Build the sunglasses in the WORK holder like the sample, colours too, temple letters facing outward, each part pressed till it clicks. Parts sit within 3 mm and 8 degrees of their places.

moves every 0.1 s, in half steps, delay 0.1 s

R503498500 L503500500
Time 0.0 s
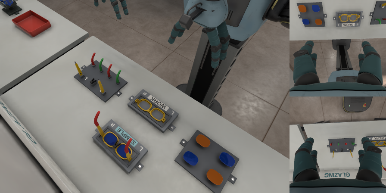C556 R464596424500600500573500432112t519434631i519566631m481566631r481434631e470561498 L531580347500600500427500568111t519566631i519434631m481434631r481566631e604538328

B504499503
B514495508
B523492514
B524492515
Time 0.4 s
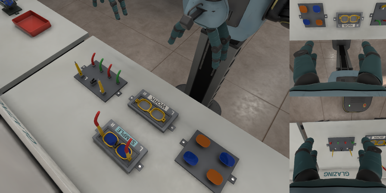C556 R461596419500600500575500434112t519434631i519566631m481566631r481434631e464561492 L529579344500600500425500566111t519566631i519434631m481434631r481566631e601538326

L493502496 B516495510
hold
hold
hold
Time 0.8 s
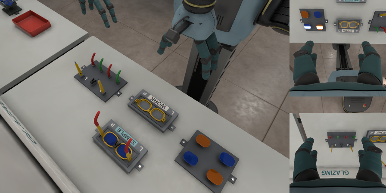C556 R456596414500600500576500435112t519434631i519566631m481566631r481434631e459561489 L525580340500600500424500565111t519566631i519434631m481434631r481566631e600538324

hold
hold
hold
hold
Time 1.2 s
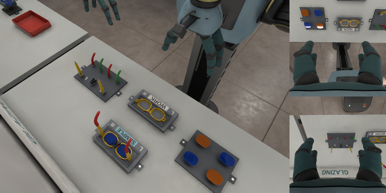C556 R456597414500600500576500435112t519434631i519566631m481566631r481434631e459561488 L525580340500600500424500565111t519566631i519434631m481434631r481566631e599538324

hold
hold
hold
hold
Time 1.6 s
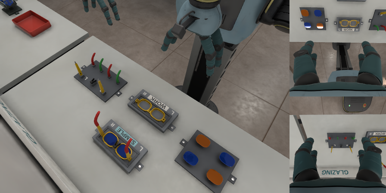C556 R457596415500600500576500435112t519434631i519566631m481566631r481434631e459561488 L526579341500600500424500565111t519566631i519434631m481434631r481566631e599538324

R500500497t500501500i500499500m500499500r500501500 L500502497500498500500t500499500i500501500m500501500r500499500
R496504490t500512500i500488500m500488500r500512500 L503510492500492500500t500488500i500512500m500512500r500488500
R489512480e492494483 L506522486500484500500t500488500r500488500
R477524461t500511499i500489499m500489499r500511499e487488466 L509540475500472500500t500489500i500511500m500511500r500489500
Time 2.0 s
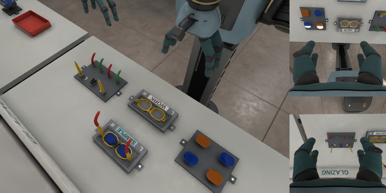C556 R455597413500600500576500435097t519444632i519557632m481557632r481443632e459560487 L526581339500600500421500562097t519556631i519443632m481443632r481557632e600539324

R465536440t500511499i500490499m500490499r500510499e485476449 L510554463500464500500t500489500i500511500m500511500r500489500
R454548422t500512500i500489500m500489500r500511500 L508562456500458500500t500489500i500511500m500511500r500489500
R447556412t500513500i500488500m500488500r500512500e478480419 L510564455500456500500t500489500i500511500m500511500r500489500
R445562409499502501500t500513500i500488500m500488500r500512500 L510564458499454501500t500489500i500511500m500511500r500489500
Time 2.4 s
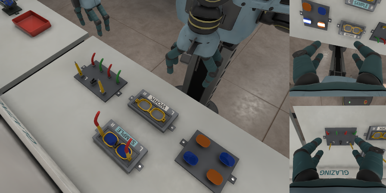C556 R448605401501600501576500435070t519458631i519545631m481545631r481455631e456556477 L527591333501600500409500542072t519543631i519455632m481455632r481545631e602542321

R445566409t500512500i500488500m500488500r500512500 L510564458499454501500t500489500i500511500m500511500r500489500
R446570411t500512500i500488500m500488500r500512500 L508564459499456501500t500496500i500510500m500510500r500490500
R449572416t500512500i500488500m500488500r500512500 L510564458500456500500t500496500i500504500m500504500r500495500
R457572428t500511500i500488500m500488500r500512500 L508564459500456500500t500497499i500502499m500502499r500498499
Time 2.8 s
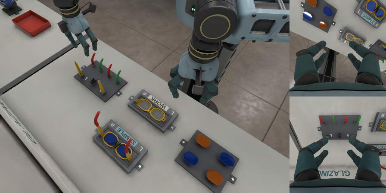C556 R438617386501600501576500434041t519474631i519531631m481531631r481469631e453556460 L528603325500600500401500516052t519534631i519466632m481466632r481534632e604546319

R466568444t500505500i500489500m500489500r500511500 L508564459500456500500t500493499i500507499m500507499r500493499
R480556464t500503500i500495500m500495500r500505500 L510564461499454501500t500499500i500502500m500502500r500499500
R489540483 L510564461499454501500t500502500e502516493
R497522494t500506499i500494498m500494498r500506498 L510564461499456501500
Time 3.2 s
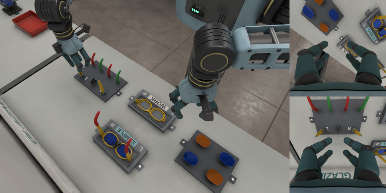C556 R433627378501600501576500434026t519480631i519522631m481522631r481478631e452559451 L529614318500600500401500488046t519531631i519469631m481469631r481532631e605550317

R501510501t500501500i500499500m500499500r500501500 L508564462500456500500i500499500m500499500r500501500
Rt500499500i500499500m500499500r500501500 L508564462500456500500
L507566461500454500500
L508568462499456501500
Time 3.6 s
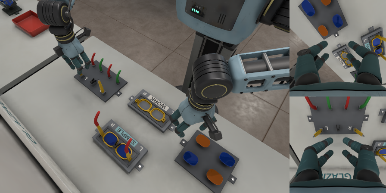C556 R433629378500600500576500434023t519481631i519520631m481520631r481480631e452559451 L530626311500600501407501462049t519533631i519468631m481468631r481532631e605554316

L508566462499456501500
L508566465499456501500
L507568466499454501500
R501500501 L507570469500456500500e488540490
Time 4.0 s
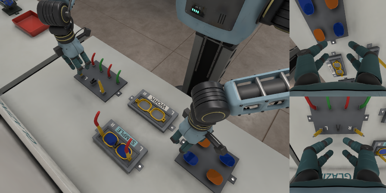C556 R433629378500600500575500434024t519480631i519520631m481520631r481480631e452559451 L531637304500600501421500439049t519533631i519468631m481468631r481533631e603558314

L505568473500458500500e488544490
L505556482499468501500
L504542493497480500500
L504524499
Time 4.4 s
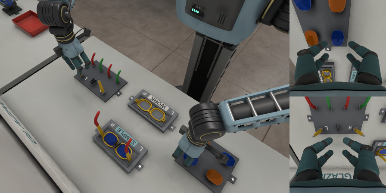C556 R433629378500600500576500434024t519480631i519520631m481520631r481480631e452560451 L531648300500600501435500424049t519533631i519468631m481468631r481533631e602564313

L501512501
hold
L501500501
hold
hold
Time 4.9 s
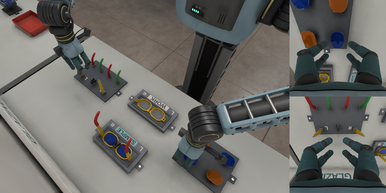C556 R433629378500600500576500434024t519480631i519520631m481520631r481480631e452560451 L531650300500600500436500423049t519533631i519468631m481468631r481533631e602565312

hold
hold
R503496503 L503498503
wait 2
R504498502
hold
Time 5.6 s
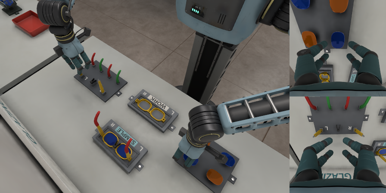C556 R433629378500600500575500434024t519480631i519520631m481520631r481480631e452559451 L532650300500600500436500423049t519533631i519468631m481468631r481533631e602565312

L501498501
hold
L501502501
L503510503500502500500
L503518503
L503524503500504500500
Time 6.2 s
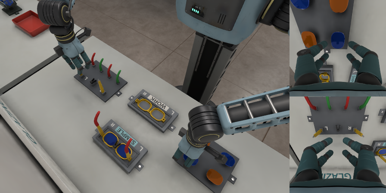C556 R433629378500600500576500434024t519480631i519520631m481520631r481480631e452559451 L532651301500600500435500424049t519533631i519468631m481468631r481533631e601566312

L501526501
L501526501
L501518501
L501510501
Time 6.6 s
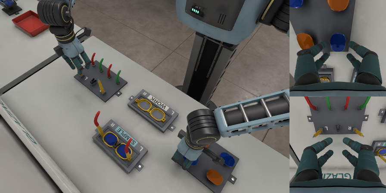C556 R433629378500600500576500434024t519480631i519520631m481520631r481480631e452559451 L532655301500600500434500425049t519533631i519468631m481468631r481533631e600568312

hold
hold
Lt500488500i500512500m500512500r500488500
hold
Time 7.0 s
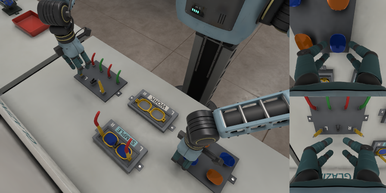C556 R433629378500600500576500434024t519480631i519520631m481520631r481480631e452559451 L531656301500600500434500425044t519530631i519470631m481470631r481530631e600568312

Lt500492500i500508500m500508500r500492500
Lt500498499i500506498m500504498r500496498
Lt500495498i500511496m500507497r500493497
Lt500493497i500514495m500510496r500490496
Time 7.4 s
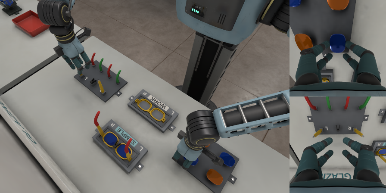C556 R433629378500600500575500434024t519480631i519520631m481520631r481480631e452559451 L531656301500600500434500425034t519525631i519475631m481480630r481520630e600568312

L501492501t500492498
L501478501t500490498i500514497m500506499r500494499
L494462514
L482450536
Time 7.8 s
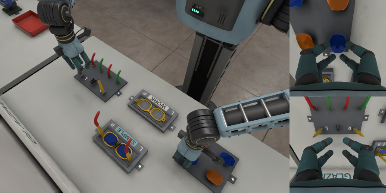C556 R433629378500600500576500434024t519480631i519520631m481520631r481480631e452559451 L531653301500600500434500424033t519524631i519475631m481488628r481512628e601567312

L464448564
L446456589
L435466606e436476516
L430478615e424480522
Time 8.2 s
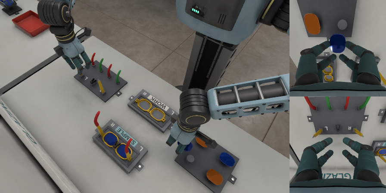C556 R434629378500600500575500434024t519480631i519520631m481520631r481480631e452559451 L523645314500600500434500425033t519524631i519475631m481489628r481511628e595562314

L429490620e416488527
L429500620e411498531
L434512611e416506533
L445526593e423516532
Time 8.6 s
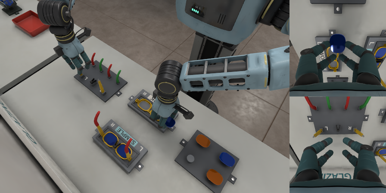C556 R433629378500600500576500434024t519480631i519520631m481520631r481480631e452559451 L510645334501600499434500424033t519524631i519475631m481489628r481511628e580560319

L463534568e441522525
L479536539e464524514
L494530517e481518507
L501518504
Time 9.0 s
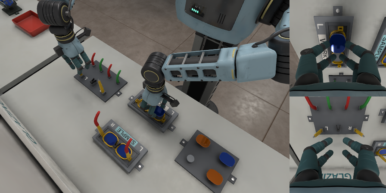C556 R433629378500600500575500434024t519480631i519520631m481520631r481480631e452559451 L505651343501600500434500425033t519524631i519475631m481489628r481511628e572564323

L503508500
hold
hold
L503500500i500516495
hold
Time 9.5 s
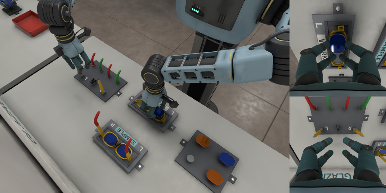C556 R433629378500600500575500434024t519480631i519520631m481520631r481480631e452559451 L505652343500600500434500425032t519524631i519475631m481489628r481511628e571564323

hold
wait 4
L504506499500498503500
L504512499500498506500
L504512499
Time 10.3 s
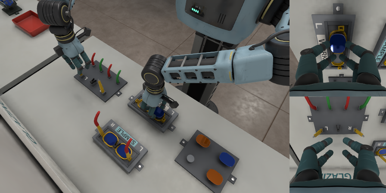C556 R433629378500600500576500434024t519480631i519520631m481520631r481480631e452559451 L505653343499600500435500424032t519524631i519475631m481489628r481511628e572565322

Lt500493499i500511497
L503502500t500498500i500504499
Lt500501500i500499500m500499500r500501500
Lt500503500i500497500m500497500r500503500
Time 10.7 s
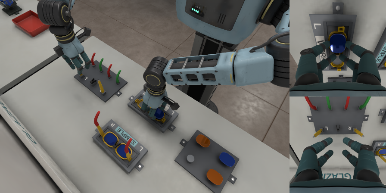C556 R433629378500600500576500434024t519480631i519520631m481520631r481480631e452559451 L505654343498600500435499424034t519525631i519475631m481489628r481511628e572565322

Lt500505500i500495500m500494501r500506501
Lt500507500i500493500m500485502r500515502
Lt500503500i500497500m500485503r500515503
Lm500488502r500512502
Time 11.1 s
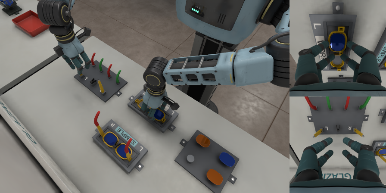C556 R433629378500600500576500434024t519480631i519520631m481520631r481480631e452559451 L505654343498600500435499424046t519531631i519469631m481480629r481520629e572565322

Lt500499500m500493501r500507501
hold
hold
L503496500
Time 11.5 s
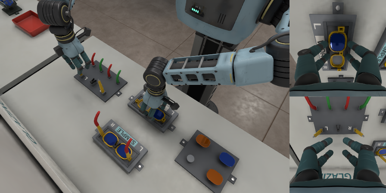C556 R433629378500600500576500434024t519480631i519520631m481520631r481480631e452559451 L505654343498600500435499424045t519531631i519469631m481471631r481530631e572565322

L503492500
L504488499t500495500i500505500m500504501r500496501
L506488497
L507492496t500495500i500506500m500505500r500495500
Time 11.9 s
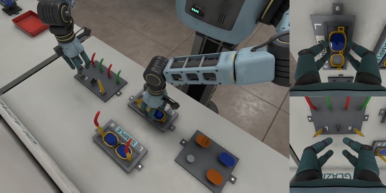C556 R433629378500600500576500434024t519480631i519520631m481520631r481480631e452559451 L505652343498600500435498424039t519527631i519472631m481473631r481527631e573564322

L510494496501500499500t500495500i500506500m500505500r500495500
L510496496t500495500i500506500m500506500r500494500
L511498495500500497500t500495500i500506500m500505500r500495500
L510500493t500495500i500506500m500505500r500495500
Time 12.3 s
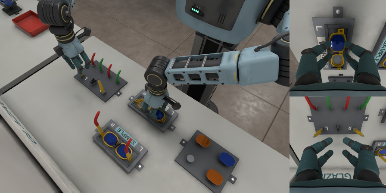C556 R433629378500600500575500434024t519480631i519520631m481520631r481480631e452559451 L507652342499600500435499424026t519521631i519479631m481479631r481521631e574564321

L512500492t500495500i500506500m500506500r500494500
L512502492t500495500i500506500m500505500r500495500
L511502495t500495500i500506500m500505500r500495500
L510504496t500495500i500506500m500505500r500495500
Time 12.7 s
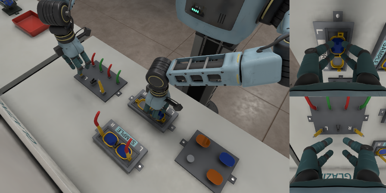C556 R433629378500600500576500434024t519480631i519520631m481520631r481480631e452559451 L508652341499600500435500424013t519515631i519486631m481485631r481516631e575564321

Lt500495500i500505500m500505500r500495500
Lt500498499i500503499m500503499r500497499
L503502500t500495498i500508497m500508497r500492497
L503504500t500498499i500503499m500503499r500497499
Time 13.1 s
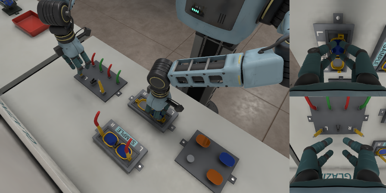C556 R433629378500600500575500434024t519480631i519520631m481520631r481480631e452559451 L509653340499600500435500424002t519510630i519491631m481490630r481510630e575564321

L503506500t500496499i500506498m500506498r500494498
L503510500t500494498i500509496m500508496r500492496
L501510501t500494498i500510496m500509496r500491496
L501512501t500501501i500499501m500499501r500501501
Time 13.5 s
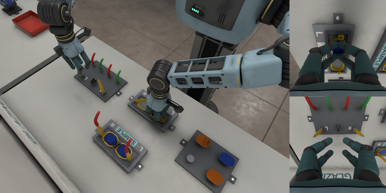C556 R433629378500600500576500434024t519480631i519520631m481520631r481480631e452559451 L509654340500600500435500424000t519507630i519495629m481494629r481506629e575565321

L501510501t500501500i500501499m500501500r500499500
L503514500t500497499i500505498m500506498r500494498
L503520500t500495498i500509496m500510496r500490496
L503524500
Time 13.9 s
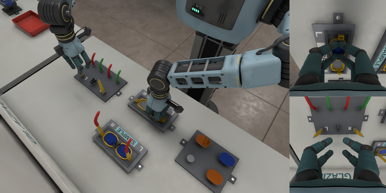C556 R434628378500600500576500434024t519480631i519520631m481520631r481480631e452559451 L509654340499600500435499424000t519507629i519495629m481494629r481506629e575565321

L503526500
L503528500
L501500499m500509496
hold
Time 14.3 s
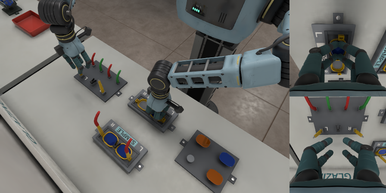C556 R434629378500600500576500434024t519480631i519520631m481520631r481480631e452559451 L509655340499600499435499424000t519507629i519495629m481494629r481506629e574565321

hold
Lt500495498
hold
hold
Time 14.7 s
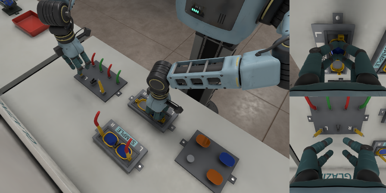C556 R433629378500600500575500434024t519480631i519520631m481520631r481480631e452559451 L508655340499600500435500424000t519507629i519495629m481494629r481506629e575565321

R503514500 L503488500t500497499i500506497m500507497r500494497
R504534499 L506474497t500507501i500494500m500495500r500505500
R503566497 L520460486t500520502i500479502m500480502r500520502
R503590497501498501500 L539458471t500524502i500473502m500474502r500525502
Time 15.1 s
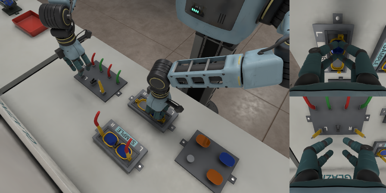C556 R433634378501600500575500434024t519480631i519520631m481520631r481480631e451561450 L509651339499600500435499424010t519515631i519489630m481488630r481512630e577563320

R501604499 L564460454t500518500r500521501
R503602500 L582466439
R503580500e496542487 L597472431
R504556502e496538490 L601478427
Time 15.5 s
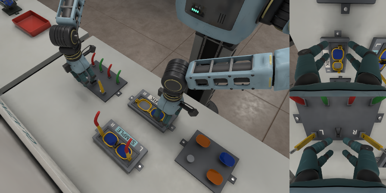C556 R433651377500600501576501435024t519480631i519520631m481520631r481480631e450568446 L521645330499600500435499424048t519533631i519468631m481468631r481532631e591560315

R503530503e497526494 L604482427500498497500
R501514501e500512497 L604488424
R501504501e500504497 L604492424e612522496
L604496424e609530502
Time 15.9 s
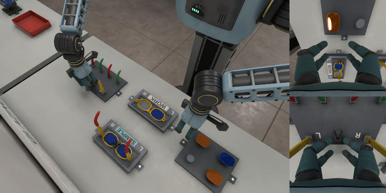C556 R433655377500600501576501435024t519480631i519520631m481520631r481480631e450571446 L539643317499600500436500424049t519533631i519468631m481468631r481533631e611560313

L604498424e606542507
L604502424e601544514
L603508425e590540520
L598516429
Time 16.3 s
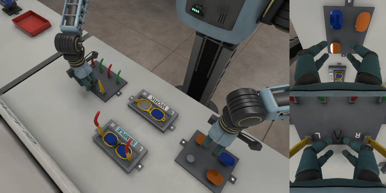C556 R433655377500600501576501435024t519480631i519520631m481520631r481480631e450571446 L556643304499600501436500424049t519533631i519468631m481468631r481533631e630567316

L584522440
L565528452
L542532472e521522508
L520530486
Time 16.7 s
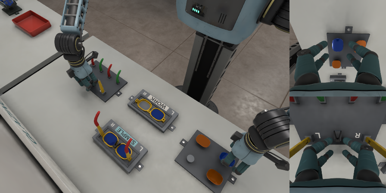C556 R434655377500600501576501435024t519480631i519520631m481520631r481480631e450571446 L568647294499600501436500423049t519533631i519468631m481468631r481533631e638572319

L507520496
hold
hold
hold
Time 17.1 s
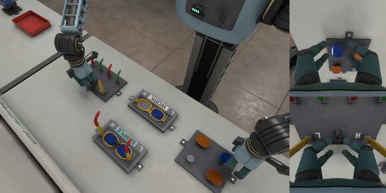C556 R433655377500600501576501435024t519480631i519520631m481520631r481480631e450571446 L569650294500600500436500423049t519533631i519468631m481468631r481533631e638573319

L500500503
hold
L501506501
L501516501500502500500
L503526503
L501532501
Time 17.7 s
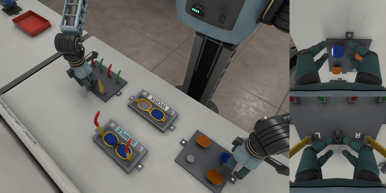C556 R433655377500600501576501435024t519480631i519520631m481520631r481480631e450571446 L569652294500600500435500424049t519533631i519468631m481468631r481533631e638574318

L503528503
hold
hold
hold
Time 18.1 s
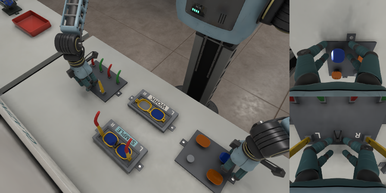C556 R433655377500600501576501435024t519480631i519520631m481520631r481480631e450571446 L569656294500600500435500424049t519533631i519468631m481468631r481533631e637574318

Lt500488500i500512500m500512500r500488500
hold
Lt500489500i500511500m500507500r500489500
Lt500499500i500504499m500505499r500496499
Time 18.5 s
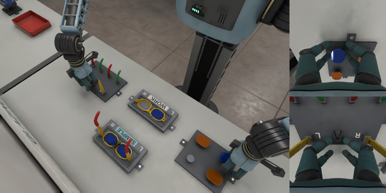C556 R433655377500600501576501435024t519480631i519520631m481520631r481480631e450571446 L569656294500600500435500424029t519523631i519477631m481475632r481526632e637574318

Lt500499499i500506498m500510497r500491497
Lt500497498i500508496m500514495r500487495
Lr500487496
Lm500513496
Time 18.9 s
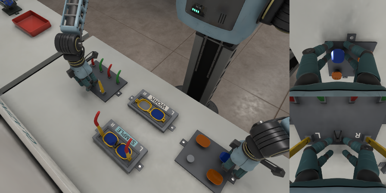C556 R433655377500600501576501435024t519480631i519520631m481520631r481480631e450571446 L569656294500600500435500424018t519519629i519485629m481476631r481525631e637574318

hold
Li500501500
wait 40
L499492501
L499480501
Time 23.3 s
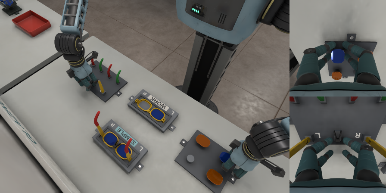C556 R433655377500600501576501435024t519480631i519520631m481520631r481480631e450571446 L569656294500600500435500424014t519518629i519487628m481476631r481525631e637574318

L491468508
L480460519
L456460535
L433464555
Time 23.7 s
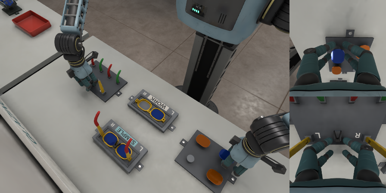C556 R434655377500600501576501435024t519480631i519520631m481520631r481480631e450571446 L566650296500600500435500424014t519518629i519487628m481476631r481525631e636573318

L413470568
L403476578e416472475
L400480581
L400484581
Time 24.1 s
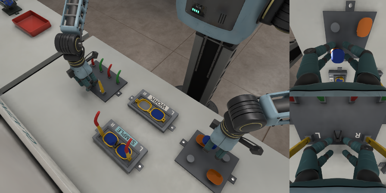C556 R433655377500600501576501435024t519480631i519520631m481520631r481480631e450571446 L550646308501600500435500424014t519518629i519487628m481476631r481525631e623569313

L400488581
L399492582
L399496582
L399496582
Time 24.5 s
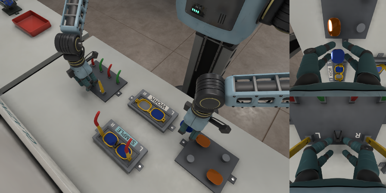C556 R433655377500600501576501435024t519480631i519520631m481520631r481480631e450571446 L532644322501600500435500424014t519518629i519487628m481476631r481525631e605567312

L399500582e386500516
L399502582e386502525
L400508581e386506533
L401512579
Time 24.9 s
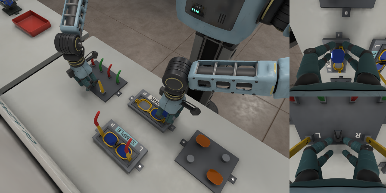C556 R433655377500600501576501435024t519480631i519520631m481520631r481480631e450571446 L514645336501600500435501424014t519518629i519487628m481476631r481525631e584567316

L412518570
L428526557
L451528541
L474530522
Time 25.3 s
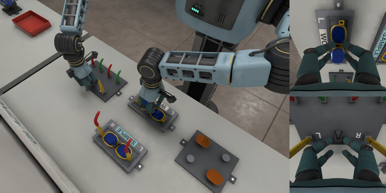C556 R433655377500600501576501435024t519480631i519520631m481520631r481480631e450571446 L501649347501600500435501424014t519518629i519487628m481476631r481525631e570570323

L491524508
L500516500
hold
L503502500
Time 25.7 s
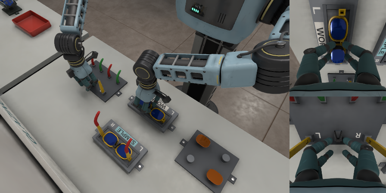C556 R433655377500600501576501435024t519480631i519520631m481520631r481480631e450571446 L499652348500600500435500424014t519518629i519487628m481476631r481525631e568572324

hold
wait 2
L503506500500502503500
L503512500498504504500
L504512499498504504500
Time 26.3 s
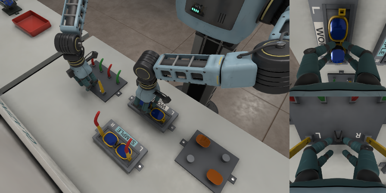C556 R433655377500600501576501435024t519480631i519520631m481520631r481480631e450571446 L499653348499600500435500424014t519518629i519487628m481476631r481525631e568573324

hold
L503502500t500503501i500496502m500508498r500492498
Lt500508502i500488503m500500499r500500499
Lt500511502i500483503m500495500r500505500
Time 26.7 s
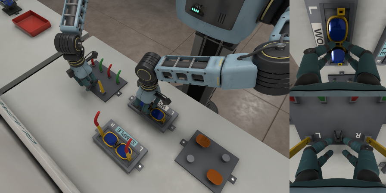C556 R433655377500600501576501435024t519480631i519520631m481520631r481480631e450571446 L499654348498600499433498425018t519520629i519486628m481475631r481525631e568573323

Lt500509501i500486502m500494500r500505500
Lm500494500r500505500
Lm500497500r500502500
hold
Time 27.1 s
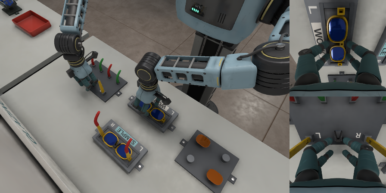C556 R433655377500600501576501435024t519480631i519520631m481520631r481480631e450571446 L499654348498600499434498425043t519530631i519471631m481470631r481530631e568573323

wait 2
L503496500
L503492500
L501488501t500495500i500505500m500505500r500495500
L500488503
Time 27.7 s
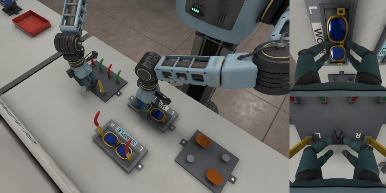C556 R433655377500600501576501435024t519480631i519520631m481520631r481480631e450571446 L499653348498600499434498425042t519529631i519471631m481470631r481530631e568573323

L497490506t500495500i500505500
L496494507t500495500i500505500m500505500r500496500
L494496508499498499500t500495500i500505500r500496500
L493498510t500495500i500505500m500505500r500496500
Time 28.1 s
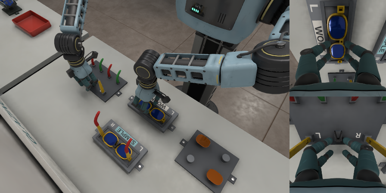C556 R433655377500600501576501435024t519480631i519520631m481520631r481480631e450571446 L498652349498600499434498425029t519522631i519477631m481476631r481524631e567572324

L493498510t500495500i500505500m500504500r500496500
L494500508501498499500t500495500i500505500m500504500r500496500
L494502508t500495500i500505500m500504500r500496500
L494504508t500495500i500505500m500504500r500496500
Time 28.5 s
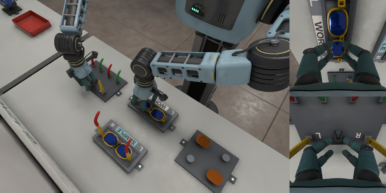C556 R433655377500600501576501435024t519480631i519520631m481520631r481480631e450571446 L496652350500600500435499424017t519516631i519483631m481480631r481520631e565573326

Lt500495500i500505500m500504500r500496500
L498500504t500495500i500505500m500504500r500496500
L501500501i500505500m500504500r500496500
L501502501m500504500r500496500
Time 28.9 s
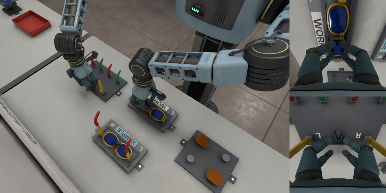C556 R433655377500600501576501435024t519480631i519520631m481520631r481480631e450571446 L496653351500600500435500424005t519510631i519488631m481485631r481515631e564573326

L503504500m500504500r500496500
L503508500m500504500r500496500
L503510500t500499499i500503499m500501499r500499499
L503510500t500495498i500508497m500506498r500494498
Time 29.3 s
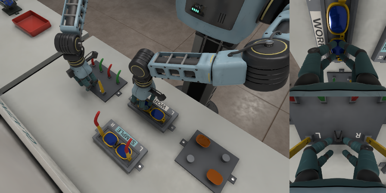C556 R433655377500600501576501435024t519480631i519520631m481520631r481480631e450571446 L496654351500600500435500424002t519509631i519491631m481489631r481511631e564574326

L503510500t500499500i500502500m500502500r500499500
L503514500t500497499i500505498m500506498r500494498
L501516499t500495498i500509496m500509497r500491497
L501520499t500494497i500510495m500510496r500490496
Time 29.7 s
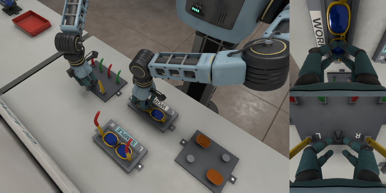C556 R433655378500600501576501435024t519480631i519520631m481520631r481480631e450571446 L496654351499600499435499424000t519507629i519494629m481493629r481507629e564574327

L503524497
L503528497
L503528497
L500500497
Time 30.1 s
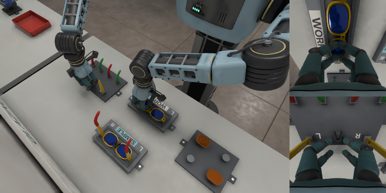C556 R434655378500600501576501435024t519480631i519520631m481520631r481480631e450571446 L496655352499600499435499424000t519506629i519495629m481494629r481506629e564575327

L501500499
hold
hold
hold
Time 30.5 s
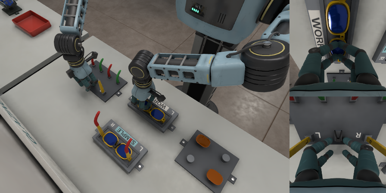C556 R433656377500600501576501435024t519480631i519520631m481520631r481480631e450571446 L495655351500600500435500424000t519506629i519495629m481494629r481506629e564575327

hold
Rt500504500i500496500m500496500r500504500 L504502499
hold
Rt500505500i500495500m500495500r500505500
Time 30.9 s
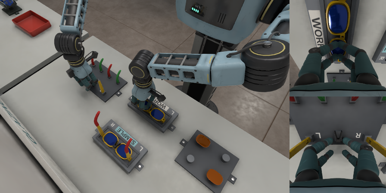C556 R433655377500600501576501435018t519483631i519518631m481518631r481482631e450571446 L495655351499600500435499424000t519506629i519495629m481494629r481506629e564575327

Rt500505500i500495500m500495500r500505500
Rt500505500i500495500m500495500r500505500
Rt500505500i500495500m500495500r500505500
Rt500499500i500501500m500495500r500505500
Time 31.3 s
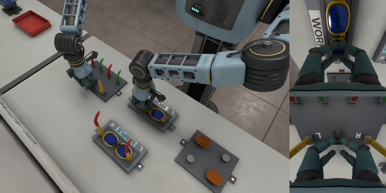C556 R433655377500600501576501435009t519488631i519514631m481512631r481488631e450571446 L495655351499600500435499424000t519506629i519495629m481494629r481506629e564575327

Rt500499500m500495500r500505500
Rm500495500r500505500
Ri500499500m500495500r500505500
Rt500503499i500495499m500497499r500503499
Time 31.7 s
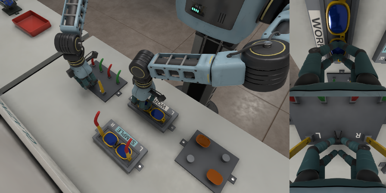C556 R433655377500600501576501435011t519487631i519515631m481507631r481493631e450571446 L495655351499600500435499424000t519506629i519495629m481494629r481506629e564575327

Rt500507498i500490497m500493497r500507497
Rt500510496i500486494m500488493r500512493
hold
Ri500486494 L504500499m500507497
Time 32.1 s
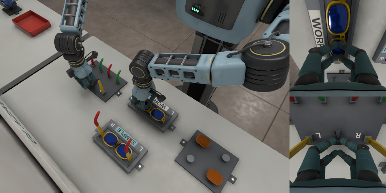C556 R433655377500600501576501435006t519490630i519512631m481506630r481494630e450571446 L495655351499600500435499424000t519506629i519495629m481494629r481506629e564575327

R503486500 L504488499t500501500i500502499m500501499r500499499
R503472500m500489495r500511495 L506472497t500514502i500487502m500487502r500513502
R504448499 L520452489t500523502i500476502m500477502r500523502
R509430497 L542440477t500521502i500476502m500477502r500523502
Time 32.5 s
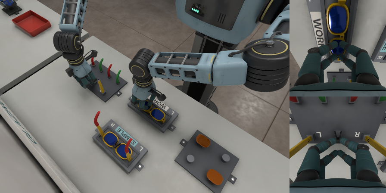C556 R433652377500600501576500435006t519490630i519512631m481506630r481494630e450569447 L496651351499600500435499424018t519519631i519484631m481484631r481516631e565572326

R524410491 L569436460t500512500
R543398479 L589434446
R565404464 L601438438
R585420453500500497500 L607442435
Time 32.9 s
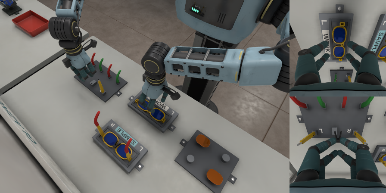C556 R439636374500600500576500435006t519490630i519512631m481506630r481494630e451563448 L509640342499600500435499424045t519531631i519469631m481469631r481531631e580566318

R599446445e517468451 L610446433
R609466441 L611450434
R614486437 L612454433e622484487
R615500436 L612458433
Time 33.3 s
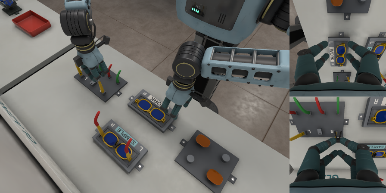C556 R457628364501600501576500435006t519490630i519512631m481506630r481494630e454558439 L528631331498600500435499424046t519531631i519469631m481469631r481531631e602562313

R615514438 L614462431
R614524440 L612466433
R611534440497500497500 L605476437
R608542440 L594488445
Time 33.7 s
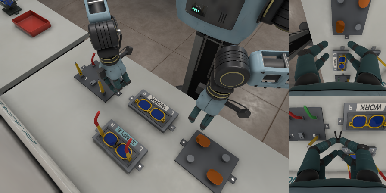C556 R476632353501600501576500435006t519490630i519512631m481506630r481494630e459558425 L546625319498600500435499424046t519531631i519469631m481469631r481531631e624563314

R604552444 L569502460
R596562448 L545512474
R576570458497500497500 L524512488
R556572469
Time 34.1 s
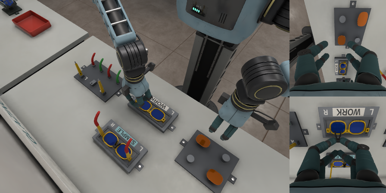C556 R493642343502600501576499435006t519490630i519512631m481506630r481494630e467564412 L556626313499600500435499424046t519531631i519469631m481469631r481531631e633567317

R532562484
R514546495
R504528502
hold
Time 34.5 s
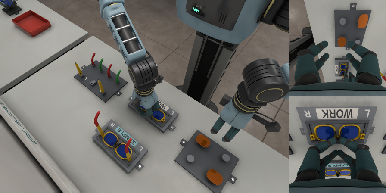C556 R497651340503600500576498435006t519490630i519512631m481506630r481494630e470569408 L556627313499600500435499424046t519531631i519469631m481469631r481531631e633567317

hold
R500502503
hold
hold
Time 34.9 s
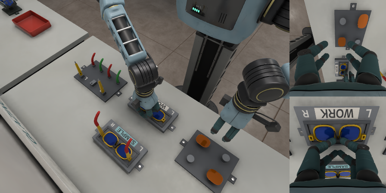C556 R497652340503600500576498435006t519489630i519512631m481506630r481494630e470569408 L556627313499600500435499424046t519531631i519469631m481469631r481531631e633567317

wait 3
R498498504 L498498504
R496498504 L496498504
hold
hold
R500500503
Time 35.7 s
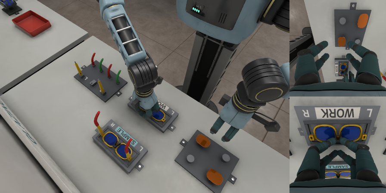C556 R497652340503600500576498435007t519489630i519512631m481506630r481494630e470569408 L556626313499600500435499424046t519531631i519469631m481469631r481531631e633566317

hold
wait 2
R500502503
R500504503500498500500
R500508503
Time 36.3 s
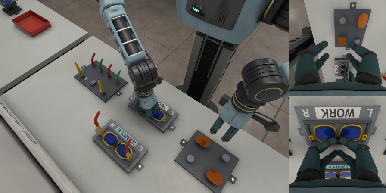C556 R497652340503600500576498435007t519489630i519512631m481506630r481494630e470569408 L556627313499600500435499424046t519531631i519469631m481469631r481531631e633567317

R500508503
R500510503
R500508503
hold
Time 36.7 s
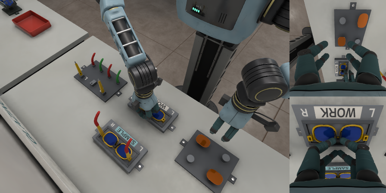C556 R497654340503600500577498436007t519489630i519512631m481506630r481494630e470570407 L556627313499600500435499424046t519531631i519469631m481469631r481531631e633567317

hold
Rt500510496i500482492m500485492r500515492
R500504503t500520490i500469481m500472481r500528481
R500510503t500530480i500457464m500460464r500540464
R500514503t500531479i500455461m500459461r500541461
R499516501m500459461r500541461
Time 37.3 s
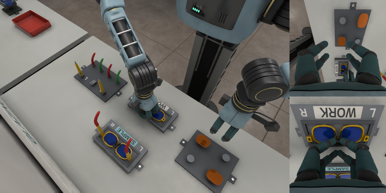C556 R497654340503600500577498436004t519491630i519511630m481505630r481495630e470571407 L556626313499600500435499424046t519531631i519469631m481469631r481531631e633566317

R497522503
R497526503t500531479i500456462 L499500501
R497530503
R497534503
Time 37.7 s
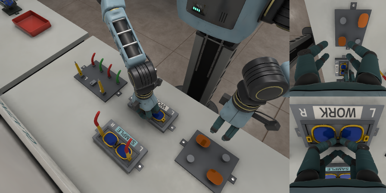C556 R497654340503600500576497436004t519491629i519511630m481504630r481496630e470571407 L556626313499600500435499424046t519531631i519469631m481469631r481531631e632566317

R497502500500500500500
R499500501
hold
hold
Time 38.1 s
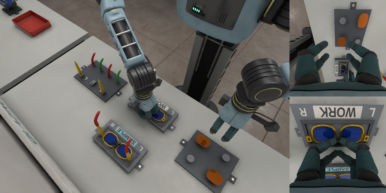C556 R497654340504600500577497436004t519491629i519512630m481504630r481496630e470571407 L556627313499600500435500424046t519531631i519469631m481469631r481531631e632567317

hold
hold
R500502503500500503500t500525485i500461472m500464471r500536471
Rt500510495i500483492m500484491r500516491
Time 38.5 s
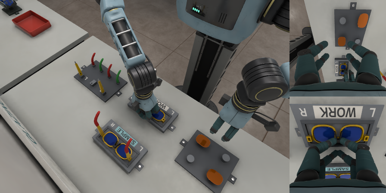C556 R497654340503600500577497436005t519491629i519512630m481505630r481495630e470571407 L556626313499600500435499424046t519531631i519469631m481469631r481531631e633567317

Rt500499500i500501500m500501500r500499500
Rt500497500i500503500m500503500r500497500
Rt500496500i500504500m500504500r500496500
Rt500497500i500503500
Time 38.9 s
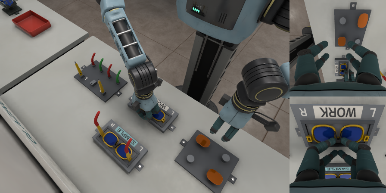C556 R497655340502600500577498436011t519488629i519515630m481508630r481492630e470571407 L556627313499600500435499424046t519531631i519469631m481469631r481531631e633567317

hold
Rt500501500
R500498503i500502500
R500490503i500502500
R501478501
R501470501500500497500t500498500i500499500m500505500r500495500
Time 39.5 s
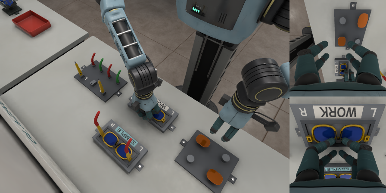C556 R497654340502600500577498436014t519487629i519517630m481510630r481490630e470570407 L556627313499600500435499424046t519531631i519469631m481469631r481531631e633567317

R501470501t500497502i500499501m500506501r500494501
R501480501m500506501r500494501
Rt500498501
R500496503
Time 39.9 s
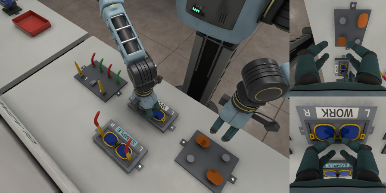C556 R497650340504600500577497436016t519484631i519517631m481515631r481485631e470569408 L556626313499600500435499424046t519531631i519469631m481469631r481531631e633567317

Rt500505500i500496500m500495500r500505500
Rt500505500i500495500m500495500r500505500
Rt500505500i500495500m500495500r500505500
Rt500501500m500498500r500502500
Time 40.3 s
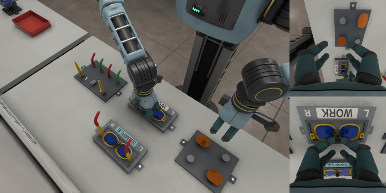C556 R497649340504600500577497436009t519488631i519513631m481512631r481488631e470569408 L556627313499600500435499424046t519531631i519469631m481469631r481531631e633567317

Rt500506497i500490496m500490496r500510496
Rt500502500i500498500m500498500r500502500
Rt500506498i500491496m500491496r500509496
Rt500511495i500483491m500483491r500517491
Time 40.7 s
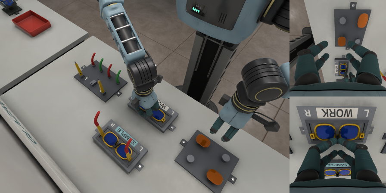C556 R497649340504600500577497436000t519492630i519508630m481507630r481493630e470569408 L556627313499600500435499424046t519531631i519469631m481469631r481531631e633567317

Rt500498501i500502501m500502501r500498501
Ri500504502
Ri500504502m500504502r500496502
Ri500502501m500502501r500498501
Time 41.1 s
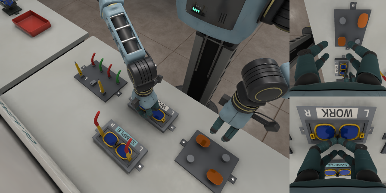C556 R497649340504600500577497436002t519491631i519509631m481509631r481491631e470569408 L556627313499600500435499424046t519531631i519469631m481469631r481531631e633567317

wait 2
R500500503
R500504503
R500508503
R500512503
R500512503
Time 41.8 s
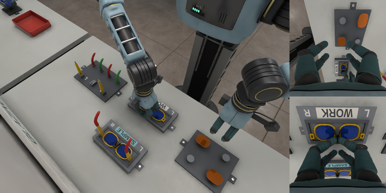C556 R497650340504600500577497436002t519491631i519509631m481509631r481491631e470569408 L556627313499600500435499424046t519531631i519469631m481469631r481531631e633567317

R500512503
R500512503
R500512503
R500516503
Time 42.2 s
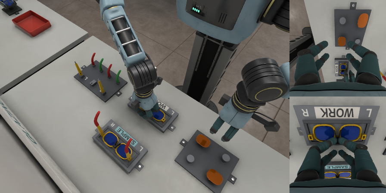C556 R497652340504600500577497436002t519491631i519509631m481509631r481491631e470570407 L556626313499600500435499424046t519531631i519469631m481469631r481531631e633566317

R499518501
R499522501
R499524501i500500501
R500526503t500499501i500500501m500499500r500501500
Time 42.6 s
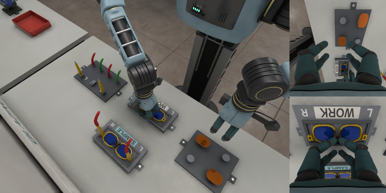C556 R497653340504600500577497436003t519491630i519510630m481509631r481491631e470571407 L556626313499600500435499424046t519531631i519469631m481469631r481531631e632566317

Rt500503499i500495498m500494497r500506497
R499518501t500507497i500489495m500491496r500509496
Rt500508497i500488495m500491496r500509496
Rt500509497i500486495m500491496r500509496
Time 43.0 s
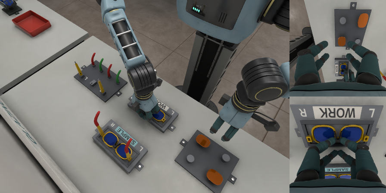C556 R497655340504600501577498436008t519489631i519513631m481506630r481494630e471572407 L556626313499600500435499424046t519531631i519469631m481469631r481531631e632567317

Ri500485494m500490496r500510496
R499510501t500508497i500488495m500492496r500508496
R499492501t500503499i500495499m500497499r500503499
R496470504500500500500t500499500i500501500m500501500r500499500
R478444518t500497500i500503500m500503500r500497500
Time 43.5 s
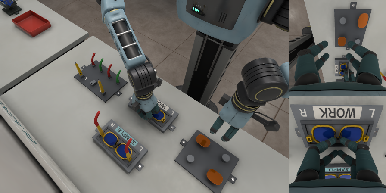C556 R497653340504600501577498436009t519488631i519513632m481507630r481493630e470571407 L556627313499600500435500424046t519531631i519469631m481469631r481531631e632567317

R457426533t500495500i500505500m500505500r500495500
R429422550499500501500t500493500i500506499m500509500r500491500
R411428560t500496501i500503500m500509501r500491501
R397438569500500503500
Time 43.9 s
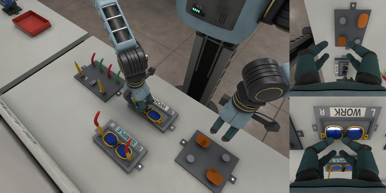C556 R487641347503600500577497436021t519482631i519519631m481515630r481486630e463564417 L556626313499600500435499424046t519531631i519469631m481469631r481531631e633567317

R390446570
R387454573
R387458573501502501500m500501500r500499500
R387462576m500501500r500499500
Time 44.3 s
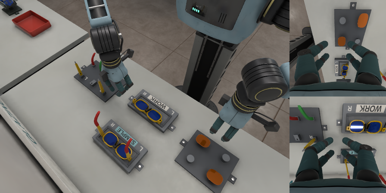C556 R468632358502600500577498436021t519482632i519519631m481518631r481483631e455560433 L556627313499600500435500424046t519531631i519469631m481469631r481531631e633567317

R385466576e479490580
R383472577
R383476577503500503500
R383480577
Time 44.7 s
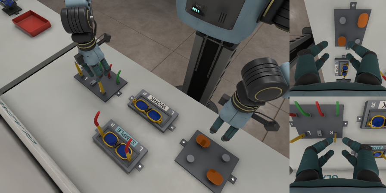C556 R448627371502600500576498435021t519482632i519519631m481518631r481482631e452559447 L556626313499600500435499424046t519531631i519469631m481469631r481531631e633566317

R382486576501500504500
R385496576
R389506575
R408524562500502503500
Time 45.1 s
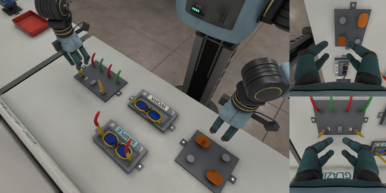C556 R428626384501600500576499435021t519482632i519519631m481518631r481482631e451562457 L556626313499600500435499424046t519531631i519469631m481469631r481531631e633566317

R431542546
R460570527
R483592514
R497602506e495528480
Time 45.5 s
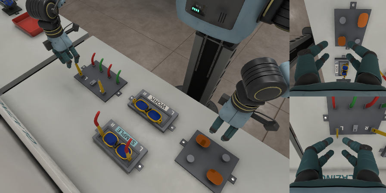C556 R419636390500600500576499435021t519482632i519519631m481518631r481482631e450567459 L556626313499600500435499424046t519531631i519469631m481469631r481531631e633566317

R503600503
R501580501
R501558501
R501532501
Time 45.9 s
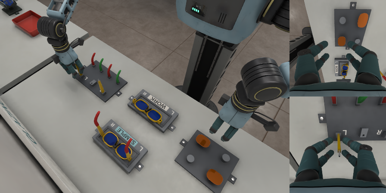C556 R419651390500600500576500435021t519482632i519519631m481518631r481482631e449571456 L556626313499600500435499424046t519531631i519469631m481469631r481531631e633567317

R503516503
hold
hold
hold
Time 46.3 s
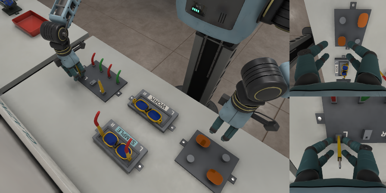C556 R419654390500600500576500435021t519482632i519519631m481518631r481482631e449572455 L556626313499600500435499424046t519531631i519469631m481469631r481531631e633567317

hold
hold
R503498500
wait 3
Rt499506499i500495499m500496500r500504500
Rm500495500r500505500
Rt500506500i500495500
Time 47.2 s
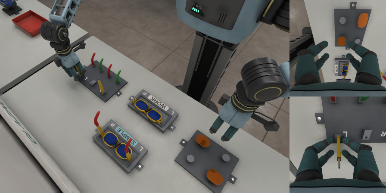C556 R419654390500600500576500435016t519485631i519517631m481517631r481483631e449572455 L556626313499600500435499424046t519531631i519469631m481469631r481531631e633567317

Rt500505500i500496500m500495500r500505500
Rt500505500i500496500m500495500r500505500
Rt500505500i500495500m500495500r500505500
Rt500505500m500495500r500505500
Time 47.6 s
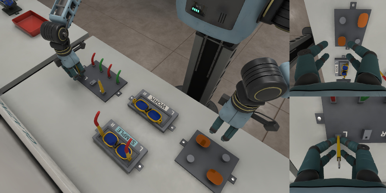C556 R419654390500600500576500435004t519491631i519512631m481511631r481489631e449572455 L556626313499600500435499424046t519531631i519469631m481469631r481531631e633567317

Rt500499500i500501500m500495500r500505500
Rt500499499m500495500r500505500
Rt500506497i500491496m500495497r500505497
Rt500512495i500484493m500488493r500512493
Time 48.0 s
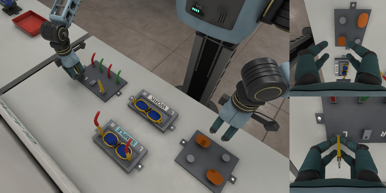C556 R419654390500600500576500435005t519491631i519512631m481507632r481493632e449572455 L556626313499600500435499424046t519531631i519469631m481469631r481531631e633567317

Rt500514494i500479491m500483490r500517490
Ri500480490
R503486500
R503468500i500480490
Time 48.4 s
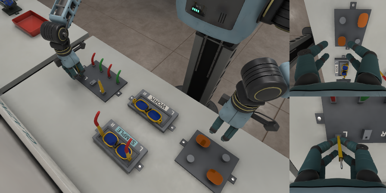C556 R419654390500600500576500435000t519494630i519511631m481505630r481495630e449572455 L556626313499600500435499424046t519531631i519469631m481469631r481531631e633567317

R507444499
R513424496
R533410483
R556404466
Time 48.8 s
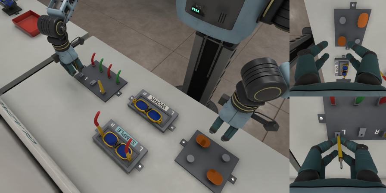C556 R420644389500600500576500435000t519494630i519511631m481505630r481495630e450568458 L556626313500600500435500424046t519531631i519469631m481469631r481531631e633567317

R581416449
R598432438
R611454431e509468448
R617468428500500497500e512470440
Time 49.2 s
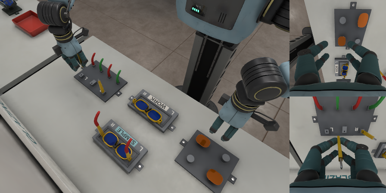C556 R434630380499600500576500435000t519494630i519511631m481505630r481495630e451562453 L556626313500600500435500424046t519531631i519469631m481469631r481531631e633567317

R618482427
R618492427
R618500427
R618506427
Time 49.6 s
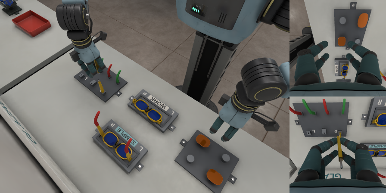C556 R454627367500600500576500435000t519494630i519511631m481505630r481495630e453558441 L556627313500600500435499424046t519531631i519469631m481469631r481531631e633567317

R618512427
R618518427497500497500
R618520427
R617524428
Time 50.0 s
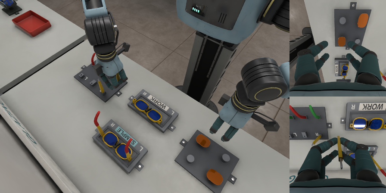C556 R474629354500600500576500435000t519494630i519511631m481505630r481495630e459558425 L556627313500600500435499424046t519531631i519469631m481469631r481531631e633567317

R617528428e559512406
R615534430
R612540430
R607544432496500498500
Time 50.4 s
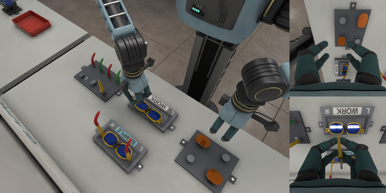C556 R494634341501600500576499435000t519494630i519511631m481505630r481495630e470561409 L556627313499600500435499424046t519531631i519469631m481469631r481531631e633566317

R592546443
R572548457
R545544474
R520538489
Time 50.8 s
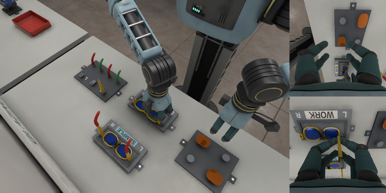C556 R509642331501600499576499435000t519494630i519511631m481505630r481495630e481567399 L556627313499600500435499424046t519531631i519469631m481469631r481531631e633566317

R506526497
hold
R499504501
hold
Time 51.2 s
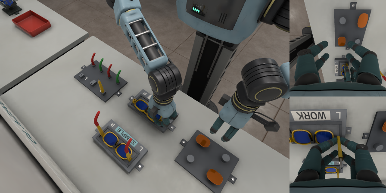C556 R511647330502600499576498435000t519494630i519511631m481505630r481495630e482569398 L556627313499600500435499424046t519531631i519469631m481469631r481531631e633566317

R500500503
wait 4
R497498506
hold
hold
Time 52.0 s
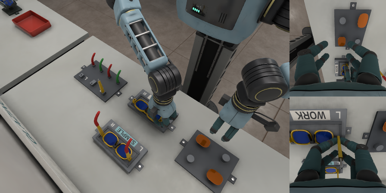C556 R511647330502600498576498435000t519494630i519511631m481505630r481495630e481569399 L556627313499600500435499424046t519531631i519469631m481469631r481531631e633566317

hold
R500500503
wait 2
R500484503
R497468506 L498500504t500494500i500506500m500506500r500494500
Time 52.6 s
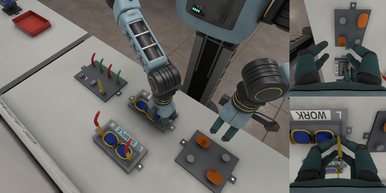C556 R511647330502600499576498435000t519494630i519511631m481505630r481495630e481569399 L556627313499600500435499424046t519531631i519469631m481469631r481531631e633566317

R485454517 L487500510t500499500i500502500m500503500r500497500
R469448532 L473502518t500495499i500508498m500508498r500492498
R445450555 L450506531t500495500i500506500m500506500r500494500
R423454576 L427510545500502500500m500505500r500495500
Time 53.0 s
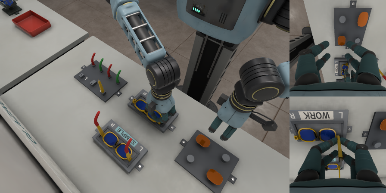C556 R508640333501600498576498435000t519494630i519511631m481505630r481495630e476563404 L553627314499600500435499424036t519527631i519474631m481474631r481526631e628565315

R408464589 L406514555t500496501i500504501m500504501r500496501
R402470595 L393516562t500498500i500501500m500501500r500499500
R401478596 L389518563t500496499i500506498m500506498r500494498e376488493
R401484596 L388520565499502501500t500499500i500501500m500501500r500499500e368492503
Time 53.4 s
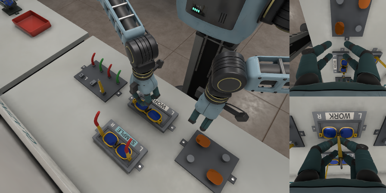C556 R492633347502600497576497435000t519494630i519511631m481505630r481495630e462558420 L537630323500600500434500425027t519522631i519478631m481478631r481521631e609563312

R399492597 L388522565t500497499i500505499m500505499r500495499e371498512
R401500596 L388524565500502503500t500494499i500509498m500509498r500491498e373508520
R410510588 L388530565500502503500t500501500i500499500m500499500r500501500e376516529
R423518576 L391534562500502503500t500501501i500497501m500497501r500503501e383522536
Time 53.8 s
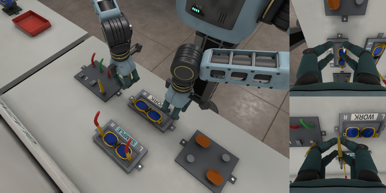C556 R475632363502600497576497435000t519494630i519511631m481505630r481495630e454558439 L518634334501600500433500426016t519517630i519485630m481485630r481515630e587564315

R446524554 L402538557500502503500
R468524533 L418544547
R487518515 L445550532500502503500
L471554516
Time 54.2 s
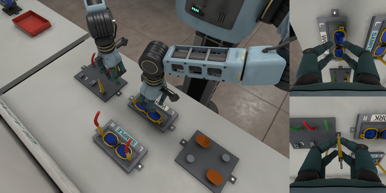C556 R465636372502600498576497435000t519494630i519511631m481505630r481495630e452561446 L501641343501600500432500426022t519519631i519481631m481481631r481519631e571569322

L491548505
L500538500
L503524500
hold
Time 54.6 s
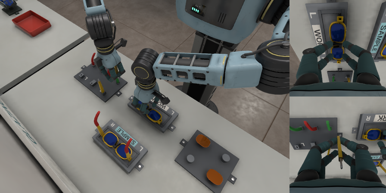C556 R465637372502600498576498435000t519494630i519511631m481505630r481495630e452561446 L498649345500600500432500427022t519519631i519481631m481481631r481519631e569572323

hold
hold
L503500500
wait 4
R504500499 L504498499
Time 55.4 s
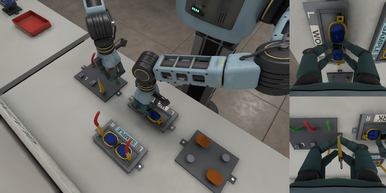C556 R465637372502600498576498435000t519494630i519511631m481505630r481495630e452561446 L498650345500600500432499427022t519519631i519481631m481481631r481519631e569573323

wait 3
L503500500
hold
hold
L503502500
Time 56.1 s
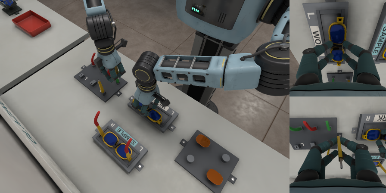C556 R465637372502600498576498435000t519494630i519511631m481505630r481495630e452561446 L498650344499600500432499427022t519519631i519481631m481481631r481519631e569573323

L506504500500498500500
L506508500
L503510500
L503510500
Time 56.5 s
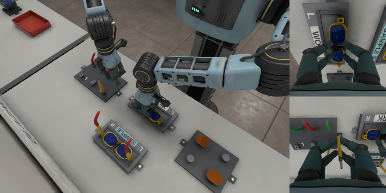C556 R465637372502600498576498435000t519494630i519511631m481505630r481495630e452561446 L499651344500600500433499426022t519519631i519481631m481481631r481519631e569573323

L503510500
L503510500
L503508500
L503498500
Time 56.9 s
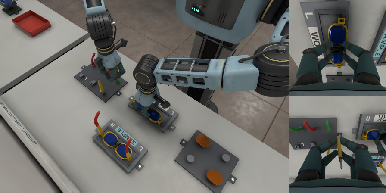C556 R465637372502600498576498435000t519494630i519511631m481505630r481495630e452561446 L499653344500600500433499426022t519519631i519481631m481481631r481519631e569574323

Lt500501500
Lm500499500
hold
hold
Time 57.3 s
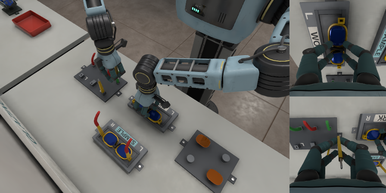C556 R465637372502600498576498435000t519494630i519511631m481505630r481495630e452561446 L499653344500600500433500426023t519520631i519481631m481480631r481519631e569574323

hold
hold
hold
L501500501
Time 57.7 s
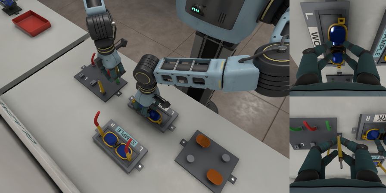C556 R465637372502600498576498435000t519494630i519511631m481505630r481495630e452561446 L499653344500600500433499426023t519520631i519481631m481480631r481519631e569574323

L503502503
hold
L503502500
L504504502
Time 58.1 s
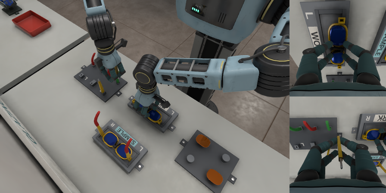C556 R465637372502600498576498435000t519494630i519511631m481505630r481495630e452561446 L499653344500600500433499426023t519520631i519481631m481480631r481519631e569574323

L507502502t500499500
L508502503500498500500r500501500
L508502503
L510502505
L510502505500498500500
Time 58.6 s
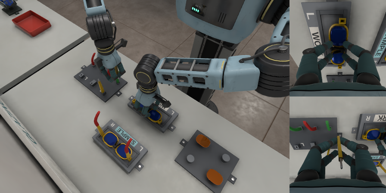C556 R465637372502600498576498435000t519494630i519511631m481505630r481495630e452561446 L499653345500600499433499426022t519520631i519481631m481480631r481520631e569574323

L510502505
L510502505500498500500
L510502505
L510502505501498499500
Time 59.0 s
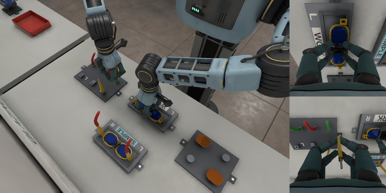C556 R465637372502600498576498435000t519494630i519511631m481505630r481495630e452561446 L501653345499600499434499425022t519519631i519481631m481480631r481520631e570574322

L511502503r500501501
L511502503500498500500
L511502503500498500500
L510502505
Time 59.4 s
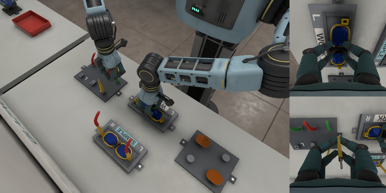C556 R465637372502600498576498435000t519494630i519511631m481505630r481495630e452561446 L502653346499600500435499424022t519519631i519481631m481480631r481520631e571573322

L510502505r500500501
Rt500511495i500479489 L510502505500498500500
L508502503
hold
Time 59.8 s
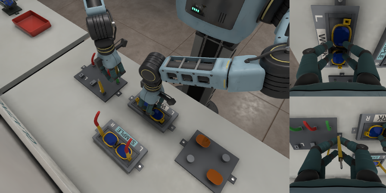C556 R465637372502600498576498435000t519494631i519510631m481505630r481495630e452561446 L503653347499600499435499424022t519519631i519481631m481480631r481520631e572573321

hold
hold
L503498500r500499500
L503496500t500506500i500494500m500494500r500505500
L499496499500502497500t500516500i500484500m500484500r500517499
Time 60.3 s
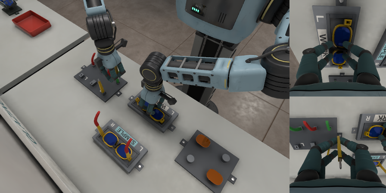C556 R465637372502600498576498435000t519494631i519510631m481505630r481495630e452561446 L503653347499600499436499423025t519521631i519480631m481479631r481521632e572573321

L496496498502502496500m500486500r500520499
L496496498r500511499
L499498499r500503500
L501504499m500498500r500499500
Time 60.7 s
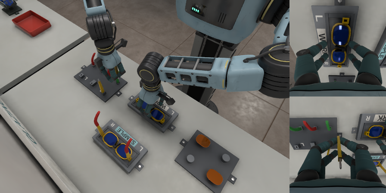C556 R465637372502600498576498435000t519494631i519510631m481505630r481495630e452561446 L502652346501600500435501424053t519535631i519466631m481466631r481537631e571573322

L503510500
L503512500r500499500
L503512500
hold
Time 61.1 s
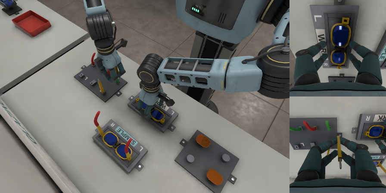C556 R465637372502600498576498435000t519494631i519510631m481505630r481495630e452561446 L502654346501600500435501424053t519535631i519465631m481465631r481536631e570574322

hold
hold
Lt500495500i500505500m500505500r500495500
hold
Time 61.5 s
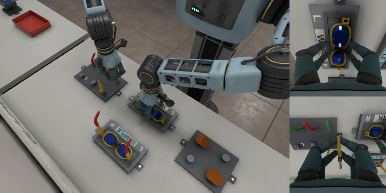C556 R465637372502600498576498435000t519494631i519510631m481505630r481495630e452561446 L502654346501600500435501424052t519534631i519466631m481466631r481535631e570574322

Lt500495500i500505500m500505500r500495500
Lt500495500i500505500m500505500r500495500
Lt500499500i500501500m500501500r500498500
Lt500496499i500506499m500506499r500494499
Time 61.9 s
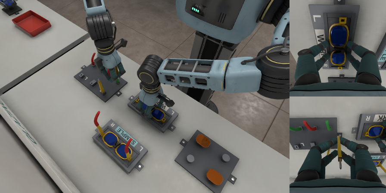C556 R465637372502600498576498435000t519494631i519510631m481505630r481495630e452561446 L502654346501600500435501424041t519528631i519471631m481471631r481530631e570574322

Lt500493499i500511498m500511498r500489498
Lt500493499
Lt500501501i500498501m500498501r500501501
Lt500504501r500505501
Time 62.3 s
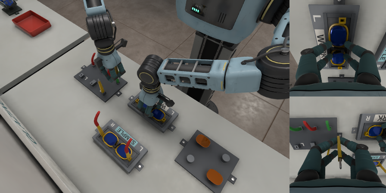C556 R465637372502600498576498435000t519494631i519510631m481505630r481495630e452561446 L502654346501600500435501424028t519523630i519479630m481479630r481523630e570574322

Lt500505501r500505501
Lr500505501
Lt500503500
hold
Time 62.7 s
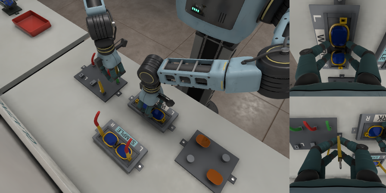C556 R465637372502600498576498435000t519494631i519510631m481505630r481495630e452561446 L502654346501600500435501424038t519528631i519474631m481474631r481528631e570574322

Lt500501500
L501492501t500503500i500495500m500495500r500506500
L501480501r500507500
L507462499r500504500
L516448493r500499500
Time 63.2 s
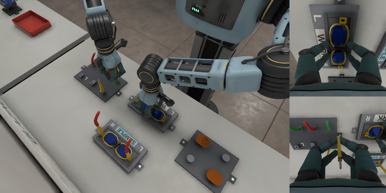C556 R465637372502600498576498435000t519494631i519510631m481505630r481495630e452561446 L502653346501600500435501424044t519531631i519470631m481470631r481533631e571573322

R507498496 L533438483r500498500
R517498486 L556434466
R535498470 L581434451
R554496452 L597436442
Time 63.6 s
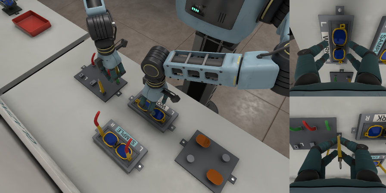C556 R467637371502600498576498435000t519494631i519510631m481505630r481495630e452561443 L508642342501600500435500424046t519531631i519469631m481469631r481532631e581567317

R571496436 L605442437
R586498425 L608448434
R594498417500502500500 L610452433
R596500412 L611456434e625492495
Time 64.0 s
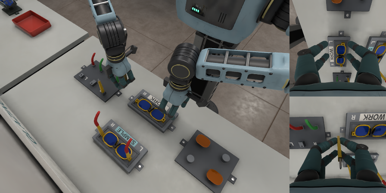C556 R478637359501600499576498435000t519494631i519510631m481505630r481495630e457560428 L526632331500600500435500424046t519531631i519469631m481469631r481532631e602564313

R596504412 L611460434e624498504
R596506412499500499500 L614466434e620502513
R595510414499500499500 L607474438
R592516416 L598486443
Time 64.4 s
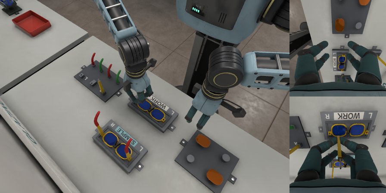C556 R495638344502600500575499434000t519494631i519510631m481505630r481495630e468563411 L545626319500600500435500424046t519531631i519469631m481469631r481532631e623564314

R580524427 L576498456
R564532442 L552512470
R542536463 L529514484499500499500
R522534482 L511510495
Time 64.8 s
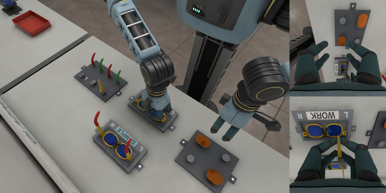C556 R508642331502600500575499434000t519494631i519510631m481505630r481495630e480568400 L557626312500600501435501424046t519531631i519469631m481469631r481532631e634567317

R506526495
R501516501
hold
R500502503
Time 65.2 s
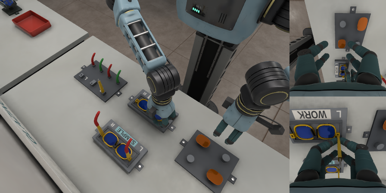C556 R510646330502600499575498434000t519494631i519510631m481505630r481495630e481570399 L558627311500600500435500424046t519531631i519469631m481469631r481532631e634567317

hold
hold
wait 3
R497498506 L498498504
hold
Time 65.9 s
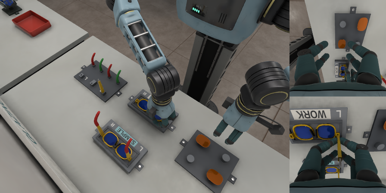C556 R510647330502600499575498434000t519494631i519510631m481505630r481495630e481571399 L558627311501600500435500424046t519531631i519469631m481469631r481532631e634567317

hold
R498500504 L498498504
hold
hold
R501500504
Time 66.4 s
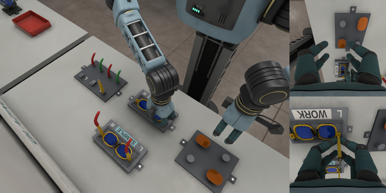C556 R510647330502600499575498434000t519494631i519510631m481505630r481495630e481570399 L558627311501600500435500424046t519531631i519469631m481469631r481532631e634567317

R504502504501498499500
R504504504
R504508504500498500500
R501508504
R500510503
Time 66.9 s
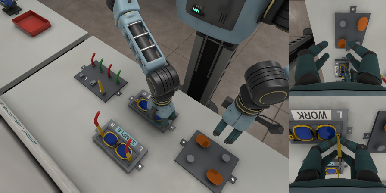C556 R510648330502600500576498435000t519494631i519510631m481505630r481495630e481571399 L558627311501600500435500424046t519531631i519469631m481469631r481532631e634567317

R500510503
R500510503
R500508503
hold
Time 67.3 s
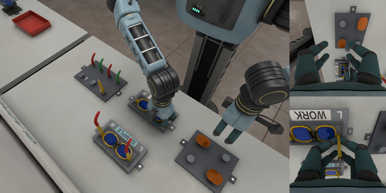C556 R510650330502600500576498435000t519494631i519510631m481505630r481495630e481572398 L558627311501600500435500424046t519531631i519469631m481469631r481532631e634567317

hold
hold
Rt500515493i500475487m500480488r500520488
R498504504501500501500t500524486i500464475m500469477r500531477
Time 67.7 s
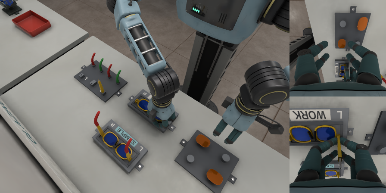C556 R510650330502600500576498435000t519494631i519510631m481505630r481495630e481572398 L558627311501600500435500424046t519531631i519469631m481469631r481532631e634567317

R498508504503500503500t500528481i500459467m500464469r500536469
R498512504m500464469r500536469
R498514504
R498518504
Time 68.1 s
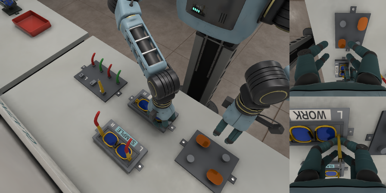C556 R510651330501600501576500435000t519495630i519510631m481505629r481495629e482573398 L558627311500600500435500424046t519531631i519469631m481469631r481532631e634567317

R498520504
R498524504
R499500501500500500500
hold
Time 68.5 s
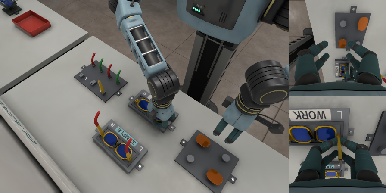C556 R510651330502600501576499435000t518495630i519510630m481505629r481495629e482573398 L558627311500600500435500424046t519531631i519469631m481469631r481532631e634567317

hold
hold
hold
hold
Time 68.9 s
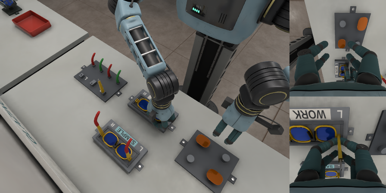C556 R510651330502600501576499435000t519495630i519510630m481505629r481495629e482573398 L558627311501600500435500424046t519531631i519469631m481469631r481532631e634567317

hold
hold
R500500506t500515492i500476487m500479487r500521487
R500500506500500503500t499500500i500501500m500499500r500499500
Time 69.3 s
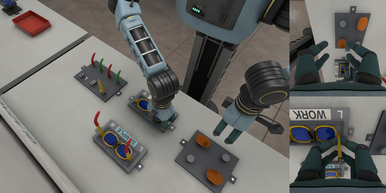C556 R510651330502600501576499435000t519495630i519510631m481505629r481495629e482573398 L558627311501600500435500424046t519531631i519469631m481469631r481532631e634567317

Rt500498500i500502500m500502500r500498500
Rt500496500i500503500m500504500r500496500
Rt500490500i500508500m500509500r500492500
Rt500488501i500510500m500510501r500491501
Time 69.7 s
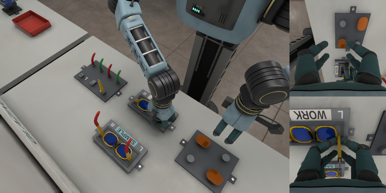C556 R510651330500600501576500435009t518489630i519515631m481510630r481490630e482573398 L558627311501600500435500424046t519531631i519469631m481469631r481532631e634567317

Rt500492501i500505500r500492501
Ri500499500m500505501
R500490503i500498500
R500476503r500498500
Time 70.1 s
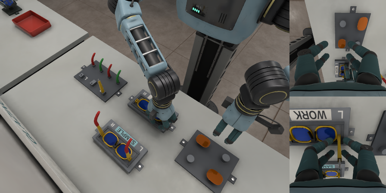C556 R510651330500600501576500435021t518482631i519519631m481517631r481483631e482573398 L558627311501600500435500424046t519531631i519469631m481469631r481532631e634567317

R500450503
R500420503m500501500
R500398503
R498388504
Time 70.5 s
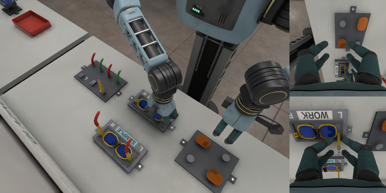C556 R510639330500600501576500435021t518482631i519519631m481518631r481481631e481567399 L558627311501600500435500424046t519531631i519469631m481469631r481532631e634567317

R487396512
R465410524
R435428539
R409446552
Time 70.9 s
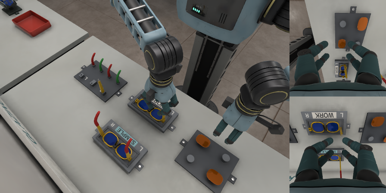C556 R505623333500600501576500435021t518482631i519519631m481519631r481481631e477559404 L558627311500600500435500424046t519531631i519469631m481469631r481532631e634567317

R389464563
R381478569
R378488571500500500500
R378498571
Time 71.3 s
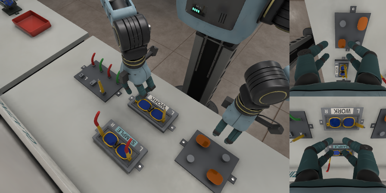C556 R486618344501600500576500435021t518482631i519519631m481519631r481481631e465556418 L558627311500600500435500424046t519531631i519469631m481469631r481532631e634567317

R378508571
R378516571
R379524570
R382534570
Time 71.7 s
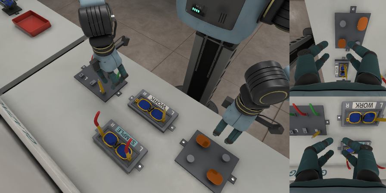C556 R465620356501600500576499435021t518482631i519519631m481519631r481481631e456558432 L558627311500600500435500424046t519531631i519469631m481469631r481532631e634567317

R395548563
R415562550e482526539
R444580534500500503500
R471598519
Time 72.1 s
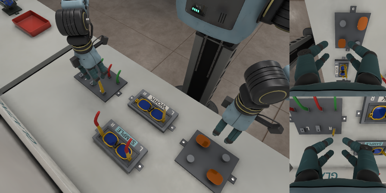C556 R449630364501600500576499435021t518482631i519519631m481519631r481481631e452563440 L558627311501600500435500424046t519531631i519469631m481469631r481532631e634567317

R490608510
R498608504
R501592501
R501568501
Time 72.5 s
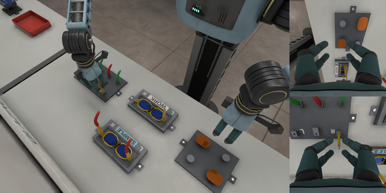C556 R447648365500600501576500435021t518482631i519519631m481519631r481481631e452570439 L558627311501600500435500424046t519531631i519469631m481469631r481532631e634567317

R501540501
R503520503
R503508503
hold
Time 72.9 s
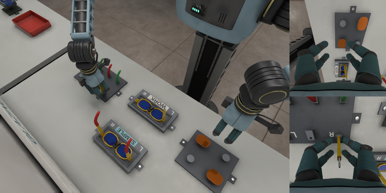C556 R447654365500600500576500435021t518482631i519519631m481519631r481481631e452573438 L558627311501600500435500424046t519531631i519469631m481469631r481532631e634567317

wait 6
R501500501
hold
hold
R501498501t500505500i500495500m500495500r500504500
hold
Rt500505500i500495500m500495500r500504500
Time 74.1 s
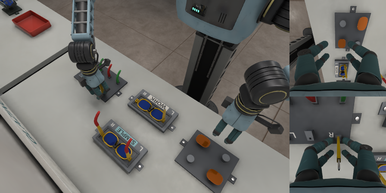C556 R447654365500600500576500435016t518484631i519517631m481516631r481483631e452573438 L558627311501600500435500424046t519531631i519469631m481469631r481532631e634567317

Rt500505500i500495500m500495500r500504500
Rt500505500i500495500m500495500r500504500
Rt500505500i500495500m500495500r500504500
Rt500505500i500495500m500495500r500504500
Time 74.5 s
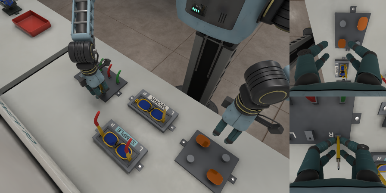C556 R447654365500600500576500435005t518490631i519511631m481511631r481488631e452573438 L558627311501600500435500424046t519531631i519469631m481469631r481532631e634567317

Rt501500500i500500499m500495500r500504500
Rt500500499i500500499m500496500r500504500
Rm500497500r500504500
Rr500505500
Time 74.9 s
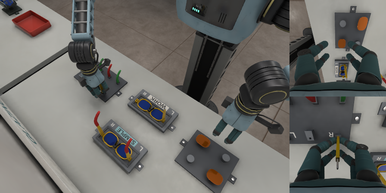C556 R447654365500600500576500435004t519491631i519511631m481506631r481492631e452573438 L558627311501600500435500424046t519531631i519469631m481469631r481532631e634567317

Rt500505498i500492497m500492496r500506497
Rt500510496i500485494m500485492r500513493
Rt500513494i500481491m500480489r500518490
R501492501r500517490
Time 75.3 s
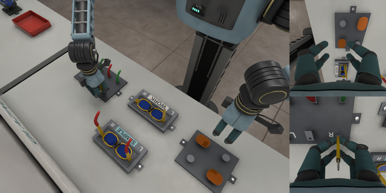C556 R447654365500600500576500435001t518492630i519510631m481505631r481494631e452573438 L558627311501600500435500424046t519531631i519469631m481469631r481532631e634567317

R501478501
R506462500i500482491
R514448498
R537442490
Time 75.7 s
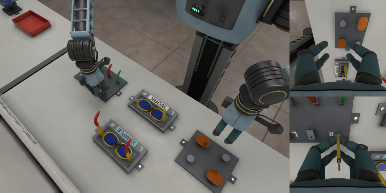C556 R448650365500600500576500435000t518493630i519509631m481504631r481494630e452571438 L558627311501600500435500424046t519531631i519469631m481469631r481532631e634567317

R569444479499500499500e509470480
R594452469e515468466
R611464464500500497500
R620480461
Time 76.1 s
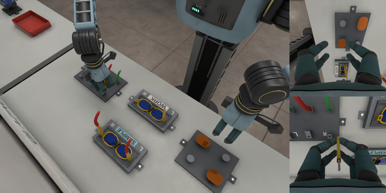C556 R460641361500600499576499435000t518493630i519509631m481504631r481494630e454565434 L558627311501600500435500424046t519531631i519469631m481469631r481532631e634567317

R621494463
R609510466497500497500
R587526473
R559536483
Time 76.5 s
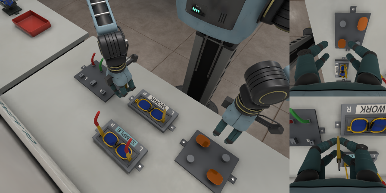C556 R479640354501600499576499435000t518493630i519509631m481504631r481494630e458565425 L558627311501600500435500424046t519531631i519469631m481469631r481532631e634567317

R531536492
R511528500
R503516503
R500508503
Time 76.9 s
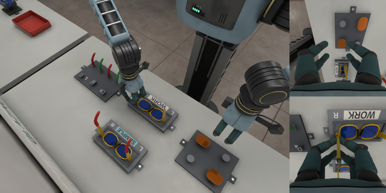C556 R485646352502600499576498435000t518493630i519509631m481504631r481494630e459568422 L558627311501600500435500424046t519531631i519469631m481469631r481532631e634567317

hold
hold
R500500503
hold
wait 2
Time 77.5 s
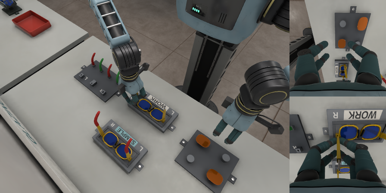C556 R485647352502600499576498435000t518493630i519509631m481504631r481494630e459568422 L558627311501600500435500424046t519531631i519469631m481469631r481532631e634567317

hold
R500500503500498500500i499481491
R499504501501498501500
R499508501
R500510503
R500510503
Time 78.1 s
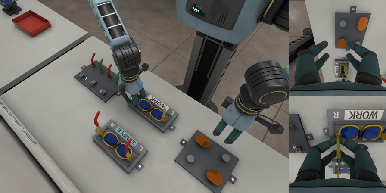C556 R485648352501600499576499435000t518493630i519509631m481504631r481494630e459568421 L558627311501600500435500424046t519531631i519469631m481469631r481532631e634567317

R500510503i499481490
R500510503
R500510503
hold
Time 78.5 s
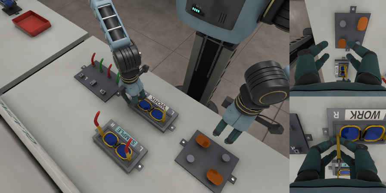C556 R485650352501600499576499435000t518493630i519509631m481504631r481494630e460569421 L558627311501600500435500424046t519531631i519469631m481469631r481532631e634567317

hold
Ri499481490
Ri499481490
Rt501511495i499481490
Ri499481490
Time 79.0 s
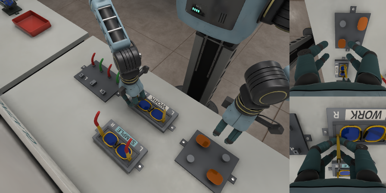C556 R485651352501600499576499435000t518493630i519509631m481504631r481494630e460570421 L558627311501600500435500424046t519531631i519469631m481469631r481532631e634567317

R500502503t500518491i499471482m500472481r500527483
R500506503t500526483i499461469m500462468r500537470
R500510503t500527482i499461467m500462466r500538468
R500512503i499461467
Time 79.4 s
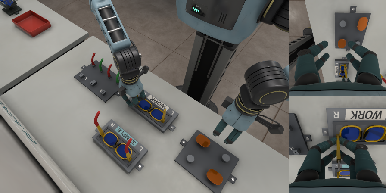C556 R485651352501600499576499435000t519493630i519509630m481503630r481494630e460570421 L558627311501600500435500424046t519531631i519469631m481469631r481532631e634567317

R500516503t500526483i499461468
R500518503i499461468
R500520503
R500524503t500527482i500462469
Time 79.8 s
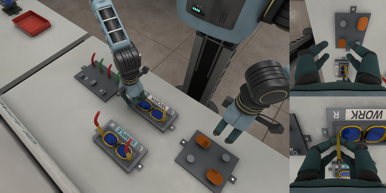C556 R485651352502600499576498435000t519493630i519508630m481503630r481494630e460570420 L558627311500600500435500424046t519531631i519469631m481469631r481532631e634567317

R499500501500500500500
hold
hold
hold
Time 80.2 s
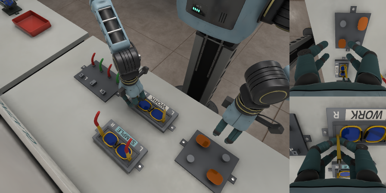C556 R485651352502600500576498435000t519494629i519508630m481503630r481494630e460570420 L558627311501600500435500424046t519531631i519469631m481469631r481532631e634567317

hold
hold
R501502504t500524485i500464474m500465471r500535473
Rt500512494i500482490m500482489r500518490
Rt500499500i500501500m500501500r500499500
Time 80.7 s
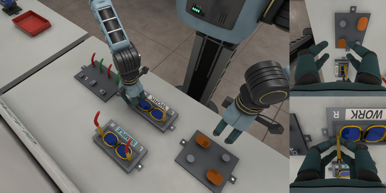C556 R485651352502600500576498435000t519493629i519509630m481503630r481494630e460570420 L558627311501600500435500424046t519531631i519469631m481469631r481532631e634567317

Rt500497500i500502500m500503500r500497500
Rt500496500i500504500m500504500r500496500
Rt500491501i500509500m500512500r500491500
Rt500490501i500510500
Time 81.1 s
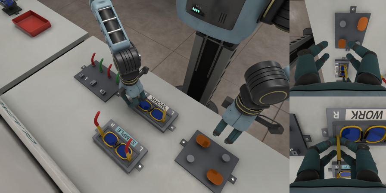C556 R485652352502600500576498435010t519488630i519514630m481509631r481489630e460570420 L558627311501600500435500424046t519531631i519469631m481469631r481532631e634567317

Rt500494501i500504501m500509500r500493501
R500498503
R500488503
R500472503r500499500
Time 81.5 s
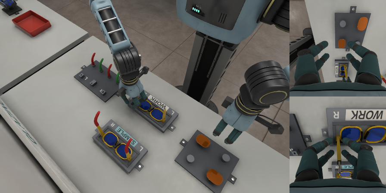C556 R485651352502600500576499435020t519482631i519518631m481518631r481482631e459570421 L558627311501600500435500424046t519531631i519469631m481469631r481532631e634567317

R500446503
R500418503
R500402503
R500398503
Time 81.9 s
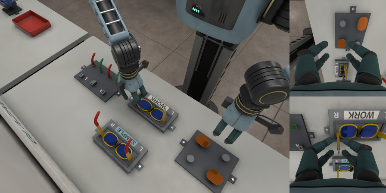C556 R485639352502600499576498435020t519482631i519518631m481518631r481482631e459565423 L558627311501600500435500424046t519531631i519469631m481469631r481532631e634567317

R493412513
R481432523
R459456547
R437478570501500501500
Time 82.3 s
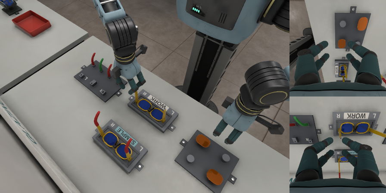C556 R482626355502600499576498435020t519482631i519518631m481518631r481482631e457560428 L558627311500600500435500424046t519531631i519469631m481469631r481532631e634567317

R418496588
R411512598
R411526601e474514604
R411536601
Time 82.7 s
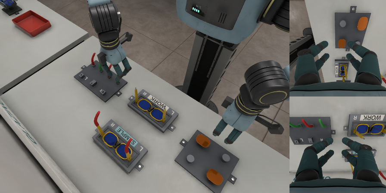C556 R467627371501600499576499435020t519482631i519518631m481518631r481482631e452561446 L558627311500600500435500424046t519531631i519469631m481469631r481532631e634567317

R415546594
R422554587501502501500
R441562566
R463570543
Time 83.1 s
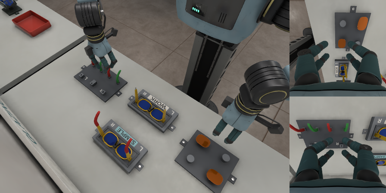C556 R454636386501600499576499435020t519482631i519518631m481518631r481482631e450566461 L558627311501600500435500424046t519531631i519469631m481469631r481532631e634567317

R484578521
R495586510
R500576503
R501558504
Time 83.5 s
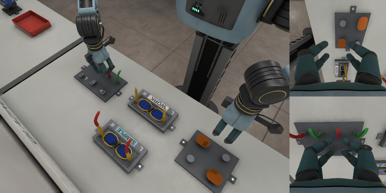C556 R451650388501600500576499435020t519482631i519518631m481518631r481482631e449571461 L558627311501600500435500424046t519531631i519469631m481469631r481532631e634567317

R503534503
R501518501
hold
hold
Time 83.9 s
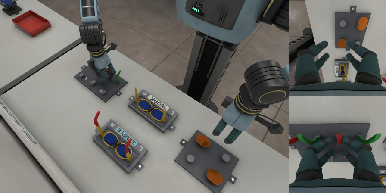C556 R451655388501600500576499435020t519482631i519518631m481518631r481482631e449573460 L558627311501600500435500424046t519531631i519469631m481469631r481532631e634567317

hold
Rt500502500i500498500m500498500r500503500
Rt500504500i500495500m500496500r500505500
Rt500504500i500495500m500496500r500505500
Rt500504500i500495500m500496500r500505500
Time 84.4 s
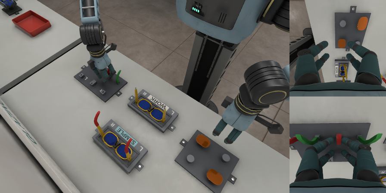C556 R451655388501600500576499435013t519485631i519514631m481515631r481486631e449573460 L558627311501600500435500424046t519531631i519469631m481469631r481532631e634567317

Rt500504500i500495500m500496500r500505500
Rt500504500i500495500m500496500r500505500
Rt500505500i500499500m500496500r500505500
Rt500505500m500496500r500505500
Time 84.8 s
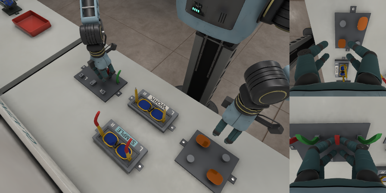C556 R451655388501600500576499435005t519490631i519511632m481511631r481491631e449573460 L558627311501600500435500424046t519531631i519469631m481469631r481532631e634567317

Rt500503500m500496500r500505500
Rt500499500i500500499m500496500
Rm500495500
Rt500505498i500491497m500494497r500507497
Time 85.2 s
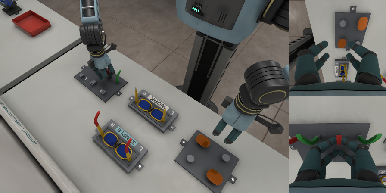C556 R451655388501600500576499435006t519490631i519513631m481508632r481494632e449573460 L558627311501600500435500424046t519531631i519469631m481469631r481532631e634567317

Rt500511496i500484494m500488494r500514493
Rt500514493i500479490m500482489r500520488
Rt500513494m500483490
R501488501r500518489
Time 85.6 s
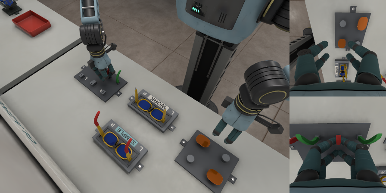C556 R451655388501600500576499435001t519493630i519511631m481507630r481496631e449573460 L558627311501600500435500424046t519531631i519469631m481469631r481532631e634567317

R501474501e501484499
R504454499m500483491e501480501
R510436493e503474500
R528422477
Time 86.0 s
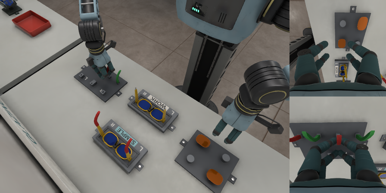C556 R452648388500600500576499435001t519493630i519511631m481507630r481496630e450570461 L558627311501600500435500424046t519531631i519469631m481469631r481532631e634567317

R549416456
R568418436
R580428425
R587440418
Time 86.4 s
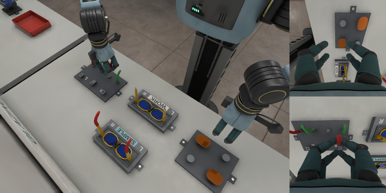C556 R462635378500600500576500435001t519493630i519511631m481507630r481496630e450564452 L558627311501600500435500424046t519531631i519469631m481469631r481532631e634567317

R589448416500500497500
R592456414
R595462414e537476396
R596468412
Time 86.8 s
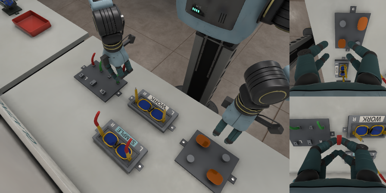C556 R477626363501600501576500435001t519493630i519511631m481507630r481496630e455560435 L558627311501600500435500424046t519531631i519469631m481469631r481532631e634567317

R596472412
R596476409
R596482409
R595488411497500497500
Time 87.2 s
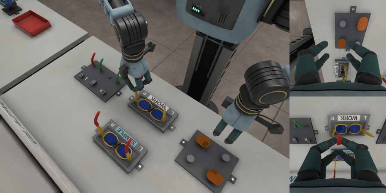C556 R494622347501600501576500435001t519493630i519511631m481507630r481496630e465558417 L558627311501600500435500424046t519531631i519469631m481469631r481532631e634567317

R590496415
R579506426
R563518441
R541526464
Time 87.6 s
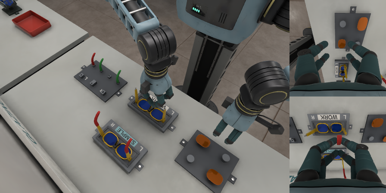C556 R508623333502600501576499435001t519493630i519511631m481507630r481496630e478560403 L558627311501600500435500424046t519531631i519469631m481469631r481532631e634567317

R517530484
R503524497
R499514501
hold
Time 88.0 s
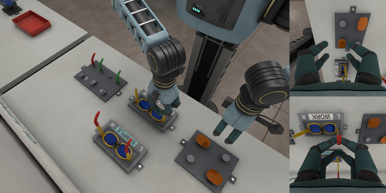C556 R511627330502600500576498435001t519493630i519511631m481507630r481496630e480562401 L558627311501600500435500424046t519531631i519469631m481469631r481532631e634567317

R500502503
hold
hold
hold
hold
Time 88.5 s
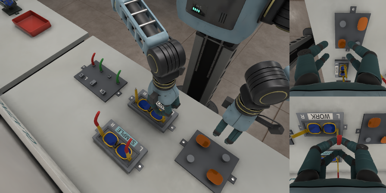C556 R511627330502600500576498435001t519493630i519511631m481507630r481496630e480563401 L558627311501600500435500424046t519531631i519469631m481469631r481532631e634567317

hold
R498498504
Rt500511495i500479489
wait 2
R498500504
R498500504499498501500
R498502504498496504500
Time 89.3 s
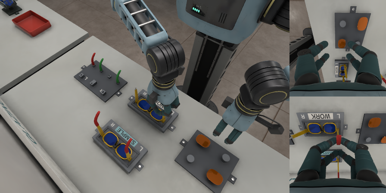C556 R510627330502600500576498435001t519493631i519510631m481507630r481496630e480563401 L558627311501600500435500424046t519531631i519469631m481469631r481532631e634567317

R498506504
R500508503
R500510503
R500510503
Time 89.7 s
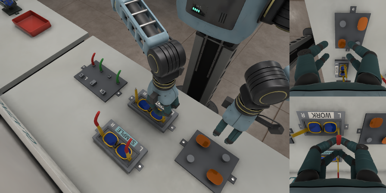C556 R510629330501600499577499436001t519493631i519510631m481507630r481496630e480563401 L558627311501600500435500424046t519531631i519469631m481469631r481532631e634567317

R500510503
R498510504
R498510504
R498510504
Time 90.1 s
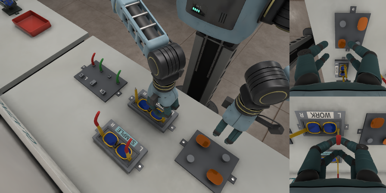C556 R510630330501600499577499436001t519493631i519510631m481507630r481496630e480564401 L558627311501600500435500424046t519531631i519469631m481469631r481532631e634567317

hold
hold
hold
Rt499512494i500478488m500481490r500519489
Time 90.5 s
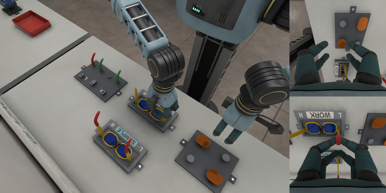C556 R510632330501600499577499436001t519493631i519510631m481507630r481496630e480564401 L558627311501600500435500424046t519531631i519469631m481469631r481532631e634567317

R500500503503500503500t499523486i500464474m500467476r500533474
R498502504505500506500t500533475i500453454m500456456r500544454
R498506504508500509500t500535473i500452450m500455452r500545450
R500508503508500512500t500534473r500545449
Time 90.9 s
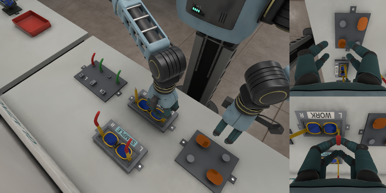C556 R510632330498600502577503436000t519494630i519510631m481506630r481497630e482564399 L558627311501600500435500424046t519531631i519469631m481469631r481532631e634567317

R498512504508500512500
R498514504
R496518504t500533474
R496522504
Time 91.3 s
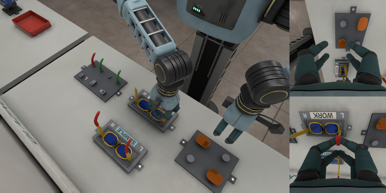C556 R510632330494600506576508436000t518494629i519510630m481506630r481497630e485565397 L558627311500600500435500424046t519531631i519469631m481469631r481532631e634567317

R496524504t500534473i500453452
R496528504
R496532504
R496534504
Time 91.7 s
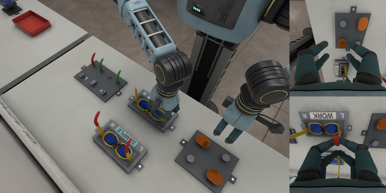C556 R510633330494600506576508436000t518494629i519510630m481506630r481497630e485565397 L558627311500600500435500424046t519531631i519469631m481469631r481532631e633567317

R497500503500500500500
hold
L497500500
hold
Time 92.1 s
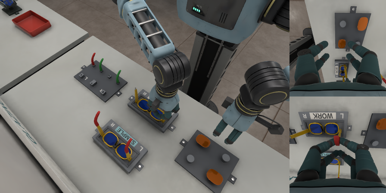C556 R510633330495600507576508436000t518494629i519510630m481506630r481497630e485565397 L558627311501600500435501424046t519531631i519469631m481469631r481532631e633567317

hold
hold
hold
R500500503500500500500
hold
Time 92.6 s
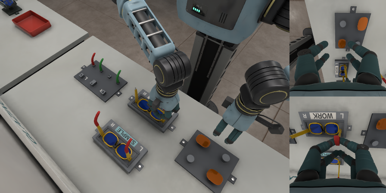C556 R510633330495600506576508436000t518494629i519510630m481506630r481497630e485565397 L558627311500600500435500424046t519531631i519469631m481469631r481532631e634567317

hold
R498500504
R500498503
R500498503500500500500
Rm500456452r500544449
Rm500457452r500543449
Rt500529480i500458465m500462464r500538462
Rt500512494i500481490m500484490r500516489
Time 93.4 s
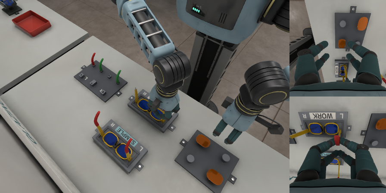C556 R510632330495600506576507436000t518494630i519510630m481506630r481496630e485565397 L558627311501600500435500424046t519531631i519469631m481469631r481532631e634567317

Rt500499500i500501500m500505500r500496500
Rt500497500i500503500m500507500r500493500
Rt500496500i500504500m500509501r500492501
Rt500491500i500509500m500511501r500486501
Rt500491501i500509501
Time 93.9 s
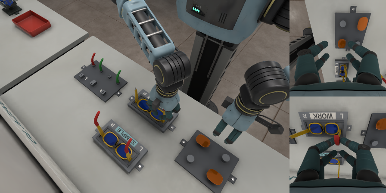C556 R510632330495600506576508436011t518488630i519516630m481515630r481487631e485565397 L558627311501600500435500424046t519531631i519469631m481469631r481532631e634567317

Rt500494501i500504501
Ri500499500r500497500
R498488504498498504500i500498500
R497472506m500500501
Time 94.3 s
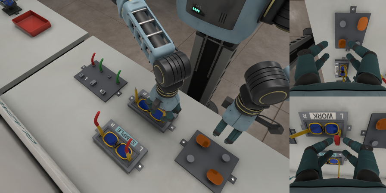C556 R510632330495600506576508436021t518482631i519519631m481520631r481480631e485565397 L558627311501600500435500424046t519531631i519469631m481469631r481532631e634567317

R497444506m500499500r500501500
R497422506m500499500
R491414511
R481422521m500499500r500501500
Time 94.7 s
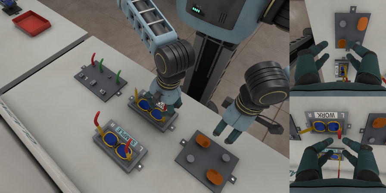C556 R510621331493600505577509436020t518482631i519518631m481520631r481481631e485559399 L558627311501600500435500424046t519531631i519469631m481469631r481532631e634567317

R458438543499500499500
R433456566
R413472585
R404486596500502497500
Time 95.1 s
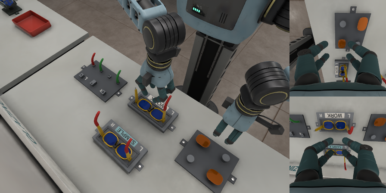C556 R500612340494600504577507436020t518482631i519518631m481519631r481481631e474554409 L558627311500600500435500424046t519531631i519469631m481469631r481532631e634567317

R399496600500502497500
R398504602500502497500
R398510602500500497500
R397516600500500497500
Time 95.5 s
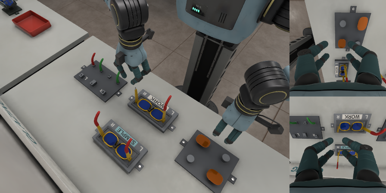C556 R483612356496600503576505436020t518482631i519518631m481519631r481481631e460553427 L558627311500600500435500424046t519531631i519469631m481469631r481532631e634567317

R398520599500500497500
R399522600
R399526600499500499500
R399530600
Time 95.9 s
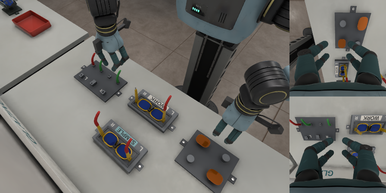C556 R465615373497600502577503436020t518482631i519518631m481519631r481481631e452558447 L558627311500600500435500424046t519531631i519469631m481469631r481532631e634567317

R401536599499502499500e488530604
R401540596
R402544595
R404550593501500499500
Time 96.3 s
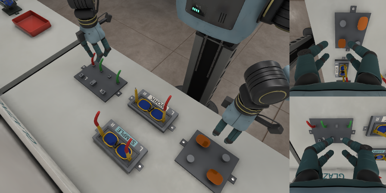C556 R448622389498600501576502435020t518482631i519518631m481519631r481481631e451564466 L558627311501600500435500424046t519531631i519469631m481469631r481532631e634567317

R410560591500500497500
R415572585
R434586567
R453596547500500500500
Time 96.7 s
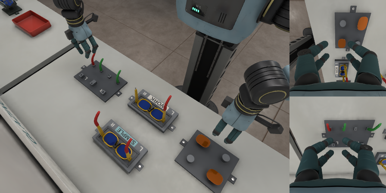C556 R433633403501600500576500435020t518482631i519518631m481519631r481481631e452571477 L558627311501600500435500424046t519531631i519469631m481469631r481532631e634567317

R475600526
R490600512e496516490
R498582504e495510486
R503558503
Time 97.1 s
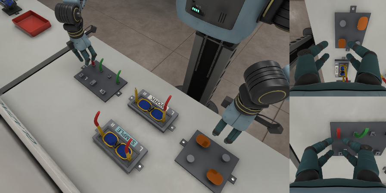C556 R430650406501600500576500435020t518482631i519518631m481519631r481481631e452574477 L558627311501600500435500424046t519531631i519469631m481469631r481532631e634567317

R503532503
R501514501
R501506501
hold
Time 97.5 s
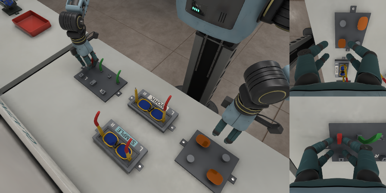C556 R430655406500600500576500435020t518482631i519518631m481519631r481481631e452575476 L558627311501600500435500424046t519531631i519469631m481469631r481532631e634567317

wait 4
R503498500
R504498499
hold
hold
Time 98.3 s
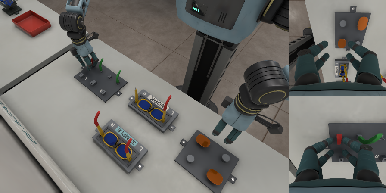C556 R430655406500600500576500435020t518482631i519518631m481519631r481481631e452575475 L558627311501600500435500424046t519531631i519469631m481469631r481532631e634567317

hold
Rt500504500i500496500m500496500r500504500
hold
Rt500505500i500496500m500495500r500505500
Rt500505500i500496500m500495500r500505500
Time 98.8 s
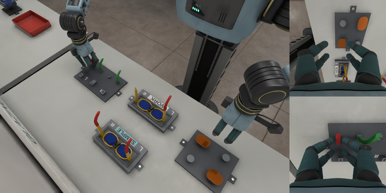C556 R430655406500600500576500435014t518485631i519515631m481516631r481485631e452575475 L558627311501600500435500424046t519531631i519469631m481469631r481532631e634567317

Rt500505500i500496500m500495500r500505500
Rt500505500i500496500m500495500r500505500
Rt500505500i500496500m500495500r500505500
Rt500499500i500501500m500495500r500505500
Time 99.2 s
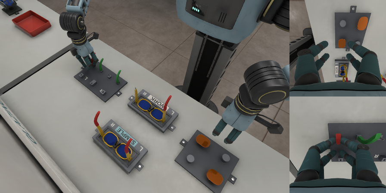C556 R430655406500600500576500435005t518491631i519512631m481510631r481490631e452575475 L558627311501600500435500424046t519531631i519469631m481469631r481532631e634567317

Rt500499500i500501500m500495500r500505500
Rt500504499i500496499m500498499r500502499
Rt500509496i500488495m500491495r500509495
Rt500513494i500481492m500485491r500515491
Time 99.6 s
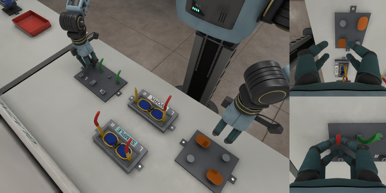C556 R430655406500600500576500435004t518491631i519512631m481507631r481493631e452575475 L558627311501600500435500424046t519531631i519469631m481469631r481532631e634567317

Rt500513493i500480490m500483490r500517490
R504486502t500512494m500484491r500516491
R503468500
R510446493
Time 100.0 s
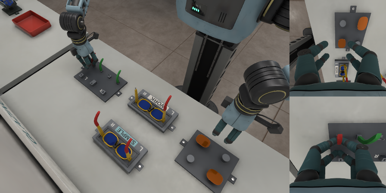C556 R430654406500600500576500435001t518493630i519511631m481506630r481495630e452574476 L558627311501600500435500424046t519531631i519469631m481469631r481532631e634567317

R522430482
R542422463
R563420441
R579428423e489466439
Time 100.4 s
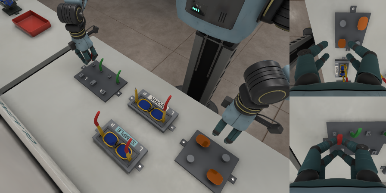C556 R435642402500600500576500435001t518493630i519511631m481506630r481495630e452572474 L558627312501600500435500424046t519531631i519469631m481469631r481532631e634567317

R587434415e491460429
R593444412500500497500
R595450411
R596456409
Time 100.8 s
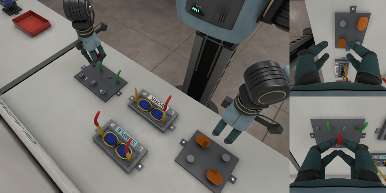C556 R449631387500600501576500435001t518493630i519511631m481506630r481495630e450565461 L558627311501600500435500424046t519531631i519469631m481469631r481532631e634567317

R598460408
R599466407
R599470407497500497500
R596478407
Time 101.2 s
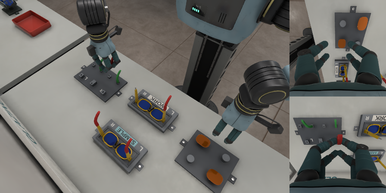C556 R466624371501600501576500435001t518493630i519511631m481506630r481495630e452561443 L558627311501600500435500424046t519531631i519469631m481469631r481532631e634567317

R593484409e537484396
R582498423
R564510440499500499500
R541522464
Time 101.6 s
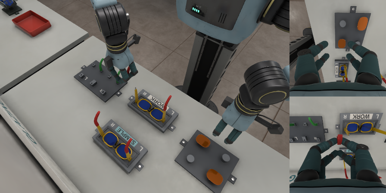C556 R481622356501600501576499435001t518493630i519511631m481506630r481495630e458559427 L558627311501600500435500424046t519531631i519469631m481469631r481532631e634567317

R520528484
R506522497
R499514501
hold
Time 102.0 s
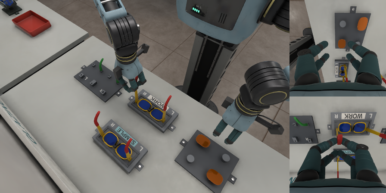C556 R485626352502600500576499435001t518493630i519511631m481506630r481495630e459560424 L558627311501600500435500424046t519531631i519469631m481469631r481532631e634567317

R500502503
hold
hold
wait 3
R498500504
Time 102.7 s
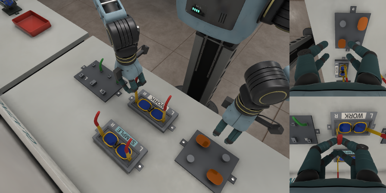C556 R485627352502600500576498435001t518493630i519511631m481506630r481495630e459561424 L558627311501600500435500424046t519531631i519469631m481469631r481532631e634567317

hold
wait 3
R498500504499500499500
R497502503496500498500
R497506503
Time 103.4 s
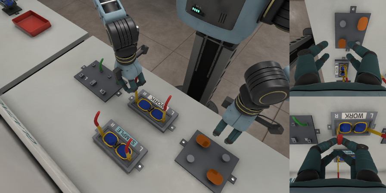C556 R484627352503600499576498435001t518493630i519511631m481506630r481495630e459561425 L558627311501600500435500424046t519531631i519469631m481469631r481532631e634567317

R497508503
R500510503
R500510503
R501510501
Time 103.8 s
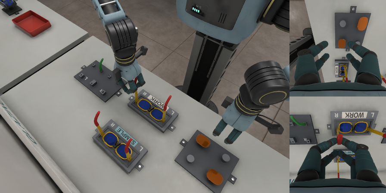C556 R484629352503600498576497435001t518493630i519511631m481506630r481495630e459562425 L558627311501600500435500424046t519531631i519469631m481469631r481532631e634567317

R500510503
R500510503t500511495i500480489
R500510503
hold
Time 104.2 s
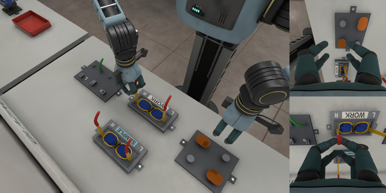C556 R484631352503600498576497435001t518493630i519510631m481506630r481495630e458563425 L558627311501600500435500424046t519531631i519469631m481469631r481532631e634567317

hold
hold
R501500504t500514493i500476487m500480488r500520488
R501504504t500525484i500462471m500466473r500534473
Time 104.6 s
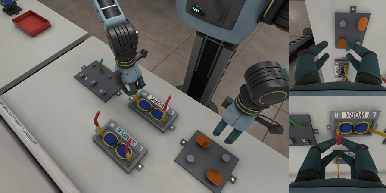C556 R484632352503600498576497435001t518493630i519510630m481505630r481495630e458563425 L558627311501600500435500424046t519531631i519469631m481469631r481532631e634567317

R500508503t500535473i500453452m500456454r500544454
R500512503i500453451m500456453r500544453
R500514503
R500518503i500453450
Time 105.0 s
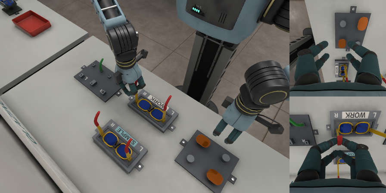C556 R484632352503600498576497435000t518494629i519510630m481504629r481496629e458563425 L558627311500600500435500424046t519531631i519469631m481469631r481532631e634567317

R500522503i500453451
R500524503t501534472i500453452
R500528503
R499530501
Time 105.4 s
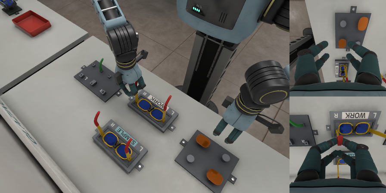C556 R484633352503600498576496435000t519495629i519510630m481504629r481496629e458564424 L558627311500600500435500424046t519531631i519469631m481469631r481532631e634567317

R500534503
R500532503499500501500t500532475
R499500501500500500500
R499488499499500501500
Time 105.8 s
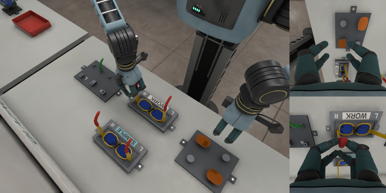C556 R484635352504600499576496435000t519497627i519512631m481504629r481496629e458565424 L558627311501600500435500424046t519531631i519469631m481469631r481532631e634567317

hold
hold
hold
hold
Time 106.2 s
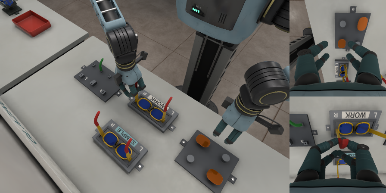C556 R484633352503600498576496435000t519497627i519512631m481504629r481496629e458564425 L558627311500600500435500424046t519531631i519469631m481469631r481532631e634567317

hold
R500500503t499527481i500454460m500460462r500540462
Rt500512494i500476488m500480488r500520488 L500500503
Rt500499500i500501500m500501500r500499500
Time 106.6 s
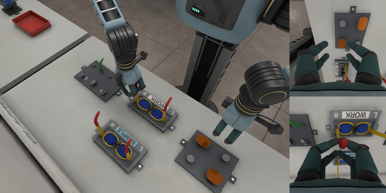C556 R484634352503600498576496435000t519496627i519513631m481505629r481495630e458564425 L558627311501600500435500424046t519531631i519469631m481469631r481532631e634567317

Rt500498500i500503500m500503500r500497500
Rt500496500i500504500m500504500r500496500
Rt500490501i500506499m500509500r500491500
Rt500488502m500509501r500491501
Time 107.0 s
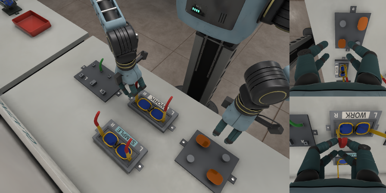C556 R484634352503600498576496435011t519491628i519518631m481510630r481490630e458564425 L558627311501600500435500424046t519531631i519469631m481469631r481532631e634567317

Rt500492503i500501500m500508501r500492501
R500498503t500496502i500499500
R500486503
R500472503r500498500
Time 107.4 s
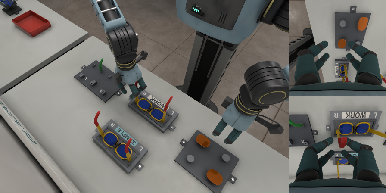C556 R484633352503600498576496435020t519482631i519519631m481517631r481483631e458564425 L558627311501600500435500424046t519531631i519469631m481469631r481532631e634567317

R500444503
R500418506t500496500i500503500m500504500r500496500
R501398513t500486500i500512500m500514500r500487500
R504388521i500512500
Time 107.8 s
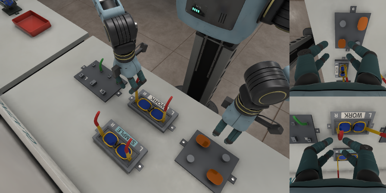C556 R484621353503600498576496435029t519477631i519522631m481522631r481478631e459559427 L558627311501600500435500424046t519531631i519469631m481469631r481532631e634567317

R506386538m500509500
R508388553
R511406561
R511428561
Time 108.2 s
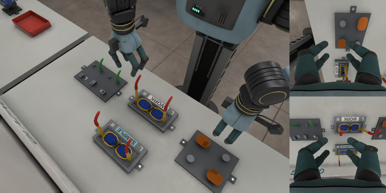C556 R486602360503600497576496435046t519468631i519531631m481531631r481469631e458552434 L558627311501600500435500424046t519531631i519469631m481469631r481532631e634567317

R508462550
R505492534501500499500
R502508520
hold
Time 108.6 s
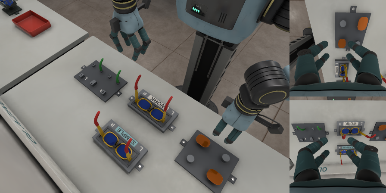C556 R487598366503600498576496435047t519468631i519531631m481531631r481469631e457550439 L558627311501600500435500424046t519531631i519469631m481469631r481532631e634567317

R501504504
hold
hold
R506506489t500503500i500496500m500497500r500503500
R514512474t500512500i500488500m500488500r500512500
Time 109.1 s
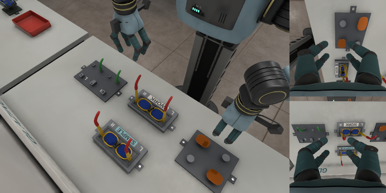C556 R487599366504600498576496435046t519468631i519531631m481531631r481469631e457551438 L558627311501600500435500424046t519531631i519469631m481469631r481532631e634567317

R524524447501500501500i500488500
R532536423500500503500t500502500i500498500m500498500r500502500
R541550404501500504500t500504499i500492498m500493498r500507498
R545562399t500504500i500496500m500496500r500504500
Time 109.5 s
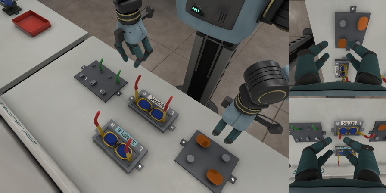C556 R491603356503600499576497435029t519477631i519522631m481522631r481478631e462552426 L558627311501600500435500424046t519531631i519469631m481469631r481532631e634567317

R541572409498500504500t500503500i500495499m500496499r500504499
R533580427498502504500t500505499i500492498m500492498r500508498
R521588458t500501500i500498500m500499500r500501500
R510594482t500503499i500495499m500495499r500505499e511536473
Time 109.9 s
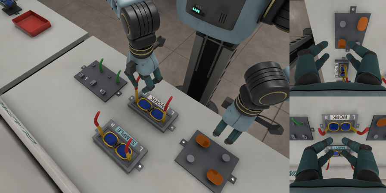C556 R497616341501600501576500435015t519483630i519514630m481515629r481485629e469558412 L558627311501600500435500424046t519531631i519469631m481469631r481532631e634567317

R503596497t500499501i500504502m500503502r500497502
R500596503i500504501
R498590504
R498582504
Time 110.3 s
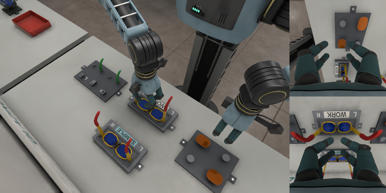C556 R498633340500600500576500435018t519482631i519516631m481516631r481483631e469564409 L558627311501600500435500424046t519531631i519469631m481469631r481532631e634567317

R497574506m500501500r500499500
R496568507
R496558507
R497546506
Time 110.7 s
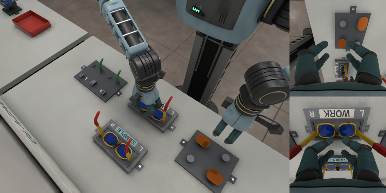C556 R497646340500600500576500435019t519482631i519518631m481518631r481482631e469570408 L558627311501600500435500424046t519531631i519469631m481469631r481532631e634567317

R498526504
R498512504
hold
hold
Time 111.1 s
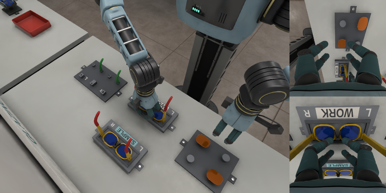C556 R497651340500600500576500435019t519482631i519518631m481518631r481482631e469572408 L558627311501600500435500424046t519531631i519469631m481469631r481532631e634567317

hold
R500502503
R500506503
R500510503
R500512503
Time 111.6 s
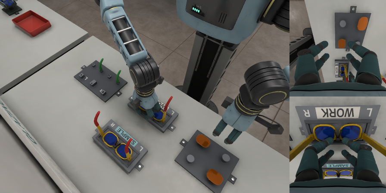C556 R497651340500600500576500435019t519482631i519518631m481518631r481482631e469572408 L558627311501600500435500424046t519531631i519469631m481469631r481532631e634567317

R500512503
R500510503
R500510503
R500508503
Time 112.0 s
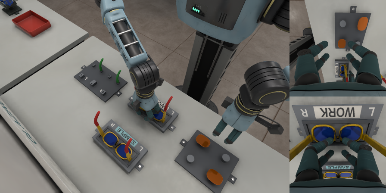C556 R497653340500600500576500435019t519482631i519518631m481518631r481482631e469573408 L558627311501600500435500424046t519531631i519469631m481469631r481532631e634567317

R500498503
R500498503
hold
hold
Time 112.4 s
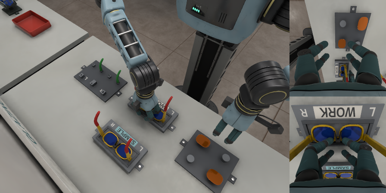C556 R497654340500600500576500435019t519482631i519518631m481518631r481482631e470573408 L558627311501600500435500424046t519531631i519469631m481469631r481532631e634567317

Rt499500500
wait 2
R500500503
Rt501500500
R500502503
R501502501
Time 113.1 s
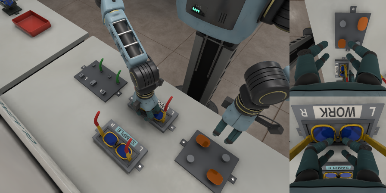C556 R497654340500600500576500435019t519482631i519518631m481518631r481482631e469573408 L558627311501600500435500424046t519531631i519469631m481469631r481532631e634567317

R503500500
R504500499
R504500499
R504502499
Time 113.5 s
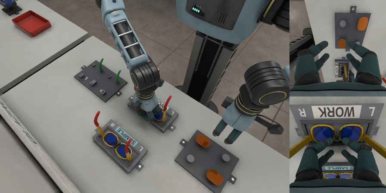C556 R498654340500600500576500435019t519482631i519518631m481518631r481482631e470574407 L558627311501600500435500424046t519531631i519469631m481469631r481532631e634567317

hold
R503502500
hold
hold
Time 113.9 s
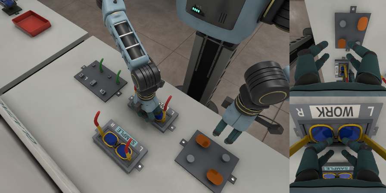C556 R498654339500600500576500435020t519482631i519518631m481518631r481482631e471574407 L558627311501600500435500424046t519531631i519469631m481469631r481532631e634567317

Rt499500500
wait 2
R497494506
R496488507500498500500
R494476508
R496462507
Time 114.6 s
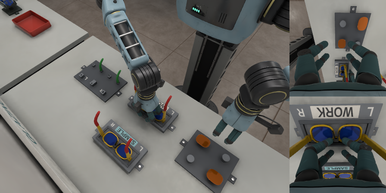C556 R498653340500600500576500435020t518482631i519518631m481518631r481482631e470573407 L558627311501600500435500424046t519531631i519469631m481469631r481532631e634567317

R497440506
R498420504
R500404503
R501398504t501494500i500506500m500506500r500494500
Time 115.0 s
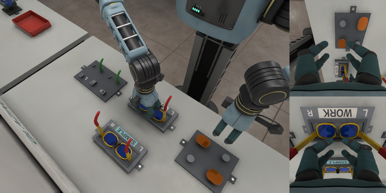C556 R497643340500600500576500435020t518482631i519518631m481518631r481482631e469567409 L558627311501600500435500424046t519531631i519469631m481469631r481532631e634567317

R501394504t501490500i500511500m500511500r500490500
R500392506
R504390516500500500500t500495500i500506500m500506500r500494500
R508388529
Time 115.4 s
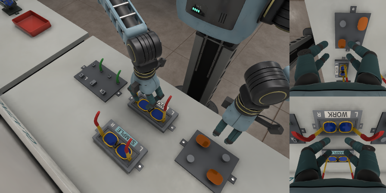C556 R497624340500600500576500435038t519473631i519527631m481527631r481473631e469559412 L558627311501600500435500424046t519531631i519469631m481469631r481532631e634567317

R513400543
R517418550
R516444546
R512466536
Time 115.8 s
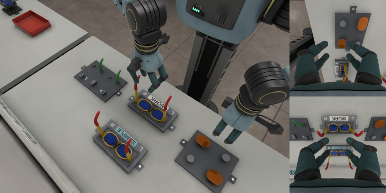C556 R500608347500600499576500435040t519472631i519528631m481528631r481472631e467551418 L558627311501600500435500424046t519531631i519469631m481469631r481532631e634567317

R506482521
R504492513
hold
hold
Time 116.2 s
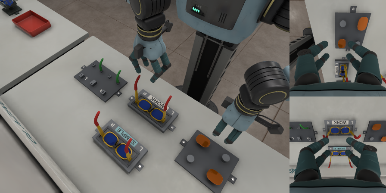C556 R501605350500600500576500435040t519472631i519528631m481528631r481472631e466550419 L558627311501600500435500424046t519531631i519469631m481469631r481532631e634567317

hold
hold
hold
hold
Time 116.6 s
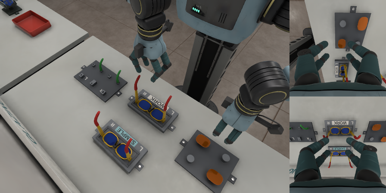C556 R501605350500600500576500435040t519472631i519528631m481528631r481472631e467550419 L558627311501600500435500424046t519531631i519469631m481469631r481532631e634567317

hold
hold
hold
hold
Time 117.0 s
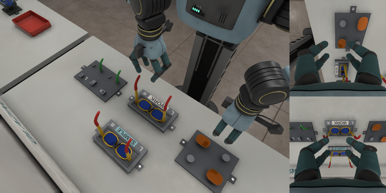C556 R501605350500600500576500435040t519472631i519528631m481528631r481472631e467550419 L558627311501600500435500424046t519531631i519469631m481469631r481532631e634567317

done
